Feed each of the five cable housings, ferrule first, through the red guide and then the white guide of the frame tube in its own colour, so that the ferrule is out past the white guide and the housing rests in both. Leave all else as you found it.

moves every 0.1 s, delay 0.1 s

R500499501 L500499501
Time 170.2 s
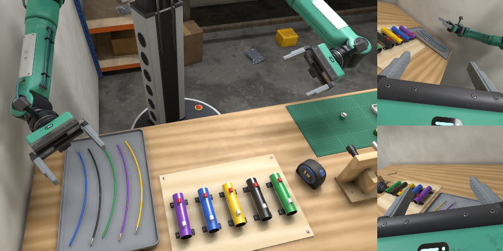C550 R442629328571509430429505429110e398587452 L575624396411507456457460581110e582594499

B504501505
B512504519
B524507536
B534510551
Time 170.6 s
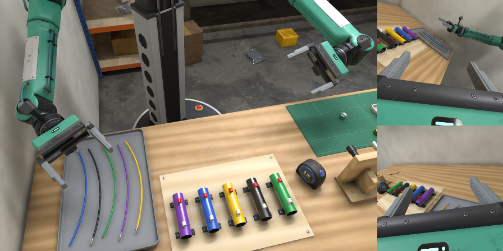C550 R450629325573508433432506427110e401587448 L581623398412508452453460579110e583594500

B539513559
B541514562
B539513559
B532511550
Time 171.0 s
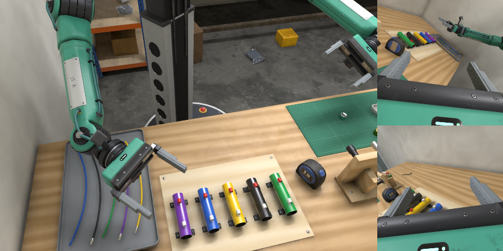C550 R498629310584509447446505416110e424587425 L613624405422507438441460570110e595594506

B522507536
B511503518
hold
hold
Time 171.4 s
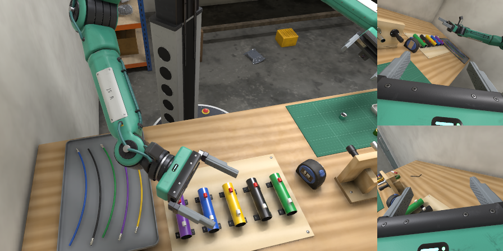C550 R520629307588509454454505412110e440586413 L627624413428507431435460564110e601594513

hold
hold
hold
hold
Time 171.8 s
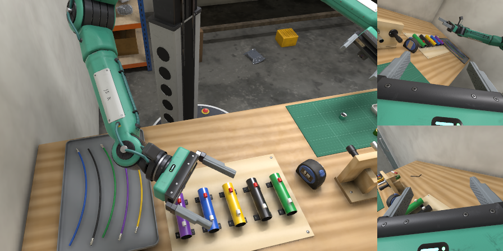C550 R519629307588509454454505412110e440587412 L626624412428507431435460564110e602594512

hold
hold
L499499502
hold
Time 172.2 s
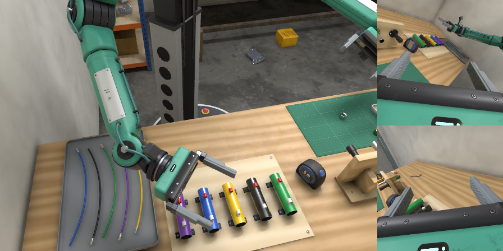C550 R519629307588509454453505412110e440587412 L626624412428507431435460564110e602594512

R500499500500501500500
R500501499501503501500
R499503497502506502500
R498504495502509503500
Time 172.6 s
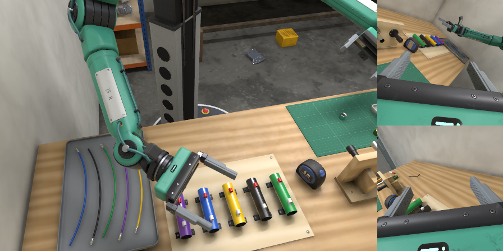C550 R519630306587510451451506413110e441587413 L627624412428507431435460564110e602594512

R496505493503513504500
R493506492504516505500
R490507492505519506500 L500499501
R486506493505521506500
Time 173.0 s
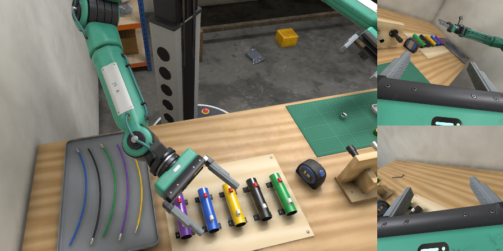C550 R517633303574519435434506426110e442587417 L626624412428507431435460564110e602594512

R482504494504523505500
R478501496504524505500
R475499500504525504500
R473497503503525504500
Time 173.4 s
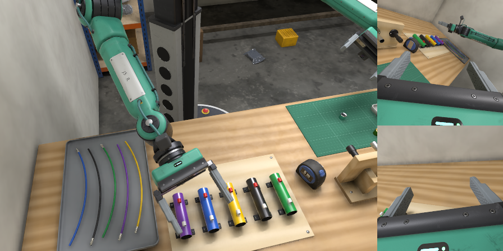C550 R509634300546529416412504453110e442588423 L627624412428507431435460564110e602594512

R473496506503523503500e504501515
R474494508502522502500e501499511
R475494509502520502500e503500511
R479494509501516502500e505501510
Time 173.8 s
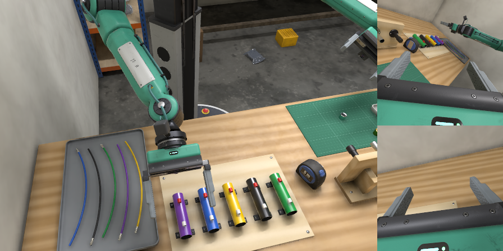C550 R497633303514533407401502486110e444588430 L627624412428507431435460564110e602594512

R483495509501512501500e504501508
R489495507500509501500e503501505
R494497504e502501502
R498499501500502500500
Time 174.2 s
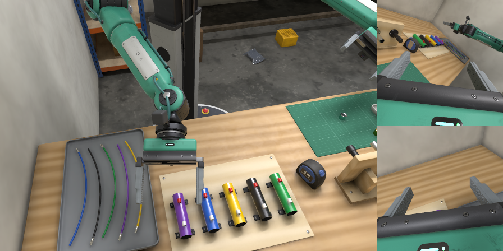C550 R491631306498535406400500502110e445588434 L627624412428507431435460564110e602594512

hold
hold
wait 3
R499498502
hold
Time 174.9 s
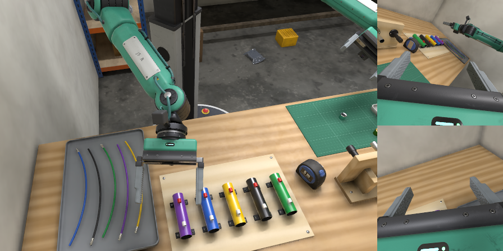C550 R491631306497535406400500503110e445588434 L627624412428507431435460564110e602594512

hold
hold
R497500503501505500460
R494502506501512500460
R490504509502520499460
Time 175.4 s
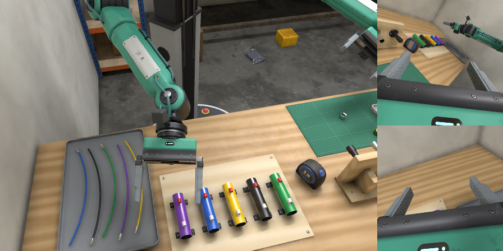C550 R490631306494535407400500506101e446588435 L627624412428507431435460564110e602594512

R486507512503527499460
R484507513504531499460
R483508514504532498477
R482508514503533498500
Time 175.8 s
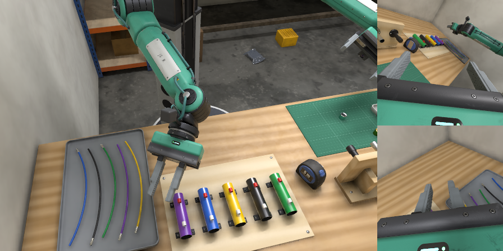C550 R485634311462540416409500541022e465595439 L627624412428507431435460564110e602594512

R483508515503533498500
R483508515503533497500
R483508515503532496500
R483508515502532496500
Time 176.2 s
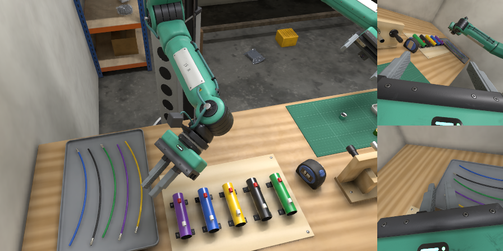C550 R478638317430545445438500579018e487600434 L627624412428507431435460564110e602594512

R483507515502532496500
R483508515501533496500
R484508515501533496500
R484508515500533496500
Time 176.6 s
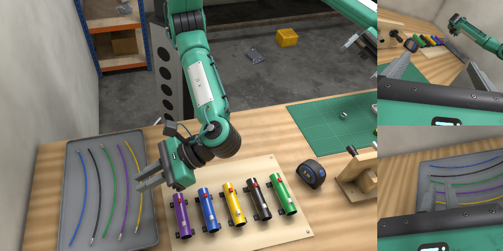C550 R472642323416551484481500598018e501601423 L627624412428507431435460564110e602594512

R484508515500532496500
R484507515499532496500
R485507515499532496500
R485507515498532496500e514492464
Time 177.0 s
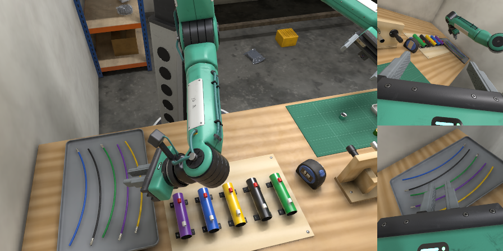C550 R465645330421556524529500596018e509600408 L627624412428507431435460564110e601594513

R484508515498532496500e523488462
R485509516497531496500e525484458
R486510517497531497500e514485460
R484512517497531498500e502487461
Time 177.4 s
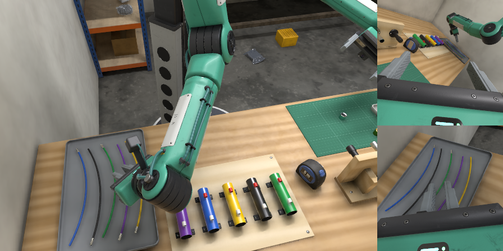C550 R459649336444561556570500571018e517595392 L627624412428507431435460564110e601594512

R482515518496530498500e494489464
R484521516497523498500
R485525514498514499500
R489521511499506500500
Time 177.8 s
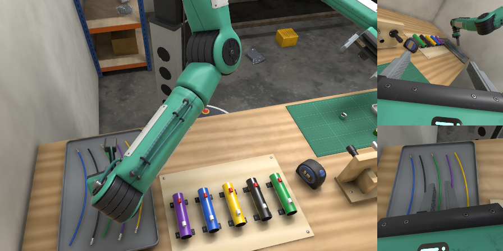C550 R452657343473565571593500536018e514590378 L626624412428507431435460564110e601594513

R494513507
R497505503
R499501502
hold
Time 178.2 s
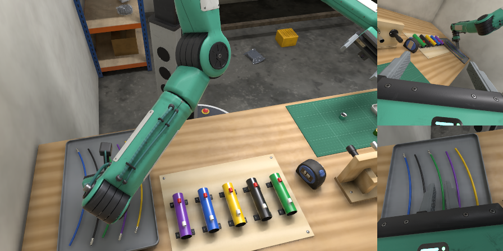C550 R449664346477566572595500531018e509591378 L627624412428507431435460564110e602594512

hold
R498499507500498500500
R497500513500496500500
R498500511
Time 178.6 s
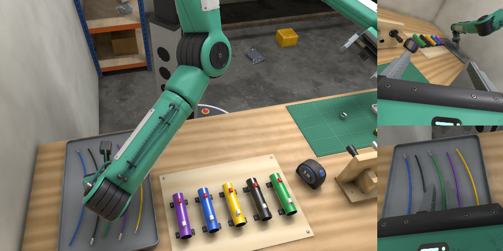C550 R449664348475566571594500533018e510592381 L626624412428507431435460564110e601594512

hold
R499498501
hold
R499499501
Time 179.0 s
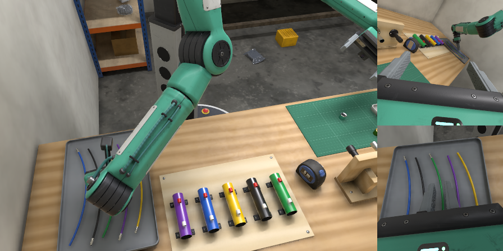C550 R449664349474566571594500534018e511593381 L627624412428507431435460564110e602594512

R499502503
R498504505
R498507505
R498510505
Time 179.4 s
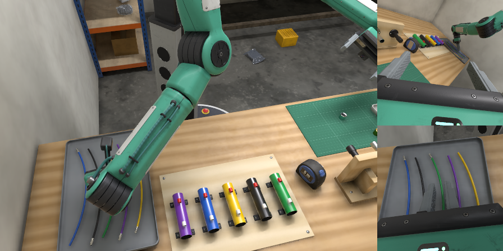C550 R448665350474566571594500534018e510593382 L627624412428507431435460564110e602594512

R499509503500500500500
R500506502
hold
R500500501
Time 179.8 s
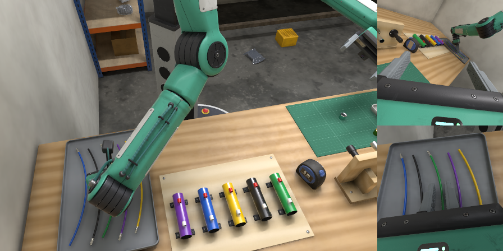C550 R448669351474565571594500534018e508593382 L627624412428507431435460564110e602594512

hold
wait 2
R500501501
R500502501
R499503501
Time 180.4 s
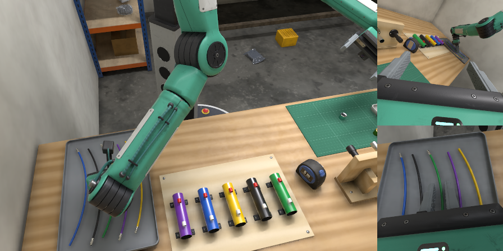C550 R448670351474565571594500534018e508593382 L627624412428507431435460564110e602594512

R499504501
R500503501
R500503501
R500503501
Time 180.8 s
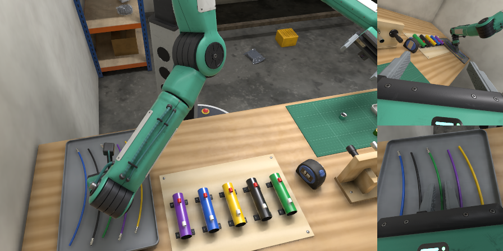C550 R448671351474565571594500534018e507593381 L627624412428507431435460564110e602594512

R500499501
hold
R499499501
hold
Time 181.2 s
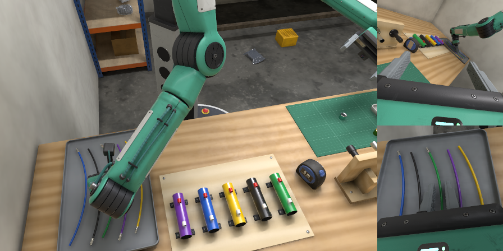C550 R448671351474565571594500534018e507593381 L627624412428507431435460564110e602594512

hold
hold
R500499501500500500482
hold
hold
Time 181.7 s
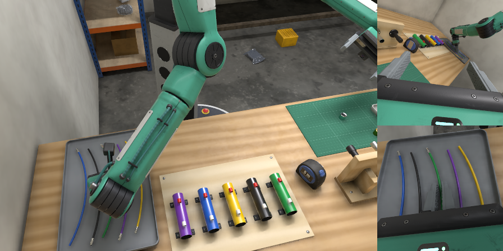C550 R448671351474565571594500534004e507593381 L627624412428507431435460564110e602594512

hold
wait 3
Re495502504
Re490505508
Re490505509
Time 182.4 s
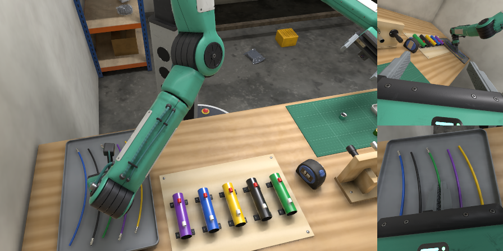C550 R448671351474565571594500534004e506593382 L627624412428507431435460564110e602594512

R500493502
R500484501
R501472501
R501463501e507503511
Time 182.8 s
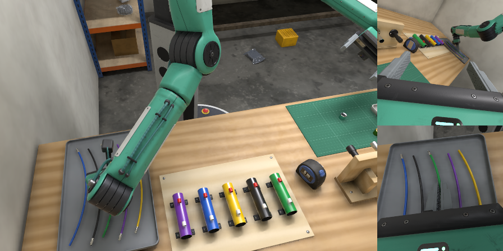C550 R448667351474566571594500534004e505595385 L626624412428507431435460564110e602594512

R500458501e505503512
R500456502501499500500
R502456501501493500500
R504457500501486501500
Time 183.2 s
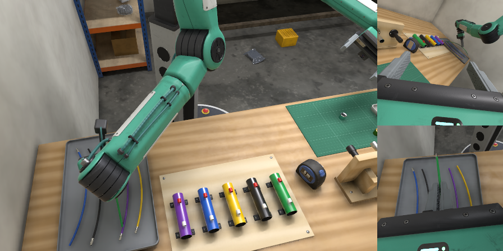C550 R448649351473566570593500536004e508596391 L626624412428507431435460564110e602594512

R508468498501478501500
R511483495502472501500
R513493492502469501500
R514496491501468501500
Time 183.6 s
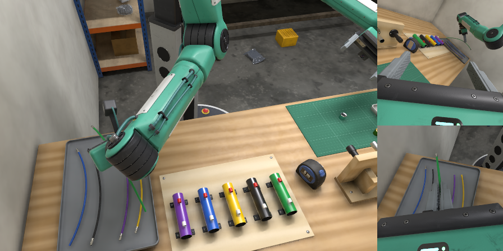C550 R452638349450564558575500566004e512598402 L627624412428507431435460564110e602594512

R515498491501468501500
R515500490501469501500
R515501489500469501500e490501537
R517503489500468501500e471503539
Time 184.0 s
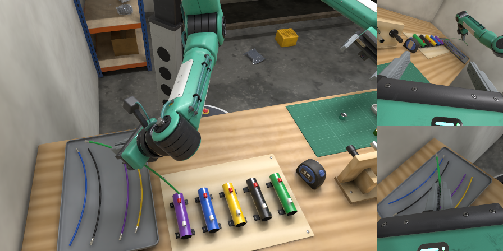C550 R459637344428563529537500593004e513599418 L627624412428507431435460564110e602594512

R519509490500468501500e458502536
R520514490500468501500e452500530
R525515490500469501500e458498525
R531513492500469500500e457496520
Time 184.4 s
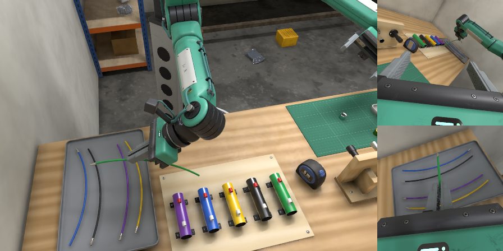C550 R468641339421561492490500599004e497600434 L627624412428507431435460564110e602594512

R535509494500468500500e461494518
R535506495500468500500e468493518
R536503496499469501500
R537502498499468501500
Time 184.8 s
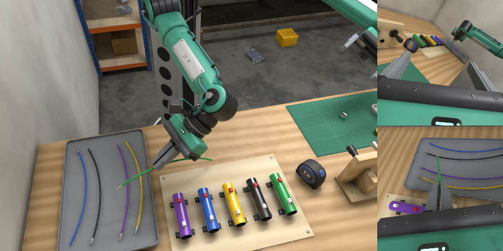C550 R485645336435560453441499581004e479597444 L627624412428507431435460564110e602594512

R538502501499468500500
R539501504499468500500
R540500507498468500500
R541499511498469500500
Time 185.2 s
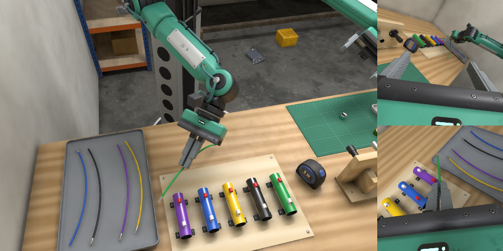C550 R501646338460559430413499549004e469594448 L627624412428507431435460564110e602594512

R541499516499468500500
R541499521499468499500
R539499526499468499500
R537500531499468499500
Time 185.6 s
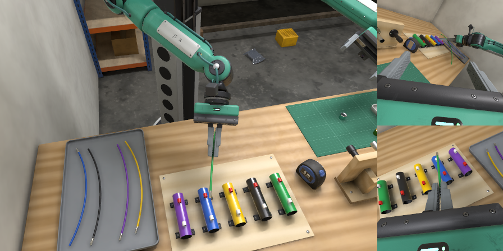C550 R521646347501558418400499498004e450587447 L627624412428507431435460564110e602594512

R535501535499469499500
R534503535499471499500
R531509528498477499500
R526515518498484499500e501504491
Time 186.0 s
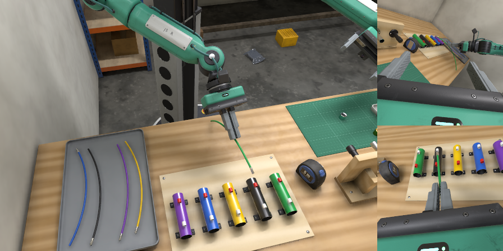C550 R535647360532556424408500461004e440583443 L627624412428507431435460564110e602594512

R523518510499490499500e510508495
R519519507499494500500
R517518505499496500500
R515517505499497499500
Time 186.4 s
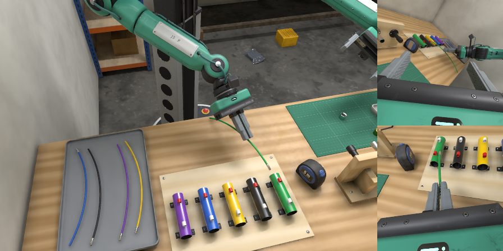C550 R545655365542555428414499449004e444585441 L627624412428507431435460564110e602594512

R513514504500498499500
R510511504500498500500
R507508502
R504505502500499500500
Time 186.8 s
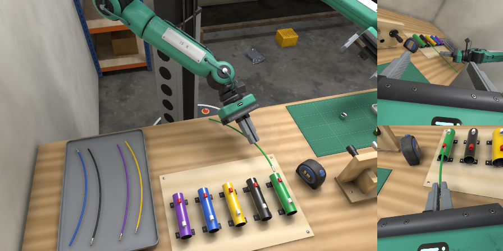C550 R550661366545554429416500446004e449589441 L627624412428507431435460564110e602594512

hold
hold
hold
hold
R499500500
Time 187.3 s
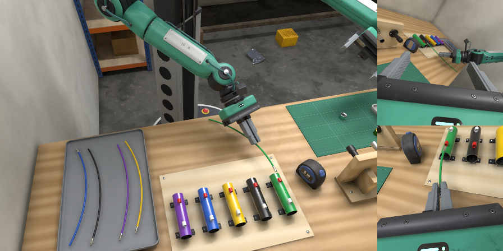C550 R551662367546554429416500446004e451589440 L627624412428507431435460564110e602594512

hold
hold
hold
R499501499
R500503499
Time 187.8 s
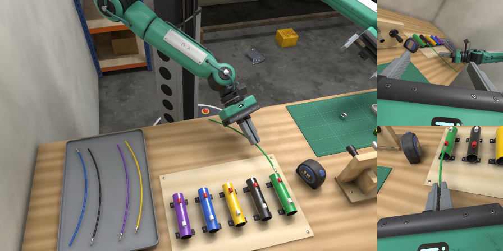C550 R551662366546554429416500446004e451589440 L627624412428507431435460564110e602594512

R501504498
R502505498
R501504498
R500503499501499500500
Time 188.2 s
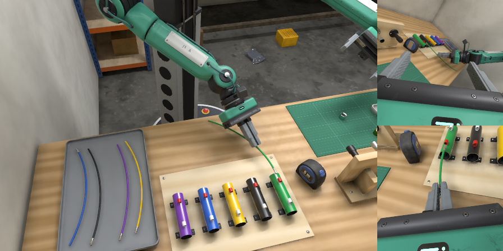C550 R552664365546554429416500446004e452590439 L627624412428507431435460564110e602594512

hold
R500500500500500500500
hold
hold
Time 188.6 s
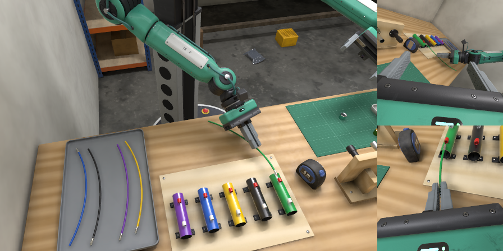C550 R552665365546555430416500445004e452590439 L627624412428507431435460564110e602594512

R499499498
R500498495501499501500
R501498493
R501498492
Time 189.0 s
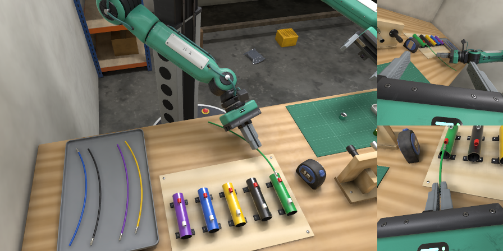C550 R552665363546555431417500445004e452591436 L627624412428507431435460564110e602594512

R500499494
R500499496
hold
hold
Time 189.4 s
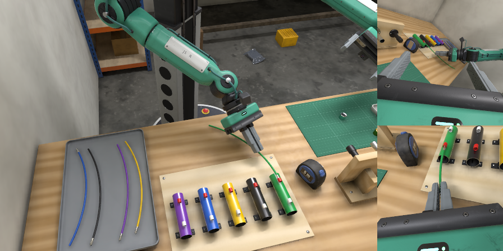C550 R553665361546556431417500444004e452591434 L627624412428507431435460564110e602594512

R499499500
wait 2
R501498497501501500500
R502497493
R503496489501501501500
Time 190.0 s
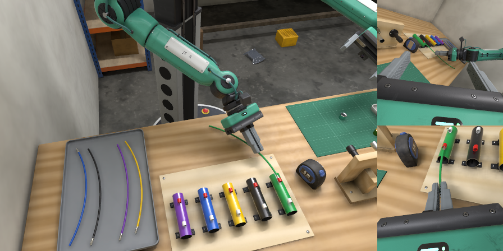C550 R553664360546556431416500445004e452591434 L627624412428507431435460564110e602594512

R504495486502502501500
R505496485502503501500
R505497485501503501500
R504498489500503500500
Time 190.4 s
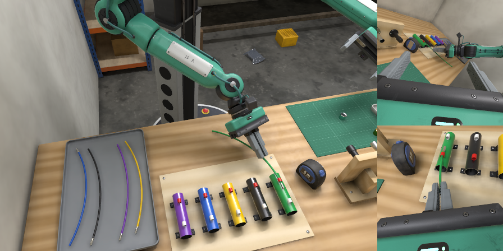C550 R555663354543558431415500447004e453593428 L627624412428507431435460564110e602594512

R502499493
R501499497500501500500
hold
hold
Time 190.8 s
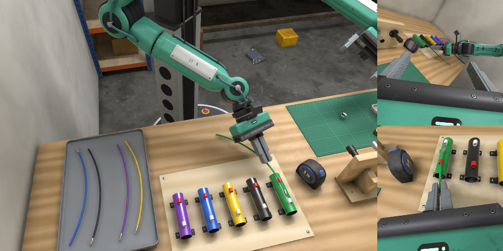C550 R556662350540559430413500450004e456594426 L627624412428507431435460564110e602594512

hold
R500500500499501499500
hold
hold
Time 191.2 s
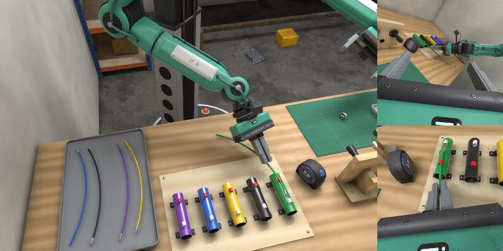C550 R556663350540558429413500451004e457594427 L627624412428507431435460564110e602594512

R500499500
hold
hold
R500499499
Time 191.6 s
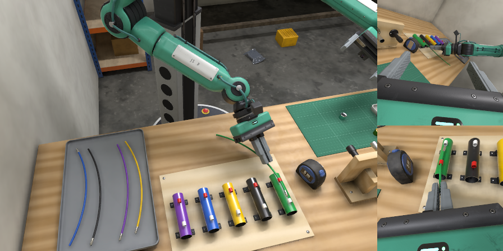C550 R557663350540558429413500451004e457594427 L627624412428507431435460564110e602594512

R501498497500501500500
R501498494
R502498493500502500500
R502499494
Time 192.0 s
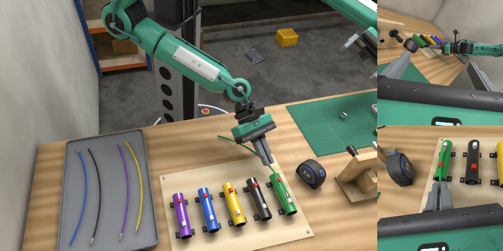C550 R557662348539558429412500452004e458595426 L627624412428507431435460564110e602594512

R501499496
hold
R499499500
hold
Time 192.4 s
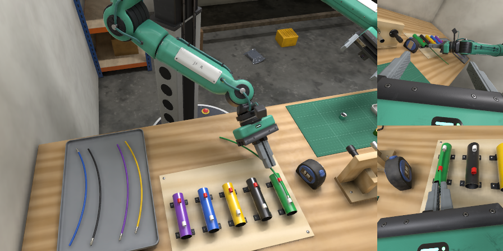C550 R558662347539558428412500453004e459595424 L627624412428507431435460564110e602594512

hold
hold
R501498497500502501500
R503497492501503501500
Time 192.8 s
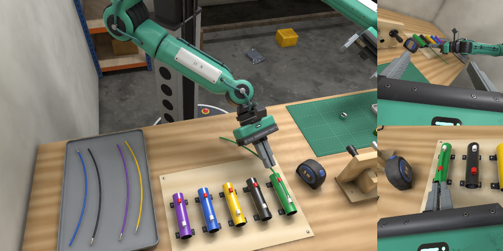C550 R558662346537558428411500454004e460595424 L627624412428507431435460564110e602594512

R505498488502505501500
R505498486502506501500
R504498488501505500500
R503499492501503500500
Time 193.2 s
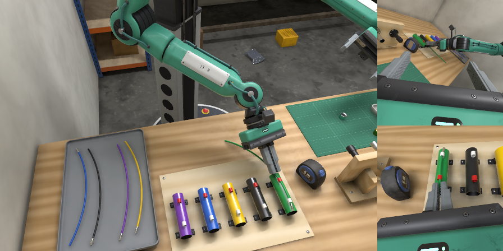C550 R560662341532560427408500460004e464597422 L627624412428507431435460564110e602594512

R501499496
hold
hold
R499499501500500500514
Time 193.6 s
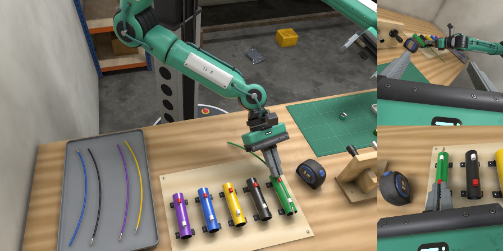C550 R561662339531561427408500461004e466598421 L627624412428507431435460564110e602594512

hold
hold
hold
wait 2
R499489500e500500504
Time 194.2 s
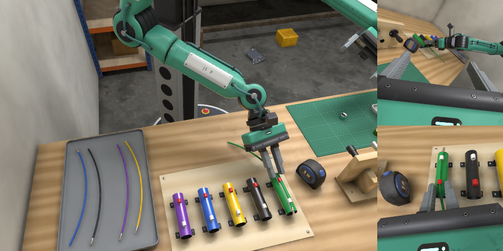C550 R561662339531561427408500461018e465598421 L627624412428507431435460564110e602594512

R495479500498500499500e494498505
R479476499494501497500
R460479496489503496500
R447486494485504495500
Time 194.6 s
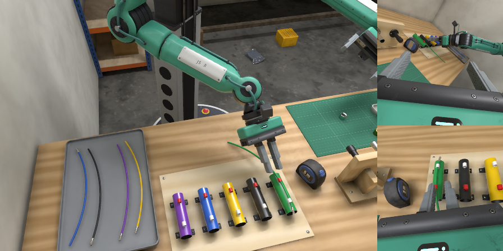C550 R555654339531556423407500463018e461596423 L627624412428507431435460564110e602594512

R441494494484503494500
R440499495485503494500e474485521
R439501495486504495500e469484504
R440501494489504496500
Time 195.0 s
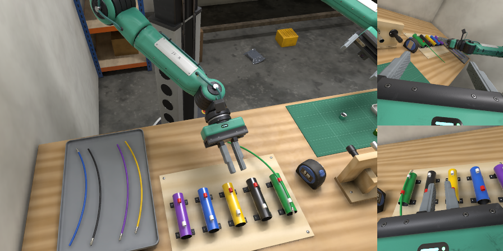C550 R527651336530533410405500468018e445588435 L627624413428507431435460564110e602594512

R440501493491503497500
R440500493494503498500
R441500493497504499500
R441500493501504500500
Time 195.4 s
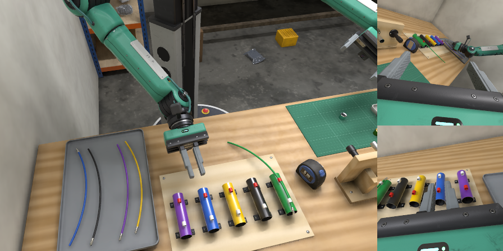C550 R501652333527523407404500473018e431579430 L626624412428507431435460564110e602594512

R441500493504504501500
R441500493508504502500
R441500492511504503500
R441501492515504504500
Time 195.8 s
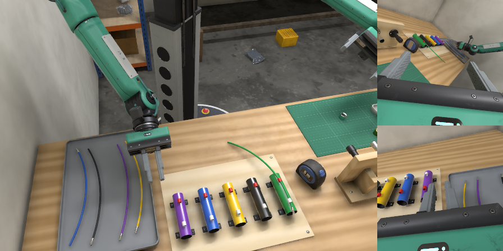C550 R478652330522532408403500477018e421571428 L627624412428507431435460564110e602594512

R442502492517505504500
R446507495517504503500
R451512497515503503500
R461519499509502502500
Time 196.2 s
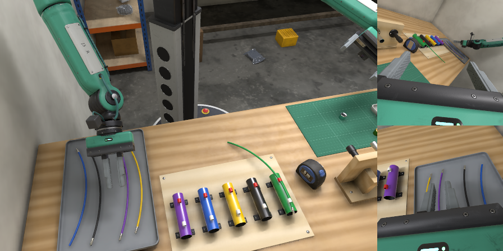C550 R454655326514554417401500483018e411559427 L627624412428507431435460564110e602594512

R472523501
R483518504501501500500
R490511504
R495504502
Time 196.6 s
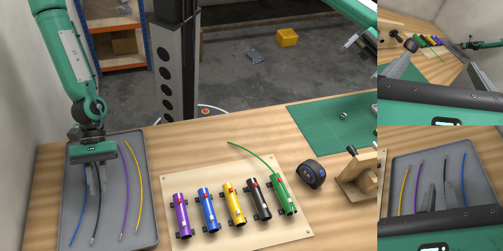C550 R443663327513559421401500485018e412560426 L627624412428507431435460564110e602594512

hold
R500500501
hold
hold
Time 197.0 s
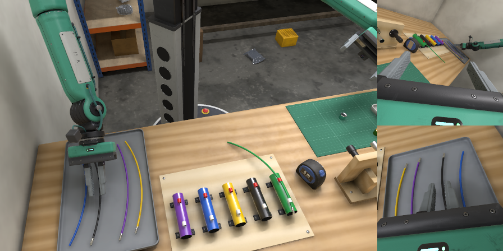C550 R442664327512559421401500485018e412560426 L627624412428507431435460564110e602594512

hold
hold
R500498502
hold
hold
R500499501
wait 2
R500501500500501500500
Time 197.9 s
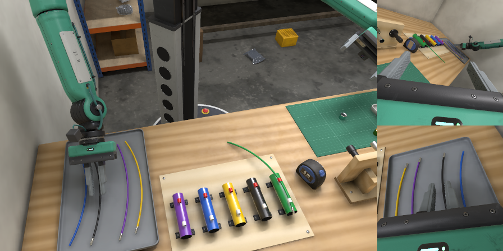C550 R443664327512559421401500485018e412560427 L627624412428507431435460564110e602594512

R500504498500502500500
R500508497500502500500
R499511497500502500500
R499511499
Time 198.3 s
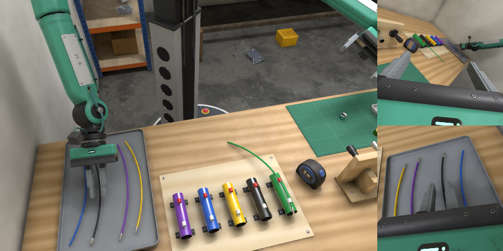C550 R443666326511560420401500487018e414562426 L627624412428507431435460564110e602594512

R499510500
R499506501
R500502501
hold
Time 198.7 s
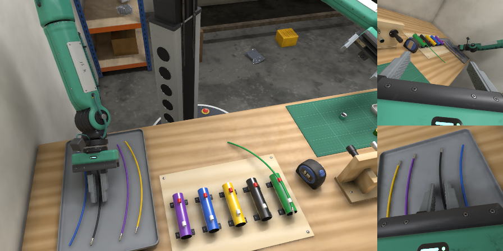C550 R443670325510560420401500488018e416566424 L627624412428507431435460564110e602594512

hold
hold
R499499501499501500482
hold
R500499501500500500500
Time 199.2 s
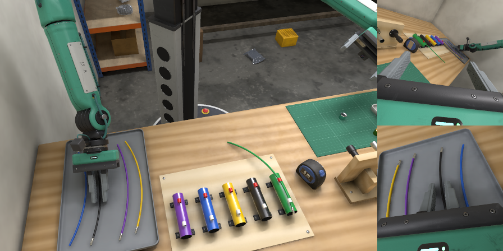C550 R443671325510559420401500488008e416566424 L627624412428507431435460564110e602594512

hold
hold
hold
R499492502
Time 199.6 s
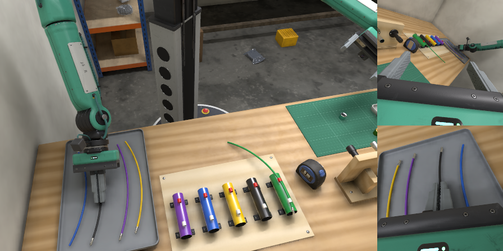C550 R443671325510559420401500488004e416566424 L627624412428507431435460564110e602594512

R499483502
R500471501
R502462501
R509459505500499500500
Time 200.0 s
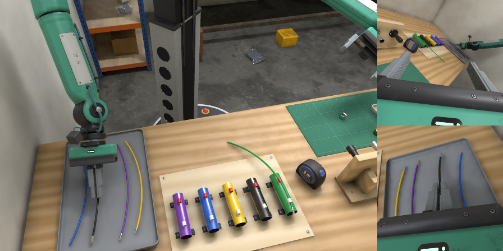C550 R443662325509560420401500489004e413562426 L626624412428507431435460564110e602594512

R519463509499498500500
R534476515499496500500
R546490521499495500500
R552496524499494500500
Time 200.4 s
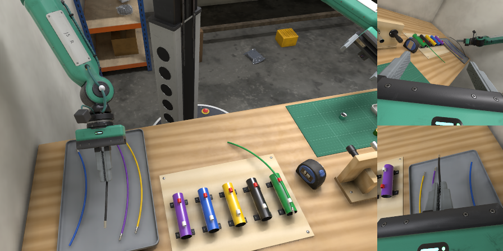C550 R453649330512559420401500484004e405550424 L626624412428507431435460564110e602594512

R554498524499494499500
R554499524499494499500
R554499524499494499500
R553500525499494500500
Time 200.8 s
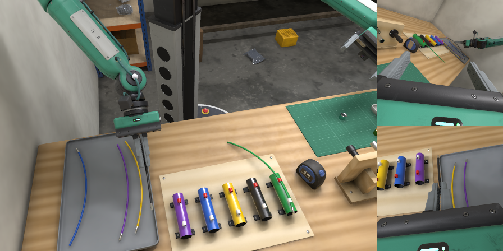C550 R480649341520558421403500475004e410557425 L627624412428507431435460564110e602594512

R552499524499494500500
R552499524499494499500
R553499524499494499500
R553500523499494499500
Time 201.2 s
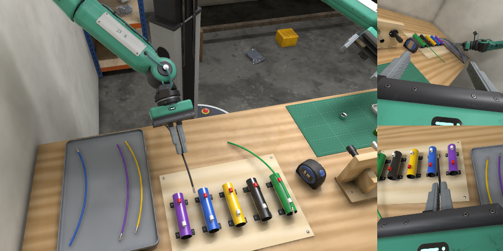C550 R500649350526557422405500468004e415564426 L627624412428507431435460564110e602594512

R551501523499494499500
R544505519498494499500
R536510516497495499500
R528514512497496498500
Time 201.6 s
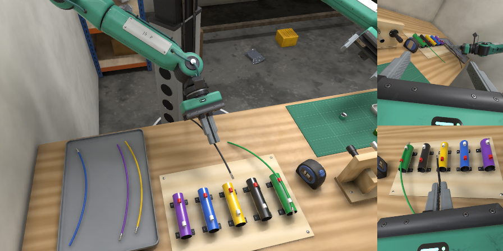C550 R521651358533554423408499460004e425574428 L627624412428507431435460564110e602594512

R522515509497497498500
R519515508497497498500
R517515507497498498500
R515513506497498498500
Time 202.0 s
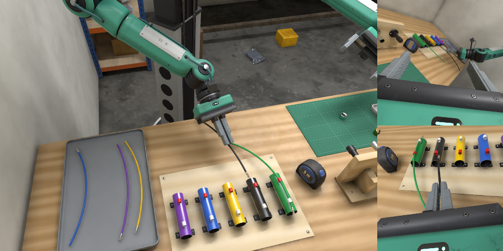C550 R532659363539549422410500456004e435583431 L627624412428507431435460564110e602594512

R511509505498498499500
R507506504
R504503502499499499500
R501502501
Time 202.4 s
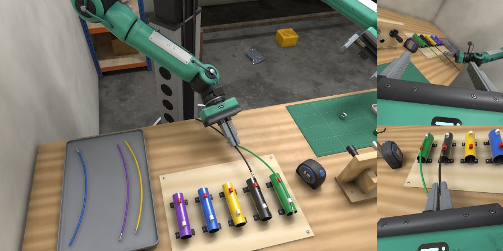C550 R536661364541547422411500454004e439585430 L627624412428507431435460564110e602594512

R500500501500500500500
hold
R499499501
hold
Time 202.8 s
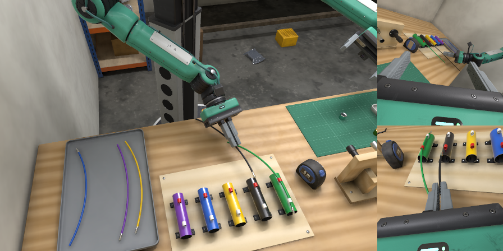C550 R536662364541547421411500454004e439585430 L627624412428507431435460564110e602594512

hold
R499500500
R498500500
hold
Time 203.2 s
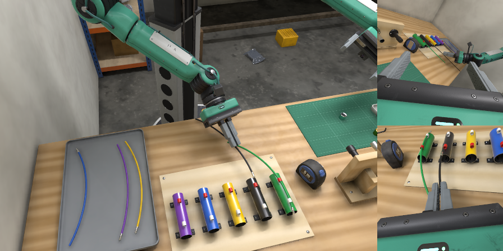C550 R536662364541547421411500454004e439585430 L627624412428507431435460564110e602594512

hold
hold
R499498499
R498498497499501500500
R497498496
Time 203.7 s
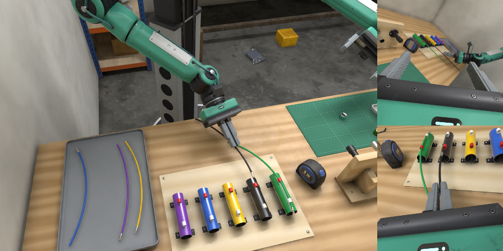C550 R536662363541546421411500454004e439585430 L627624412428507431435460564110e602594512

R498498497499501499500
hold
R499499500
hold
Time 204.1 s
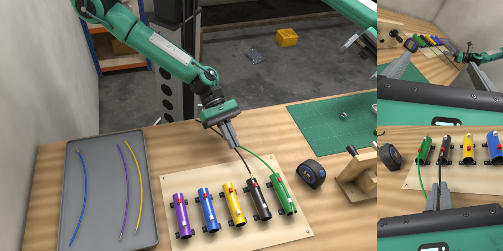C550 R535661362540545420411500455004e439585430 L627624412428507431435460564110e602594512

hold
hold
R500500499
R501501498500501500500
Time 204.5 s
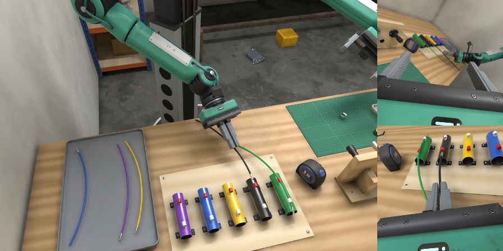C550 R535661362540545420411500455004e439585430 L627624412428507431435460564110e602594512

R502501496
R502501495499501500500
R502501494
R502500494
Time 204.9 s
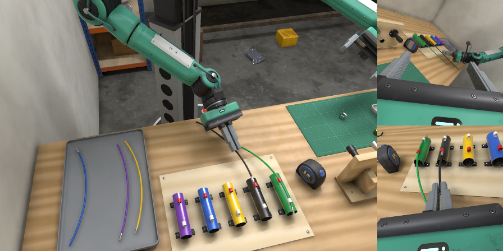C550 R536662360539545419410500456004e440586429 L627624412428507431435460564110e602594512

R501499495
R500499496
hold
hold
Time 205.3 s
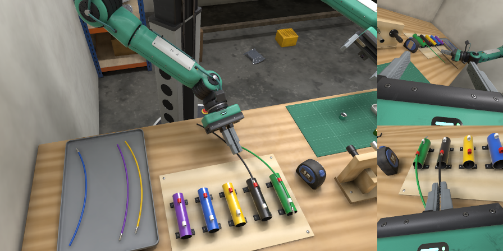C550 R537662358539545419410500456004e441587428 L627624412428507431435460564110e602594512

R500499501
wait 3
R501500497499501499500
R503500493499502499500
R505501489499502500500
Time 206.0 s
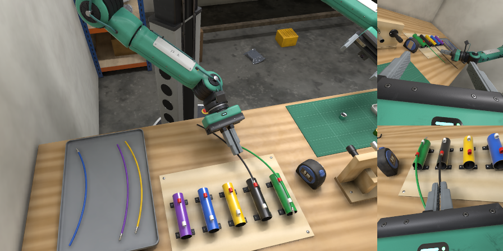C550 R537663357538544419410500457004e442587428 L627624412428507431435460564110e602594512

R505501486499503500500
R505500485499503500500
R505498486500503500500
R503498490501503500500
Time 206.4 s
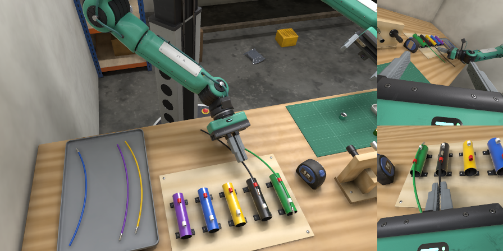C550 R540663351535543417408499461004e446590426 L627624412428507431435460564110e602594512

R502498493
hold
hold
hold
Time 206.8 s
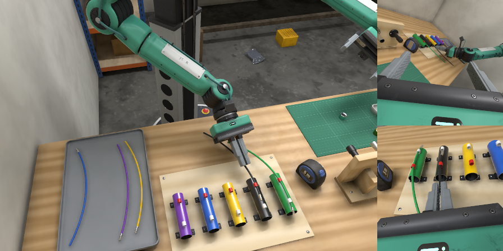C550 R541663348533544416407500463004e448591425 L627624412428507431435460564110e602594512

R499499499
R500499498501500500500
R501498496
R501498495501500500500
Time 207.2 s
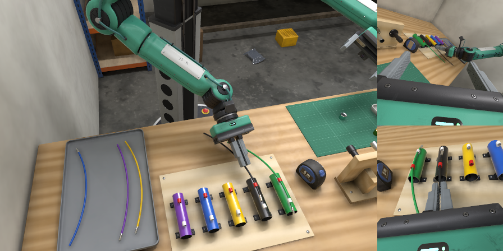C550 R541662347533545417407500463004e449591425 L627624412428507431435460564110e602594512

R501498494501501500500
R501499495
R501499496500501500500
R501498496
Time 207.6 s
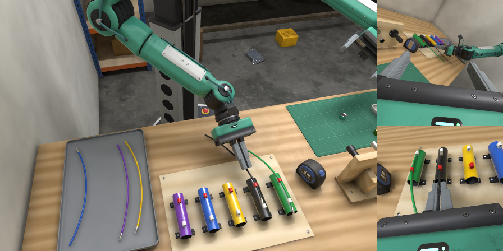C550 R541662345532546417407500464004e449591424 L627624412428507431435460564110e602594512

hold
hold
hold
hold
R501498497500502500500
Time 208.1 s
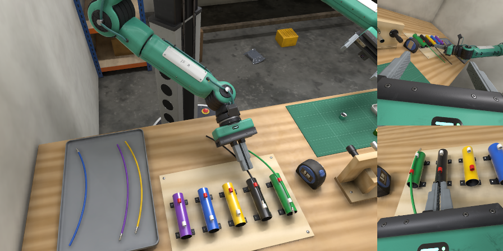C550 R542662344532545417407500464004e450592423 L627624412428507431435460564110e602594512

R503497492500503500500
R504497487501504501500
R504498486502504501500
R504499488502504500500
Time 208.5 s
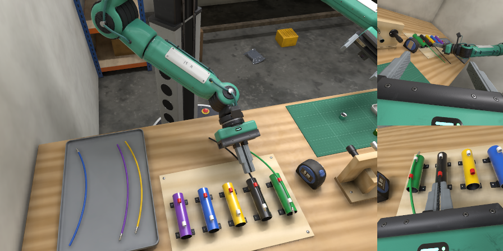C550 R543661341528546416405500468004e453593423 L627624412428507431435460564110e602594512

R502499492502503500500
R501499496
hold
hold
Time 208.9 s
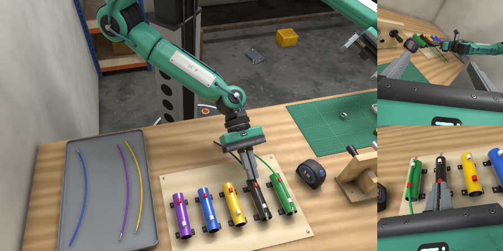C550 R545661337525549416404500472004e456594421 L627624412428507431435460564110e602594512

hold
R499499501500500500514
hold
hold
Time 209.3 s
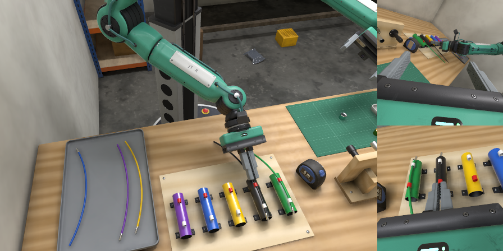C550 R544661337525549416404500472009e456594421 L627624412428507431435460564110e602594512

hold
hold
hold
R499490501
R496481500
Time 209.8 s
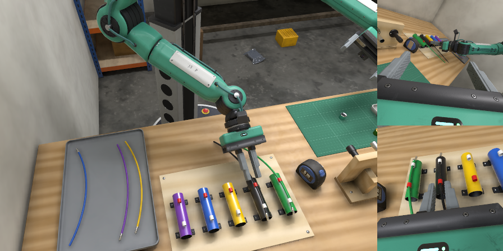C550 R544661337525549416404500472018e456594421 L627624412428507431435460564110e602594512

R481476499500501500500
R464478499501502501500
R451486498503503501500
R445496496503504501500
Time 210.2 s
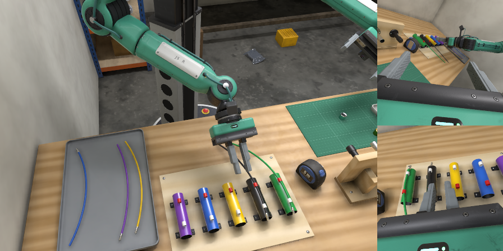C550 R534652336522550416403500474018e447590422 L627624412428507431435460564110e602594512

R443501496503504501500
R443501497503504500500
R443500497502503500500
R443501497502503501500e472476506
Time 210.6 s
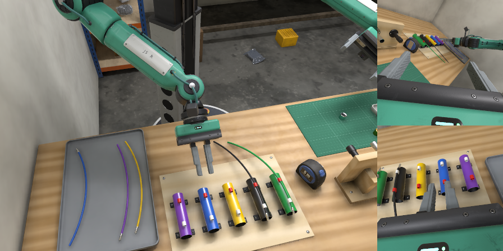C550 R509652334517555418402500480018e431580423 L627624412428507431435460564110e602594512

R443501497503504501500e475476506
R444502498503504501500
R448507498502503501500
R453513499502503500500
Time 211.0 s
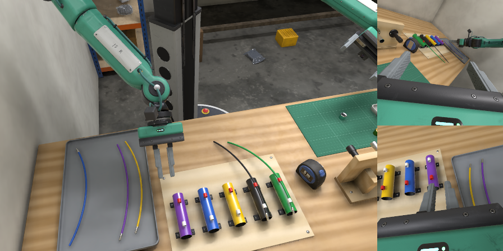C550 R484653333513558420401500484018e419569425 L627624412428507431435460564110e602594512

R463518501
R473521503
R484517503500501501500
R491510503
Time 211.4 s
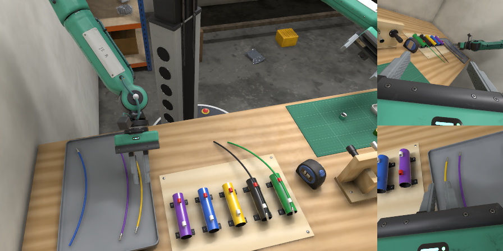C550 R470662333511559420401500486018e417567429 L627624412428507431435460564110e602594512

R496504502
hold
hold
hold
hold
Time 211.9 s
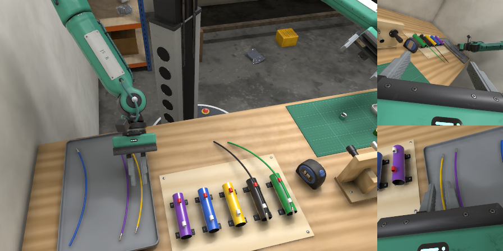C550 R469663334510560420401500487018e419568430 L627624412428507431435460564110e602594512

hold
R501499501
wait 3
R500501499
R500505498
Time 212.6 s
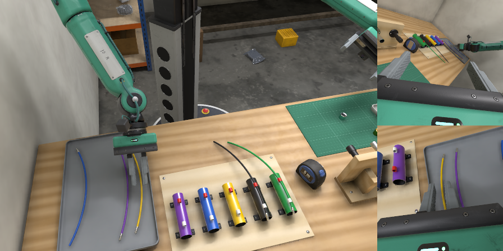C550 R469663334510560420401500487018e419568430 L627624412428507431435460564110e602594512

R501509497
R501512497500501500500
R500512498
R500510500
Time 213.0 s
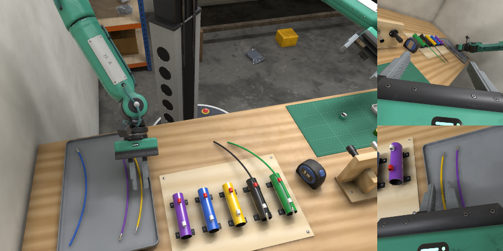C550 R469667332510560420401500488018e422571429 L627624412428507431435460564110e602594512

R500506501
hold
R499500501
R499499501500500499482
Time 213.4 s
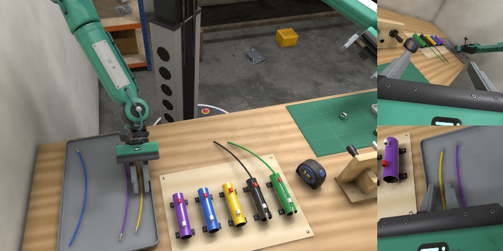C550 R469671332509560420401500488018e424573430 L627624412428507431435460564110e602594512

hold
hold
hold
hold
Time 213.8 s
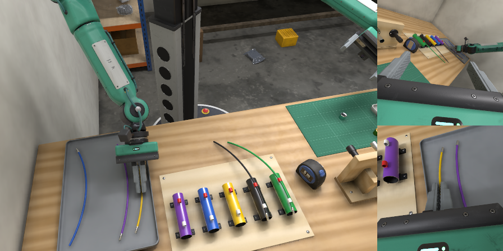C550 R469671332510560420401500488004e424573430 L627624412428507431435460564110e602594512

hold
R500493501
R500485501
R500474501
R501465501
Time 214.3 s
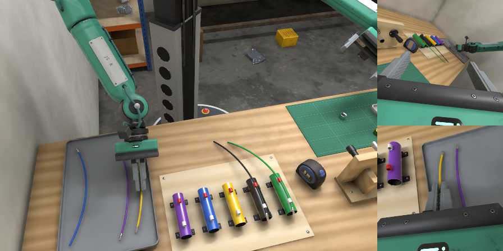C550 R469664332510560420401500488004e420569429 L627624412428507431435460564110e602594512

R504460504499499500500
R510462509499497500500
R524473518499493500500
R538486526498490500500
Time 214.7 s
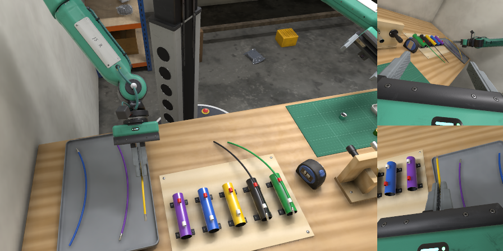C550 R473651334512559420401500485004e413561428 L626624412428507431435460564110e602594512

R545494530497489500500
R546497531498488499500
R546499531498488499500
R543503529498489499500
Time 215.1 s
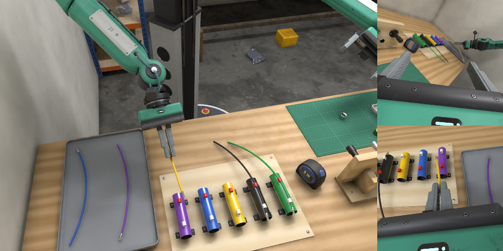C550 R495648349527557422406499466004e415564432 L627624412428507431435460564110e602594512

R537508523497491498500
R531512517497493498500
R524514512497495498500
R520515509497497498500
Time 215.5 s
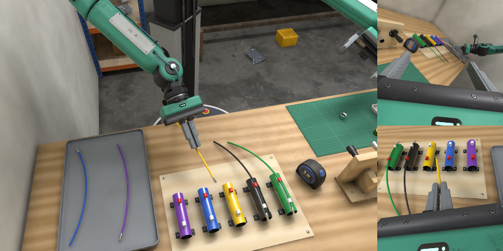C550 R508653356536553423410500457004e421569436 L627624412428507431435460564110e602594512

R517515507497497498500
R516514507497497498500
R513512506497498499500
R510509504498499499500
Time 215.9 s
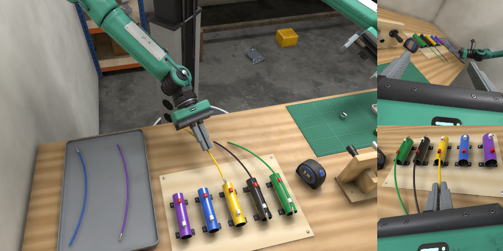C550 R516659359541548423412500453004e428575438 L627624412428507431435460564110e602594512

R507506503499499499500
R503503502
R501501501
hold
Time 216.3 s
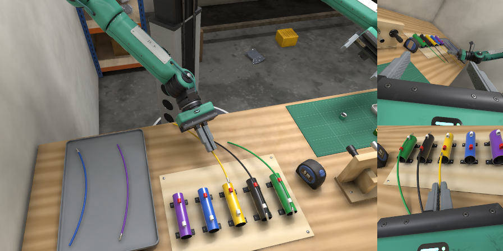C550 R518662360542547422412500452004e431578437 L627624412428507431435460564110e602594512

hold
R499499501499500500500
hold
hold
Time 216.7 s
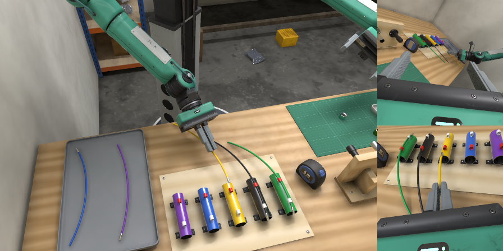C550 R519662360542546422412500452004e431578437 L627624412428507431435460564110e602594512

hold
hold
hold
R499500500
hold
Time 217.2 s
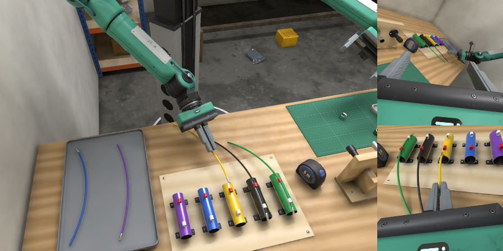C550 R519662360542546422412500452004e431578437 L627624412428507431435460564110e602594512

hold
R499499501
hold
R499499500
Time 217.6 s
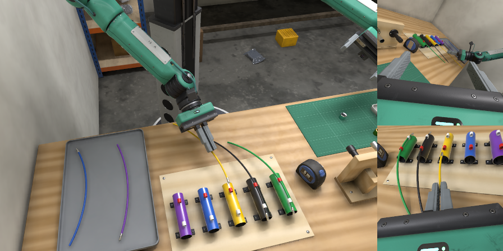C550 R518662360542546422412500452004e431578437 L627624412428507431435460564110e602594512

R500499497
R500499495
R500499493
R500500492499501499500
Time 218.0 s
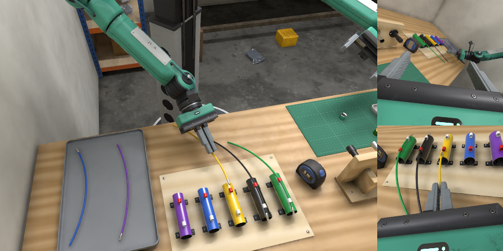C550 R519662358542546422412500452004e431578436 L627624412428507431435460564110e602594512

R501500492
R502500494
R502499496
R501499498
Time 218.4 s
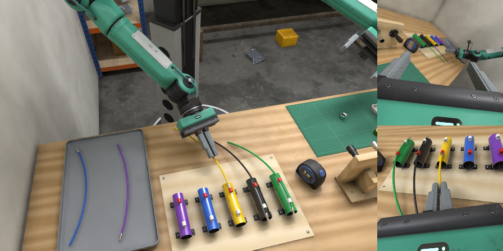C550 R519662354542545421412500453004e432579434 L627624412428507431435460564110e602594512

hold
hold
hold
R501500497
R502501493499501499500
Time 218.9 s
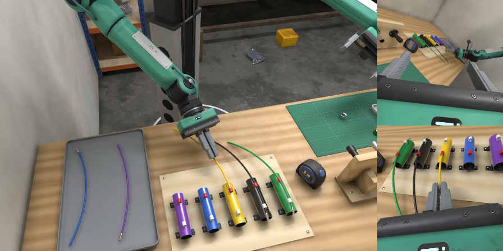C550 R519662354542545421412500453004e433580434 L627624412428507431435460564110e602594512

R504502489498502499500
R506503487498503499500
R506501486499504500500
R505499486e513508503
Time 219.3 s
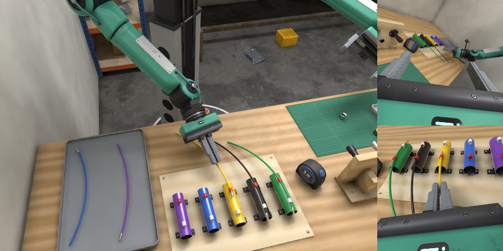C550 R521663349540543419410500455004e436582432 L627624412428507431435460564110e602594512

R503498489500502500500e510506503
R502498493500502500500e506504500
R501498497
hold
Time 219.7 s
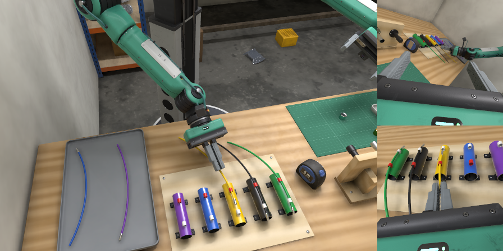C550 R523663344537543418409500459004e440585432 L627624412428507431435460564110e602594512

hold
R499499500501500500500
R500498498502501501500
R501497497
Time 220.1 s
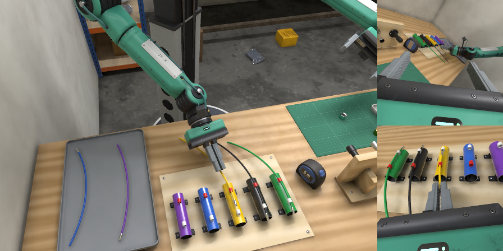C550 R523663344537544418409500459004e440585432 L627624412428507431435460564110e602594512

R502498496501501500500
R502498494501501500500
R501499494
R501499495500501500500
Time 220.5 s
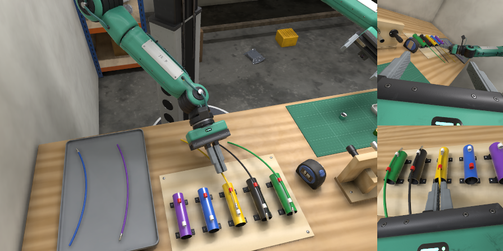C550 R524662342535546418408500461004e441586432 L627624412428507431435460564110e602594512

R500499497
R500499499
hold
hold
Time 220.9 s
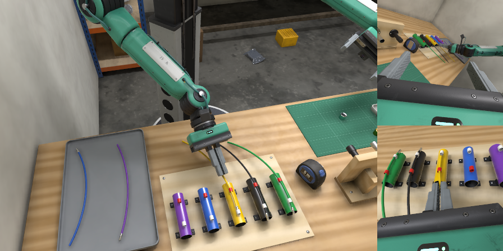C550 R525662340534546418408500462004e442587431 L627624412428507431435460564110e602594512

hold
R501498497500501500500
R502497492500502500500
R504497488501503500500
R504498486501504501500
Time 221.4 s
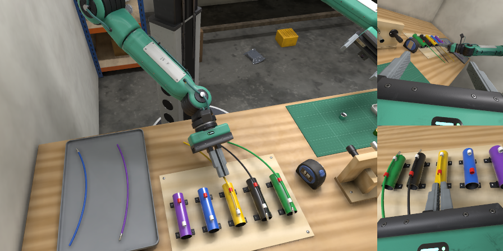C550 R525661338533546418407500463004e443587431 L627624412428507431435460564110e602594512

R504499488501504501500
R502499492501503500500
R501499497
hold
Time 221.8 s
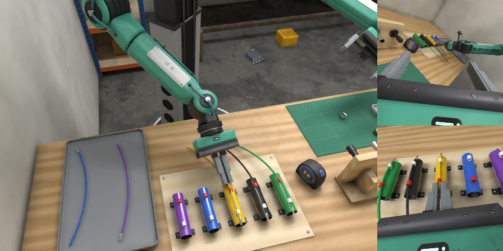C550 R527661333528548417405500468004e446589428 L627624412428507431435460564110e602594512

hold
hold
hold
hold
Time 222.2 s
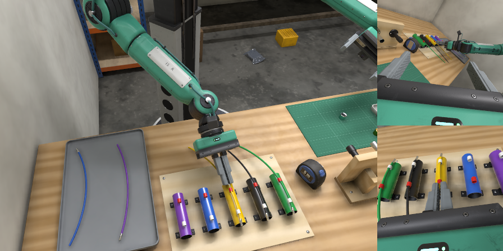C550 R527661333528548417405500468004e446590428 L627624412428507431435460564110e602594512

R499499500500500500514
hold
hold
R500499501
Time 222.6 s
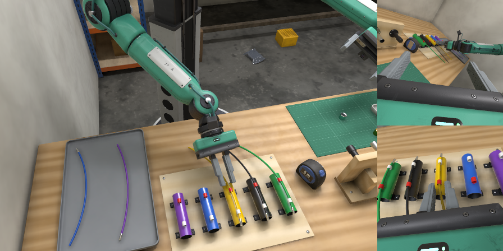C550 R527661333528548417405500468018e446589428 L627624412428507431435460564110e602594512

hold
hold
hold
R499489501
R496479498500502500500
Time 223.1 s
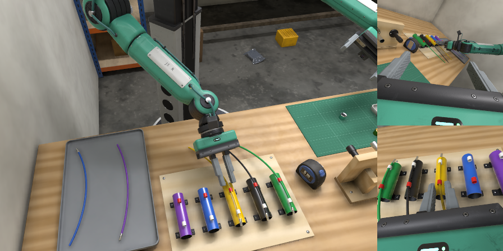C550 R527661333528548417405500468018e446590428 L627624412428507431435460564110e602594512

R481476487501511500500
R465479476501520501500
R453487472501526501500e513506508
R447495473502530500500
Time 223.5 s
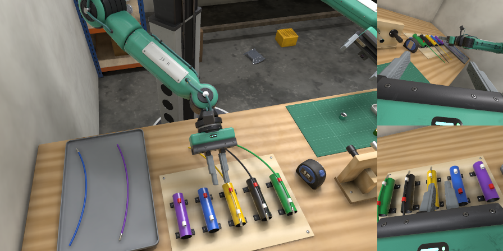C550 R517652326510549414401500488018e446589429 L627624412428507431435460564110e602594512

R443499476502532500500
R441500478502533500500
R441500484501532499500
R442500491501532499500
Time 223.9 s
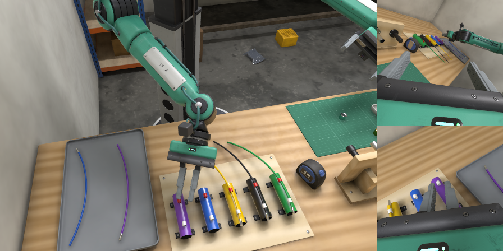C550 R496651316476552418404500528018e453592430 L627624412428507431435460564110e602594512

R443500498502533499500
R446500504502533499500
R448500508501533499500
R450500510501533499500
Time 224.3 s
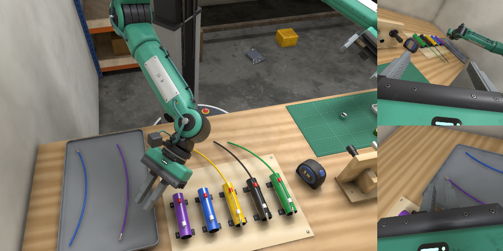C550 R471652315442555440428500569018e462596428 L627624412428507431435460564110e602594512

R453500514501532499500
R457500517501532499500
R461500520500533498500
R465499521500533498500
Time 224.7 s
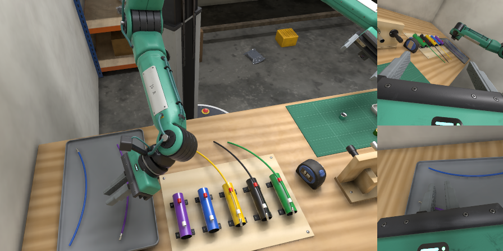C550 R451652320422557473468500595018e471599422 L627624412428507431435460564110e602594512

R468499523500533499500
R472500523500533499500
R477500523500532498500
R480499522499532498500
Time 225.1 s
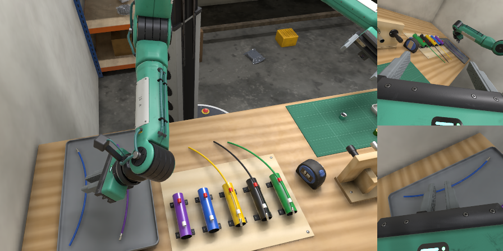C550 R438652329420559513516500599018e477600413 L627624412428507431435460564110e602594512

R483500522499533498500
R487500520499532498500e510497470
R490500518499532499500e508496470
R492499515499532499500e504494469
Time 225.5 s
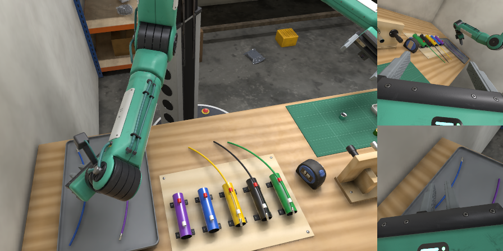C550 R430653339440562551564500576018e482599399 L627624412428507431435460564110e602594512

R494501513498532499500e506492465
R495504510498530499500e513490462
R499516506499523499500e512489463
R503526501499514500500e502490471
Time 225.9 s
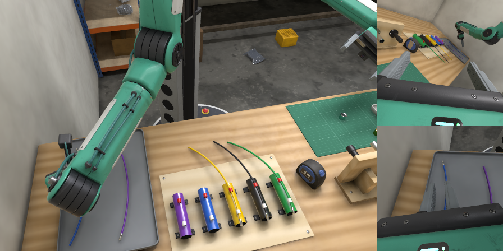C550 R428654344466564569590500543018e484596387 L626624412428507431435460564110e602594512

R503523499499506500500
R501514499
R500506501
hold
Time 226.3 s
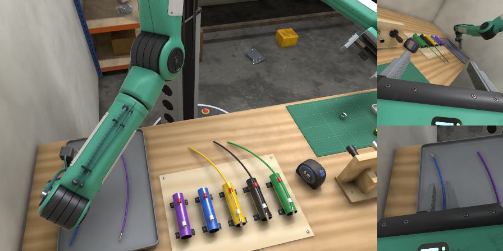C550 R429663343476564573595500531018e484593379 L626624412428507431435460564110e602594512

hold
hold
R499502503
R499505505
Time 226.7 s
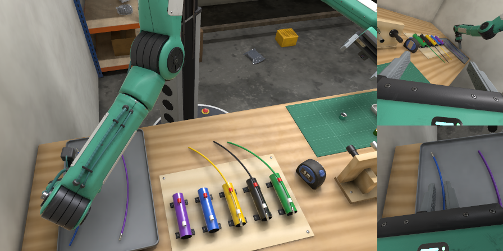C550 R429664344476564573595500532018e484593379 L627624412428507431435460564110e602594512

R499509507500501500500
R500512508
R500512506
R500510503
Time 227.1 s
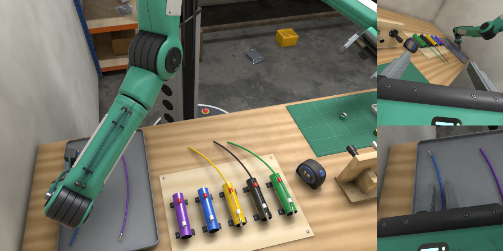C550 R429669346477564573595500531018e483593379 L626624412428507431435460564110e602594512

R499506501
R500503501
hold
R500499501
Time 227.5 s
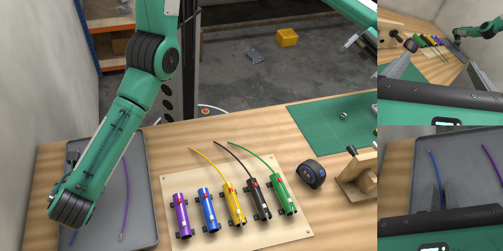C550 R429671346476564573595500531018e482592378 L626624412428507431435460564110e602594512

R500499501500500500482
hold
hold
hold
hold
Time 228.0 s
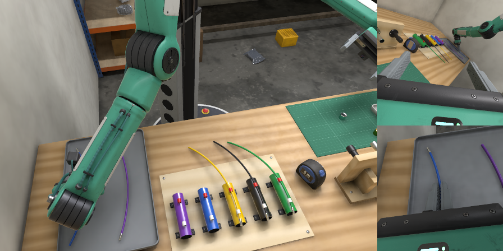C550 R429671346476564573595500531004e481592378 L627624412428507431435460564110e602594512

hold
hold
hold
R500499502
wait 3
R500491501
R500482501
R501472502
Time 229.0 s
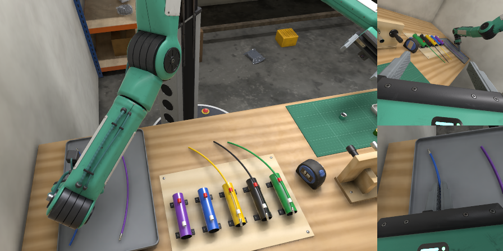C550 R429669346477564573595500531004e482593379 L626624412428507431435460564110e602594512

R501463502e514506511
R501457502500499500500e523503504
R502455502502496501500e525501502
R507456502506488503500e521504512
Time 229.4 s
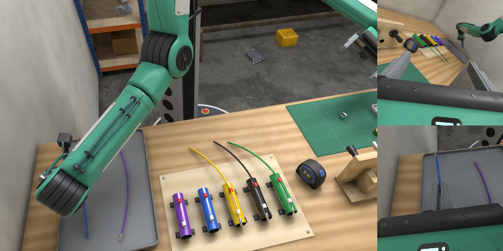C550 R430651346474564572594500533004e492595384 L627624412428507431435460564110e602594512

R512458502509479504500
R515463502510474506500
R516468503511472507500
R517473503510471508500
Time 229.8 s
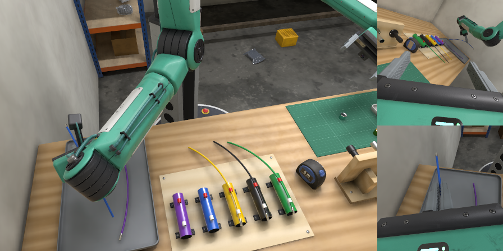C550 R435636347449554567580501560004e496598394 L627624412428507431435460564110e602594512

R517476502509471509500
R517479502507471510500
R517483502506471510500
R518495503505471509500
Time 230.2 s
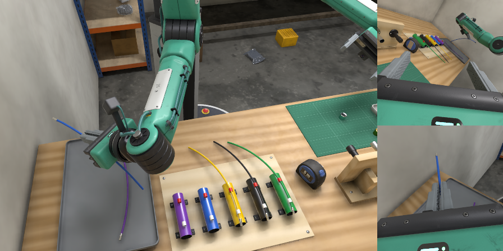C550 R442627347418538543547501588004e497601413 L627624412428507431435460564110e602594512

R518506503503470509500
R517510502501469508500
R518508502500469506500e466492545
R518504502500469504500e450488540
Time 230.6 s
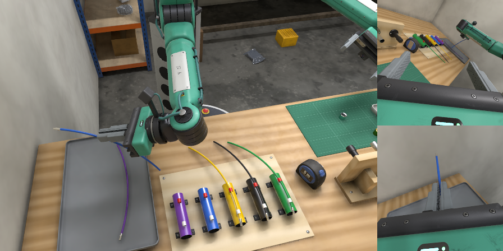C550 R450628348403526503503500600004e493600435 L627624412428507431435460564110e602594512

R517502503500469503500e441484533
R517501503500469502500e446481530
R517501503500469501500e454478529
R518503502500469499500e457476526
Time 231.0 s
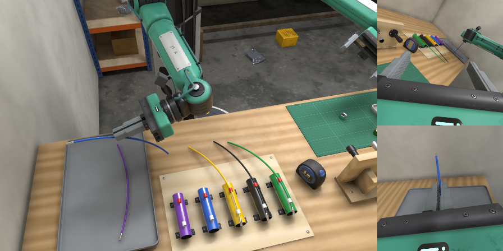C550 R458629349411522459458500591004e470593450 L626624412428507431435460564110e602594512

R518504502501468498500
R517506502502468498500
R517507501503469497500
R517510501505469497500e457472505
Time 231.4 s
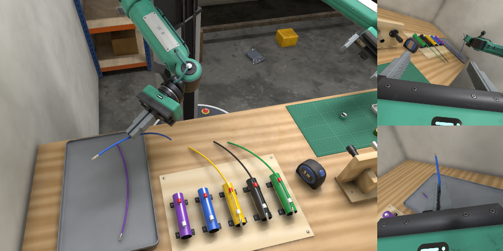C550 R467631350440525424422500562004e451582460 L627624412428507431435460564110e602594512

R517511501507469497500e457471498
R518513502508469497500
R518514501509469497500
R517516501510469498500
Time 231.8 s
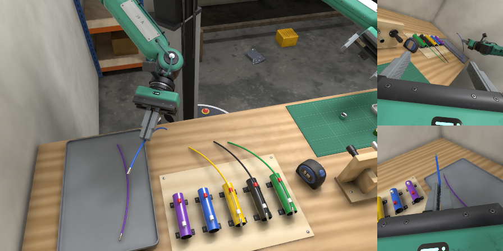C550 R475636350480536409402499521004e433570459 L627624412428507431435460564110e602593512

R517516501510470499500
R519518502510470501500
R520520503510471502500
R522522504508475502500
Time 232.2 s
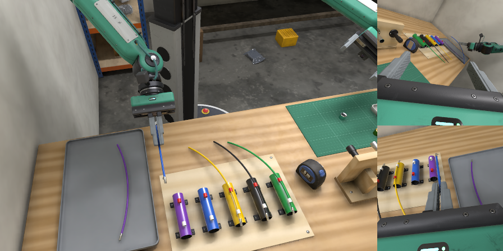C550 R483644351520549415403499477004e416560445 L627624412428507431435460564110e602593512

R524522505505480501500
R523520506502488500500
R519518506499494500500
R517517507498497500500
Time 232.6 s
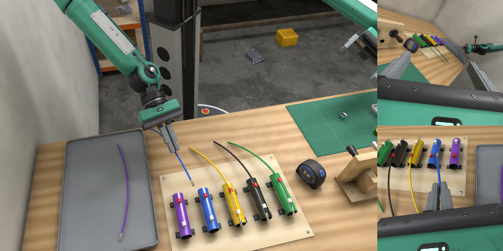C550 R493654353539554426412500453004e413560432 L627624412428507431435460564110e602593512

R516515506499498499500
R513513505499498499500
R510511504
R507507503500499500500
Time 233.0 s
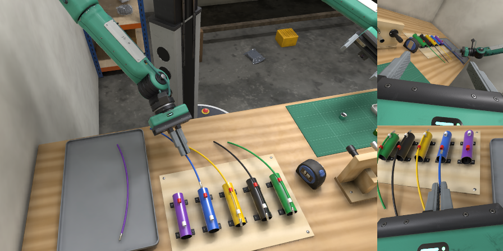C550 R500660355542552426413500450004e419567432 L627624412428507431435460564110e602594512

R504503502500499500500
hold
R500500501
hold
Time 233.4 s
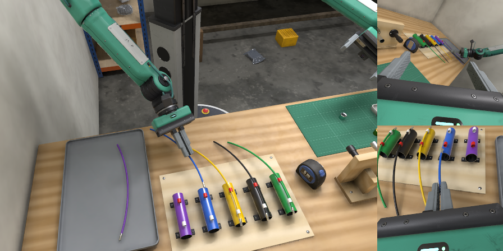C550 R502662356543552426414500450004e420569431 L627624412428507431435460564110e602594512

hold
R500499499
R500500496
R500501494
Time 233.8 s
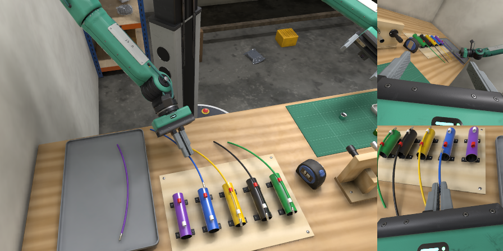C550 R502662355543552426414500450004e420569431 L627624412428507431435460564110e602594512

R500501493
R500501492499501500500
R500500492
R501500494
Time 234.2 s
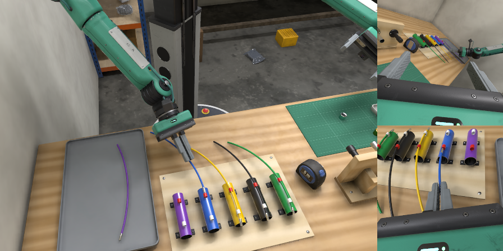C550 R502663352542552426413499450004e421570430 L627624412428507431435460564110e602594512

R501499496
hold
hold
hold
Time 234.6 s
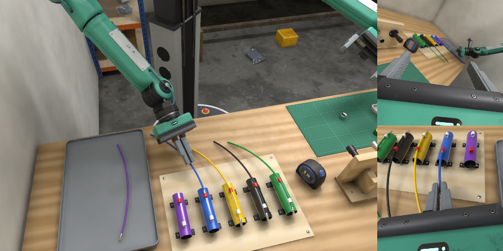C550 R503663350542552426413499450004e422571429 L627624412428507431435460564110e602594512

R501500498500501499500
R503500493
R504500489499502500500
R505500487499503500500
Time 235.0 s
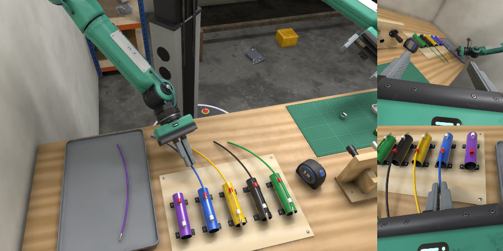C550 R503663348542551425413500451004e423572428 L627624412428507431435460564110e602594512

R506499486500503500500
R505498486501503500500
R504498489
R503499493500502500500
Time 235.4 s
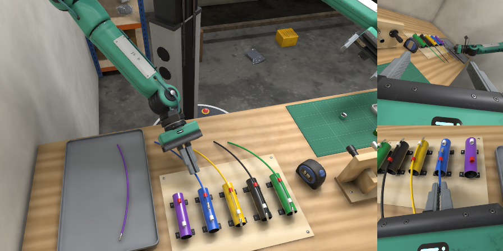C550 R506663341538552423411500455004e426575426 L627624412428507431435460564110e602594512

hold
hold
hold
R500498500
R500498498501501500500
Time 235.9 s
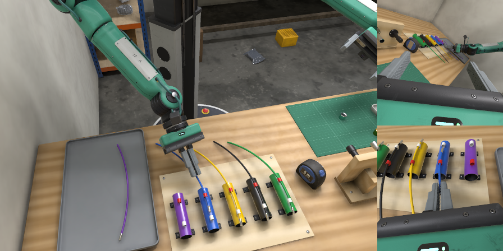C550 R507663340537552423410500456004e427576426 L627624412428507431435460564110e602594512

R501499496
R502499495500501500500
R502498495500501501500
R502498495500502501500
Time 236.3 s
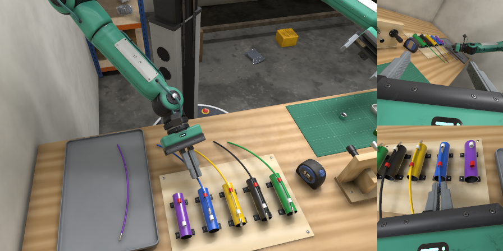C550 R507663338536552423409500458004e427577424 L627624412428507431435460564110e602594512

R502499496
R501499498
R500499499
hold
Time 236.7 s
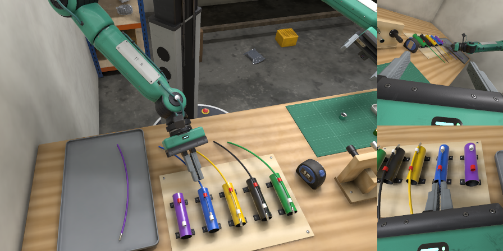C550 R508663336534553422409499459004e428578423 L627624412428507431435460564110e602594512

hold
R501497497501502500500
R503496493501503500500
R505497488501504500500
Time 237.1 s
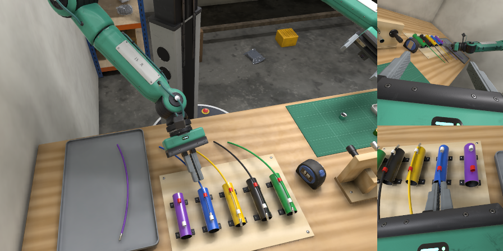C550 R508662335533553422408500460004e428578422 L627624412428507431435460564110e602594512

R505498486502505500500
R504498489502505501500
R503498492501503501500
R501499497
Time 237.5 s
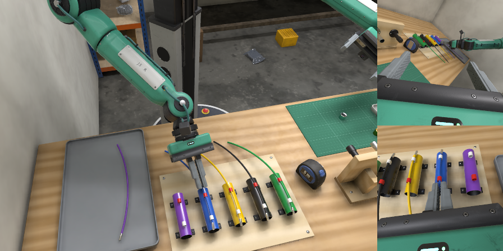C550 R511661329527556421406500467004e431580416 L627624412428507431435460564110e602594512

hold
hold
hold
R500499501500501500514
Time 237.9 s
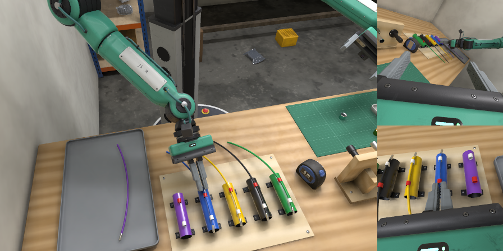C550 R511662329527556421405500467004e431580416 L627624412428507431435460564110e602594512

hold
hold
hold
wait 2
R499490501
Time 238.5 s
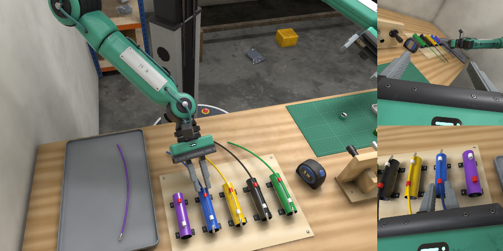C550 R511661329526556421405500468018e431580416 L627624412428507431435460564110e602594512

R496481501
R481477500500503500500
R464479500501505500500
R451487500502507500500
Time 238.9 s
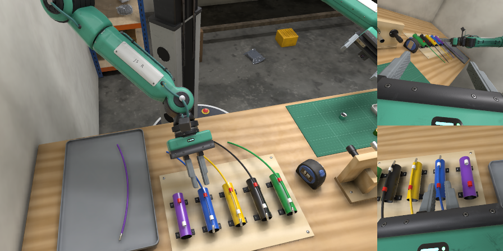C550 R508655329525556421405500470018e426576415 L627624412428507431435460564110e602594512

R445496499502509500500
R444501499501509500500
R444503499501508501500
R448508501501507501500
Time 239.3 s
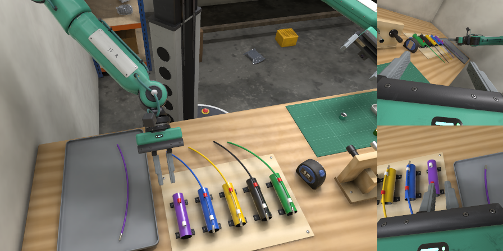C550 R485652328516558420402501481018e417567420 L626624412428507431435460564110e602594512

R453513502501507500500
R464518503
R475521504500502500500
R484517504
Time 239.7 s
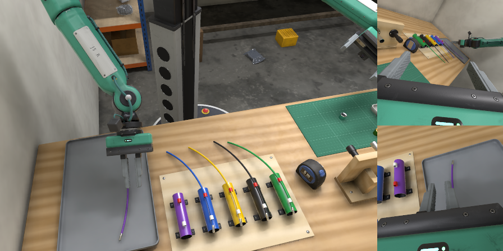C550 R465658328509560420401501490018e415564426 L626624412428507431435460564110e602593512

R491510503
R496505502
hold
hold
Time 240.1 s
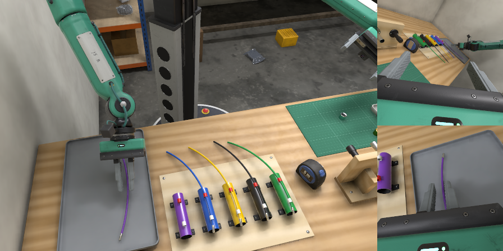C550 R460664329508560420400501491018e418567429 L627624412428507431435460564110e602593512

hold
R500501500
R500504498
R500509497
R499512497
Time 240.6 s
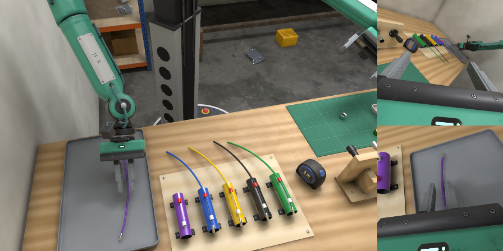C550 R460665329508560420400501491018e419568429 L627624412428507431435460564110e602594512

R500512498
R500510500
R500506501
R499502502500500501500
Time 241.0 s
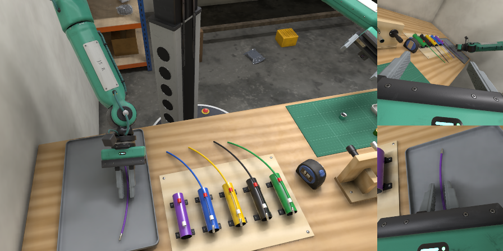C550 R460670328508560420400501491018e422572429 L627624412428507431435460564110e602594512

hold
hold
hold
R500499500500500500482
hold
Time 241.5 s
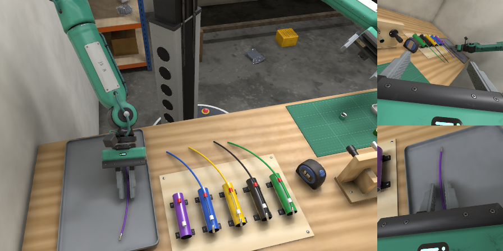C550 R460671328507560420400500491018e423572429 L627624412428507431435460564110e602594512

hold
hold
hold
hold
R499492502
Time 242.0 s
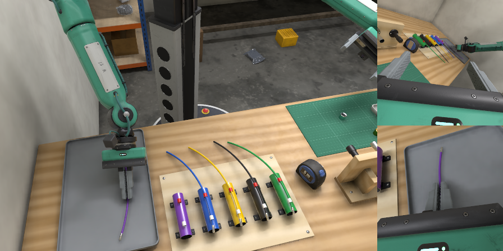C550 R460671328507560420400500491004e423572428 L627624412428507431435460564110e602594512

R499484502
R499472501
R500462500
R500458501
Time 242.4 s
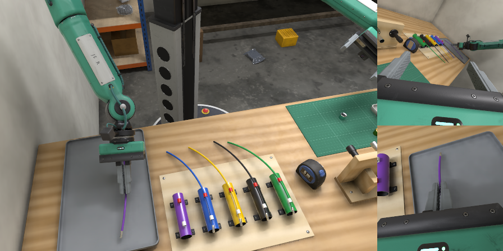C550 R460662328507560420400500491004e418567428 L627624412428507431435460564110e602594512

R500458502499500499500e480474500
R502456504494499499500e488481515
R503456506490498499500e497489531
R503467509486497498500e513506548
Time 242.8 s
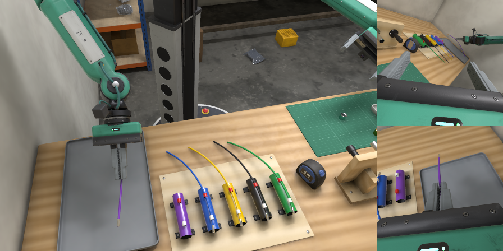C550 R461644329508556418401500490004e409555428 L626624412428507431435460564110e602594512

R503480510484496498500e528520556
R504489512484496498500e527518543
R505492515485495498500e509503518
R511493523488491497500e491488498
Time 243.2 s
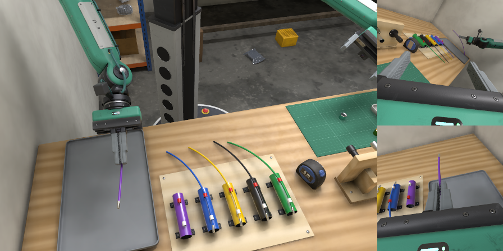C550 R462635333514536408401500484004e416559447 L627623412428507431435460564110e602594512

R516497531494487498500e481479489
R515507529508487503500e487481500
R513516522520489507500e504495520
R516521518519491506500e514508522
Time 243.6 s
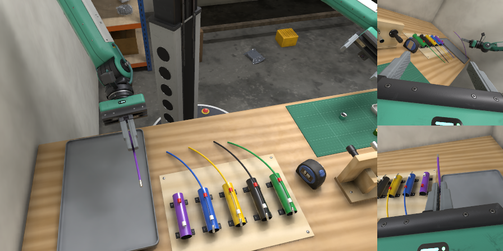C550 R468637344529539412405499468004e412553447 L626623412428507431435460564110e602594512

R519524515512493504500e515514511
R517524510504496502500e516518505
R514523506500497500500e508515494
R514523506498498499500e499510481
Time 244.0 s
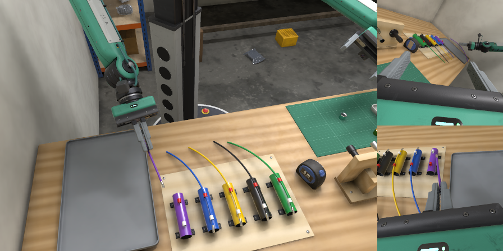C550 R477649350534552422409500459004e419560452 L627624412428507431435460564110e602594512

R513521505498498498500e496508475
R513520505498498498500e499509477
R512519506497498499500e502510481
R510516505e504510486
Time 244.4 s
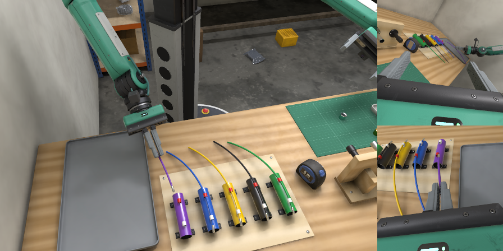C550 R482657351538549421410500457004e418563444 L627624412428507431435460564110e602594512

R508512504499499499500e504508490
R505507503499499499500e503506493
R502504502e501503496
R501502501e501502498
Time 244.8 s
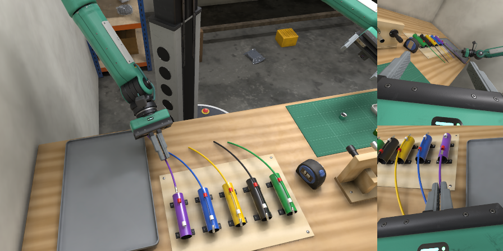C550 R485662352539547421410500456004e419566439 L627624412428507431435460564110e602594512

hold
hold
hold
R500500499
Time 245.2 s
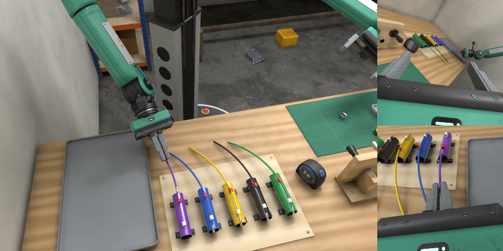C550 R486662352539547421410500456004e419566439 L627624412428507431435460564110e602594512

R500502497
R501503495
R501503494
R501501493
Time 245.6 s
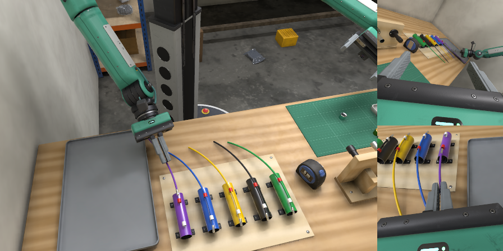C550 R486663351539547421410500456004e420567437 L627624412428507431435460564110e602594512

R502499492
R501499494
R500499496
R500499498
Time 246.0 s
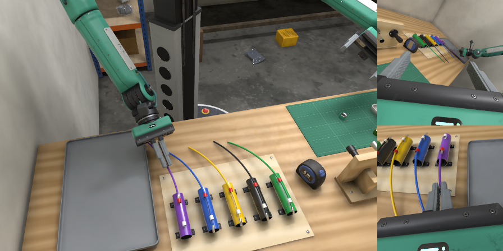C550 R487664347539547421410500456004e421569436 L627624412428507431435460564110e602594512

hold
hold
hold
R501499497
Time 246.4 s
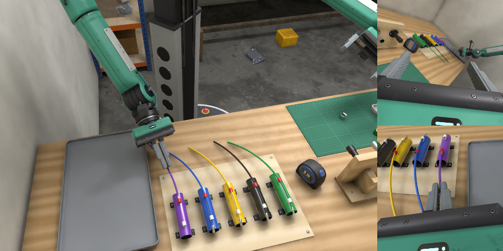C550 R487664347539547421410500456004e421569435 L627624412428507431435460564110e602594512

R502498493
R503498489500501500500
R504498486500502500500
R505497485500502500500
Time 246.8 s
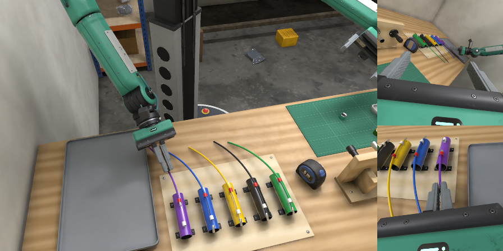C550 R488663342538547420410500457004e423571435 L627624412428507431435460564110e602594512

R504497487501503500500
R503498489
R502498493
R501499497
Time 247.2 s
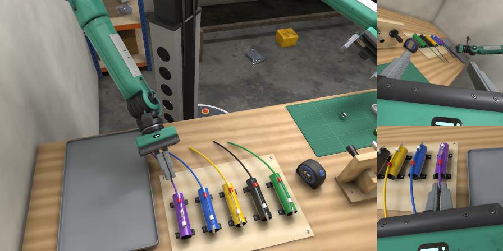C550 R490663337536548420409500459004e427574437 L627624412428507431435460564110e602594512

hold
hold
hold
R500499500500501501500
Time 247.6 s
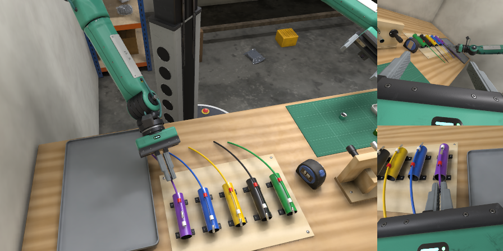C550 R490663337536548420409501459004e428575437 L627624412428507431435460564110e602594512

R501499498500502501500
R502498497500502500500
R502498496
R502499495500501500500
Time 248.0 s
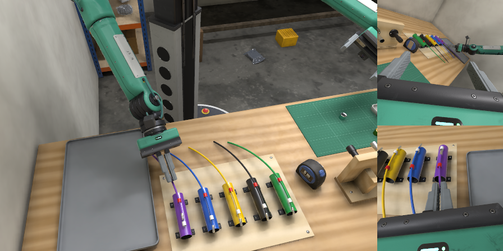C550 R491662335534548419408500461004e431577440 L627624412428507431435460564110e602594512

R501499494
R501498495500501500500
R501498497
R500499499
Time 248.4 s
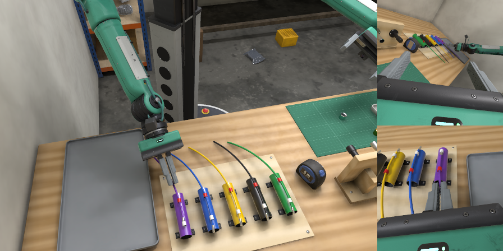C550 R492662333533548419407500463004e435579442 L627624412428507431435460564110e602594512

hold
hold
hold
R500499497501501501500e517508511
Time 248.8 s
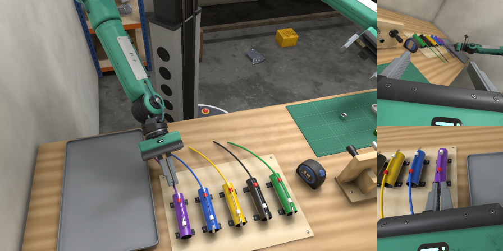C550 R492662333533548419407500463004e435580442 L627624412428507431435460564110e602594512

R502497492501502501500e524512513
R505496488500503500500e498503487
R505498487501503500500e477495465
R502501489502503501500e480494468
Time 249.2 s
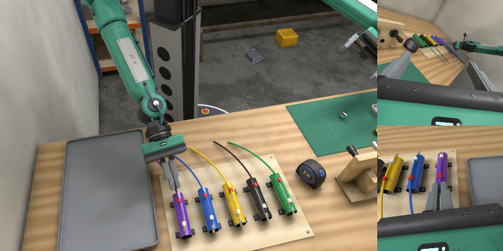C550 R493661329530550418406500466004e439582442 L627624413428507431435460564110e602594512

R501501492502502500500e491497480
R501499497501501500500e496499490
hold
hold
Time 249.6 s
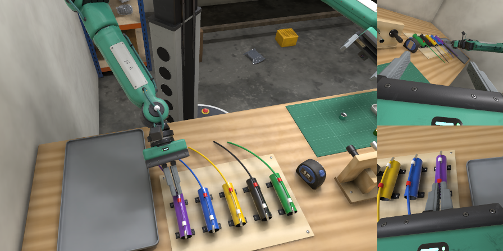C550 R494662326527552419405500468004e433581433 L626624412428507431435460564110e602594512

hold
hold
hold
R499499500500500500514
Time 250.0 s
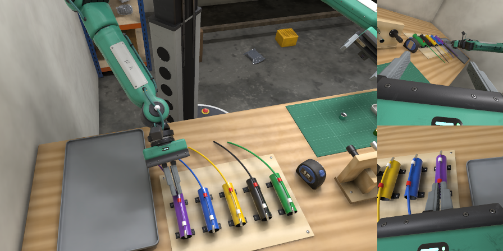C550 R494662326527552419405500468004e433581433 L627624412428507431435460564110e602594512

hold
hold
hold
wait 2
R500493503500500500540
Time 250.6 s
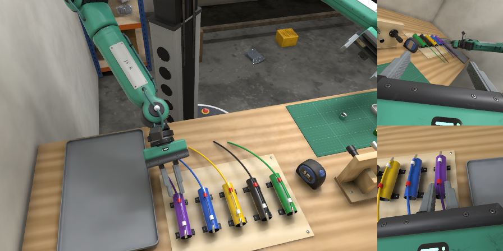C550 R494661325527552419405500468018e433580432 L627624412428507431435460564110e602594512

R500486504500500500540
R503476507500501500540
R507468512501501500520
R516468517503502501500
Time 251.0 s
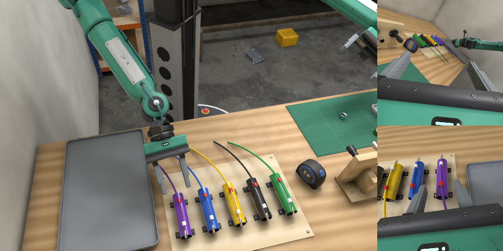C550 R494656327527552419405500469059e428577431 L627624412428507431435460564110e602594512

R524473520504502501500
R528477522504503501500
R528480522505503501500
R526482520504503501500e507507500
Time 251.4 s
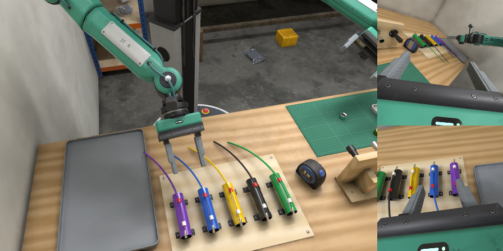C550 R504644335523556421404500472060e422572426 L627624412428507431435460564110e602594512

R522484517503502501500e509508502
R516489512503501501500e507507501
R509493507502501500500e505504500
R504497504
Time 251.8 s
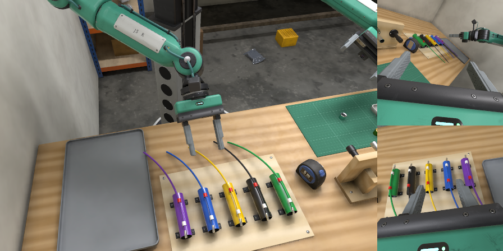C550 R513637342519561423403500475060e425575427 L627624412428507431435460564110e602594512

hold
hold
hold
hold
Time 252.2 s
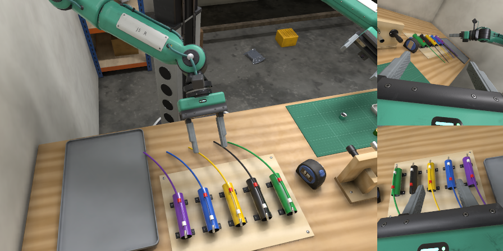C550 R515637343519562424403500476060e425575427 L627624412428507431435460564110e602594512

hold
R499499500
hold
hold
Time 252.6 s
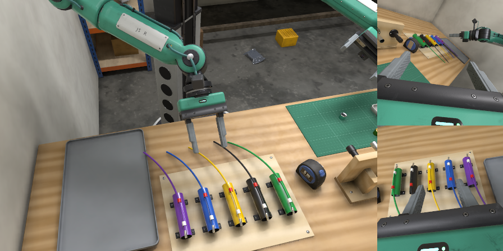C550 R515637343519562424403500476060e425575427 L627624412428507431435460564110e602594512

hold
hold
hold
hold
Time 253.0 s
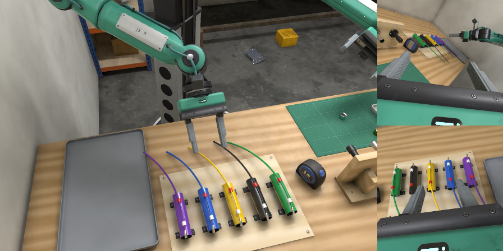C550 R514637342519562424403500476060e425575427 L627624412428507431435460564110e602594512

done
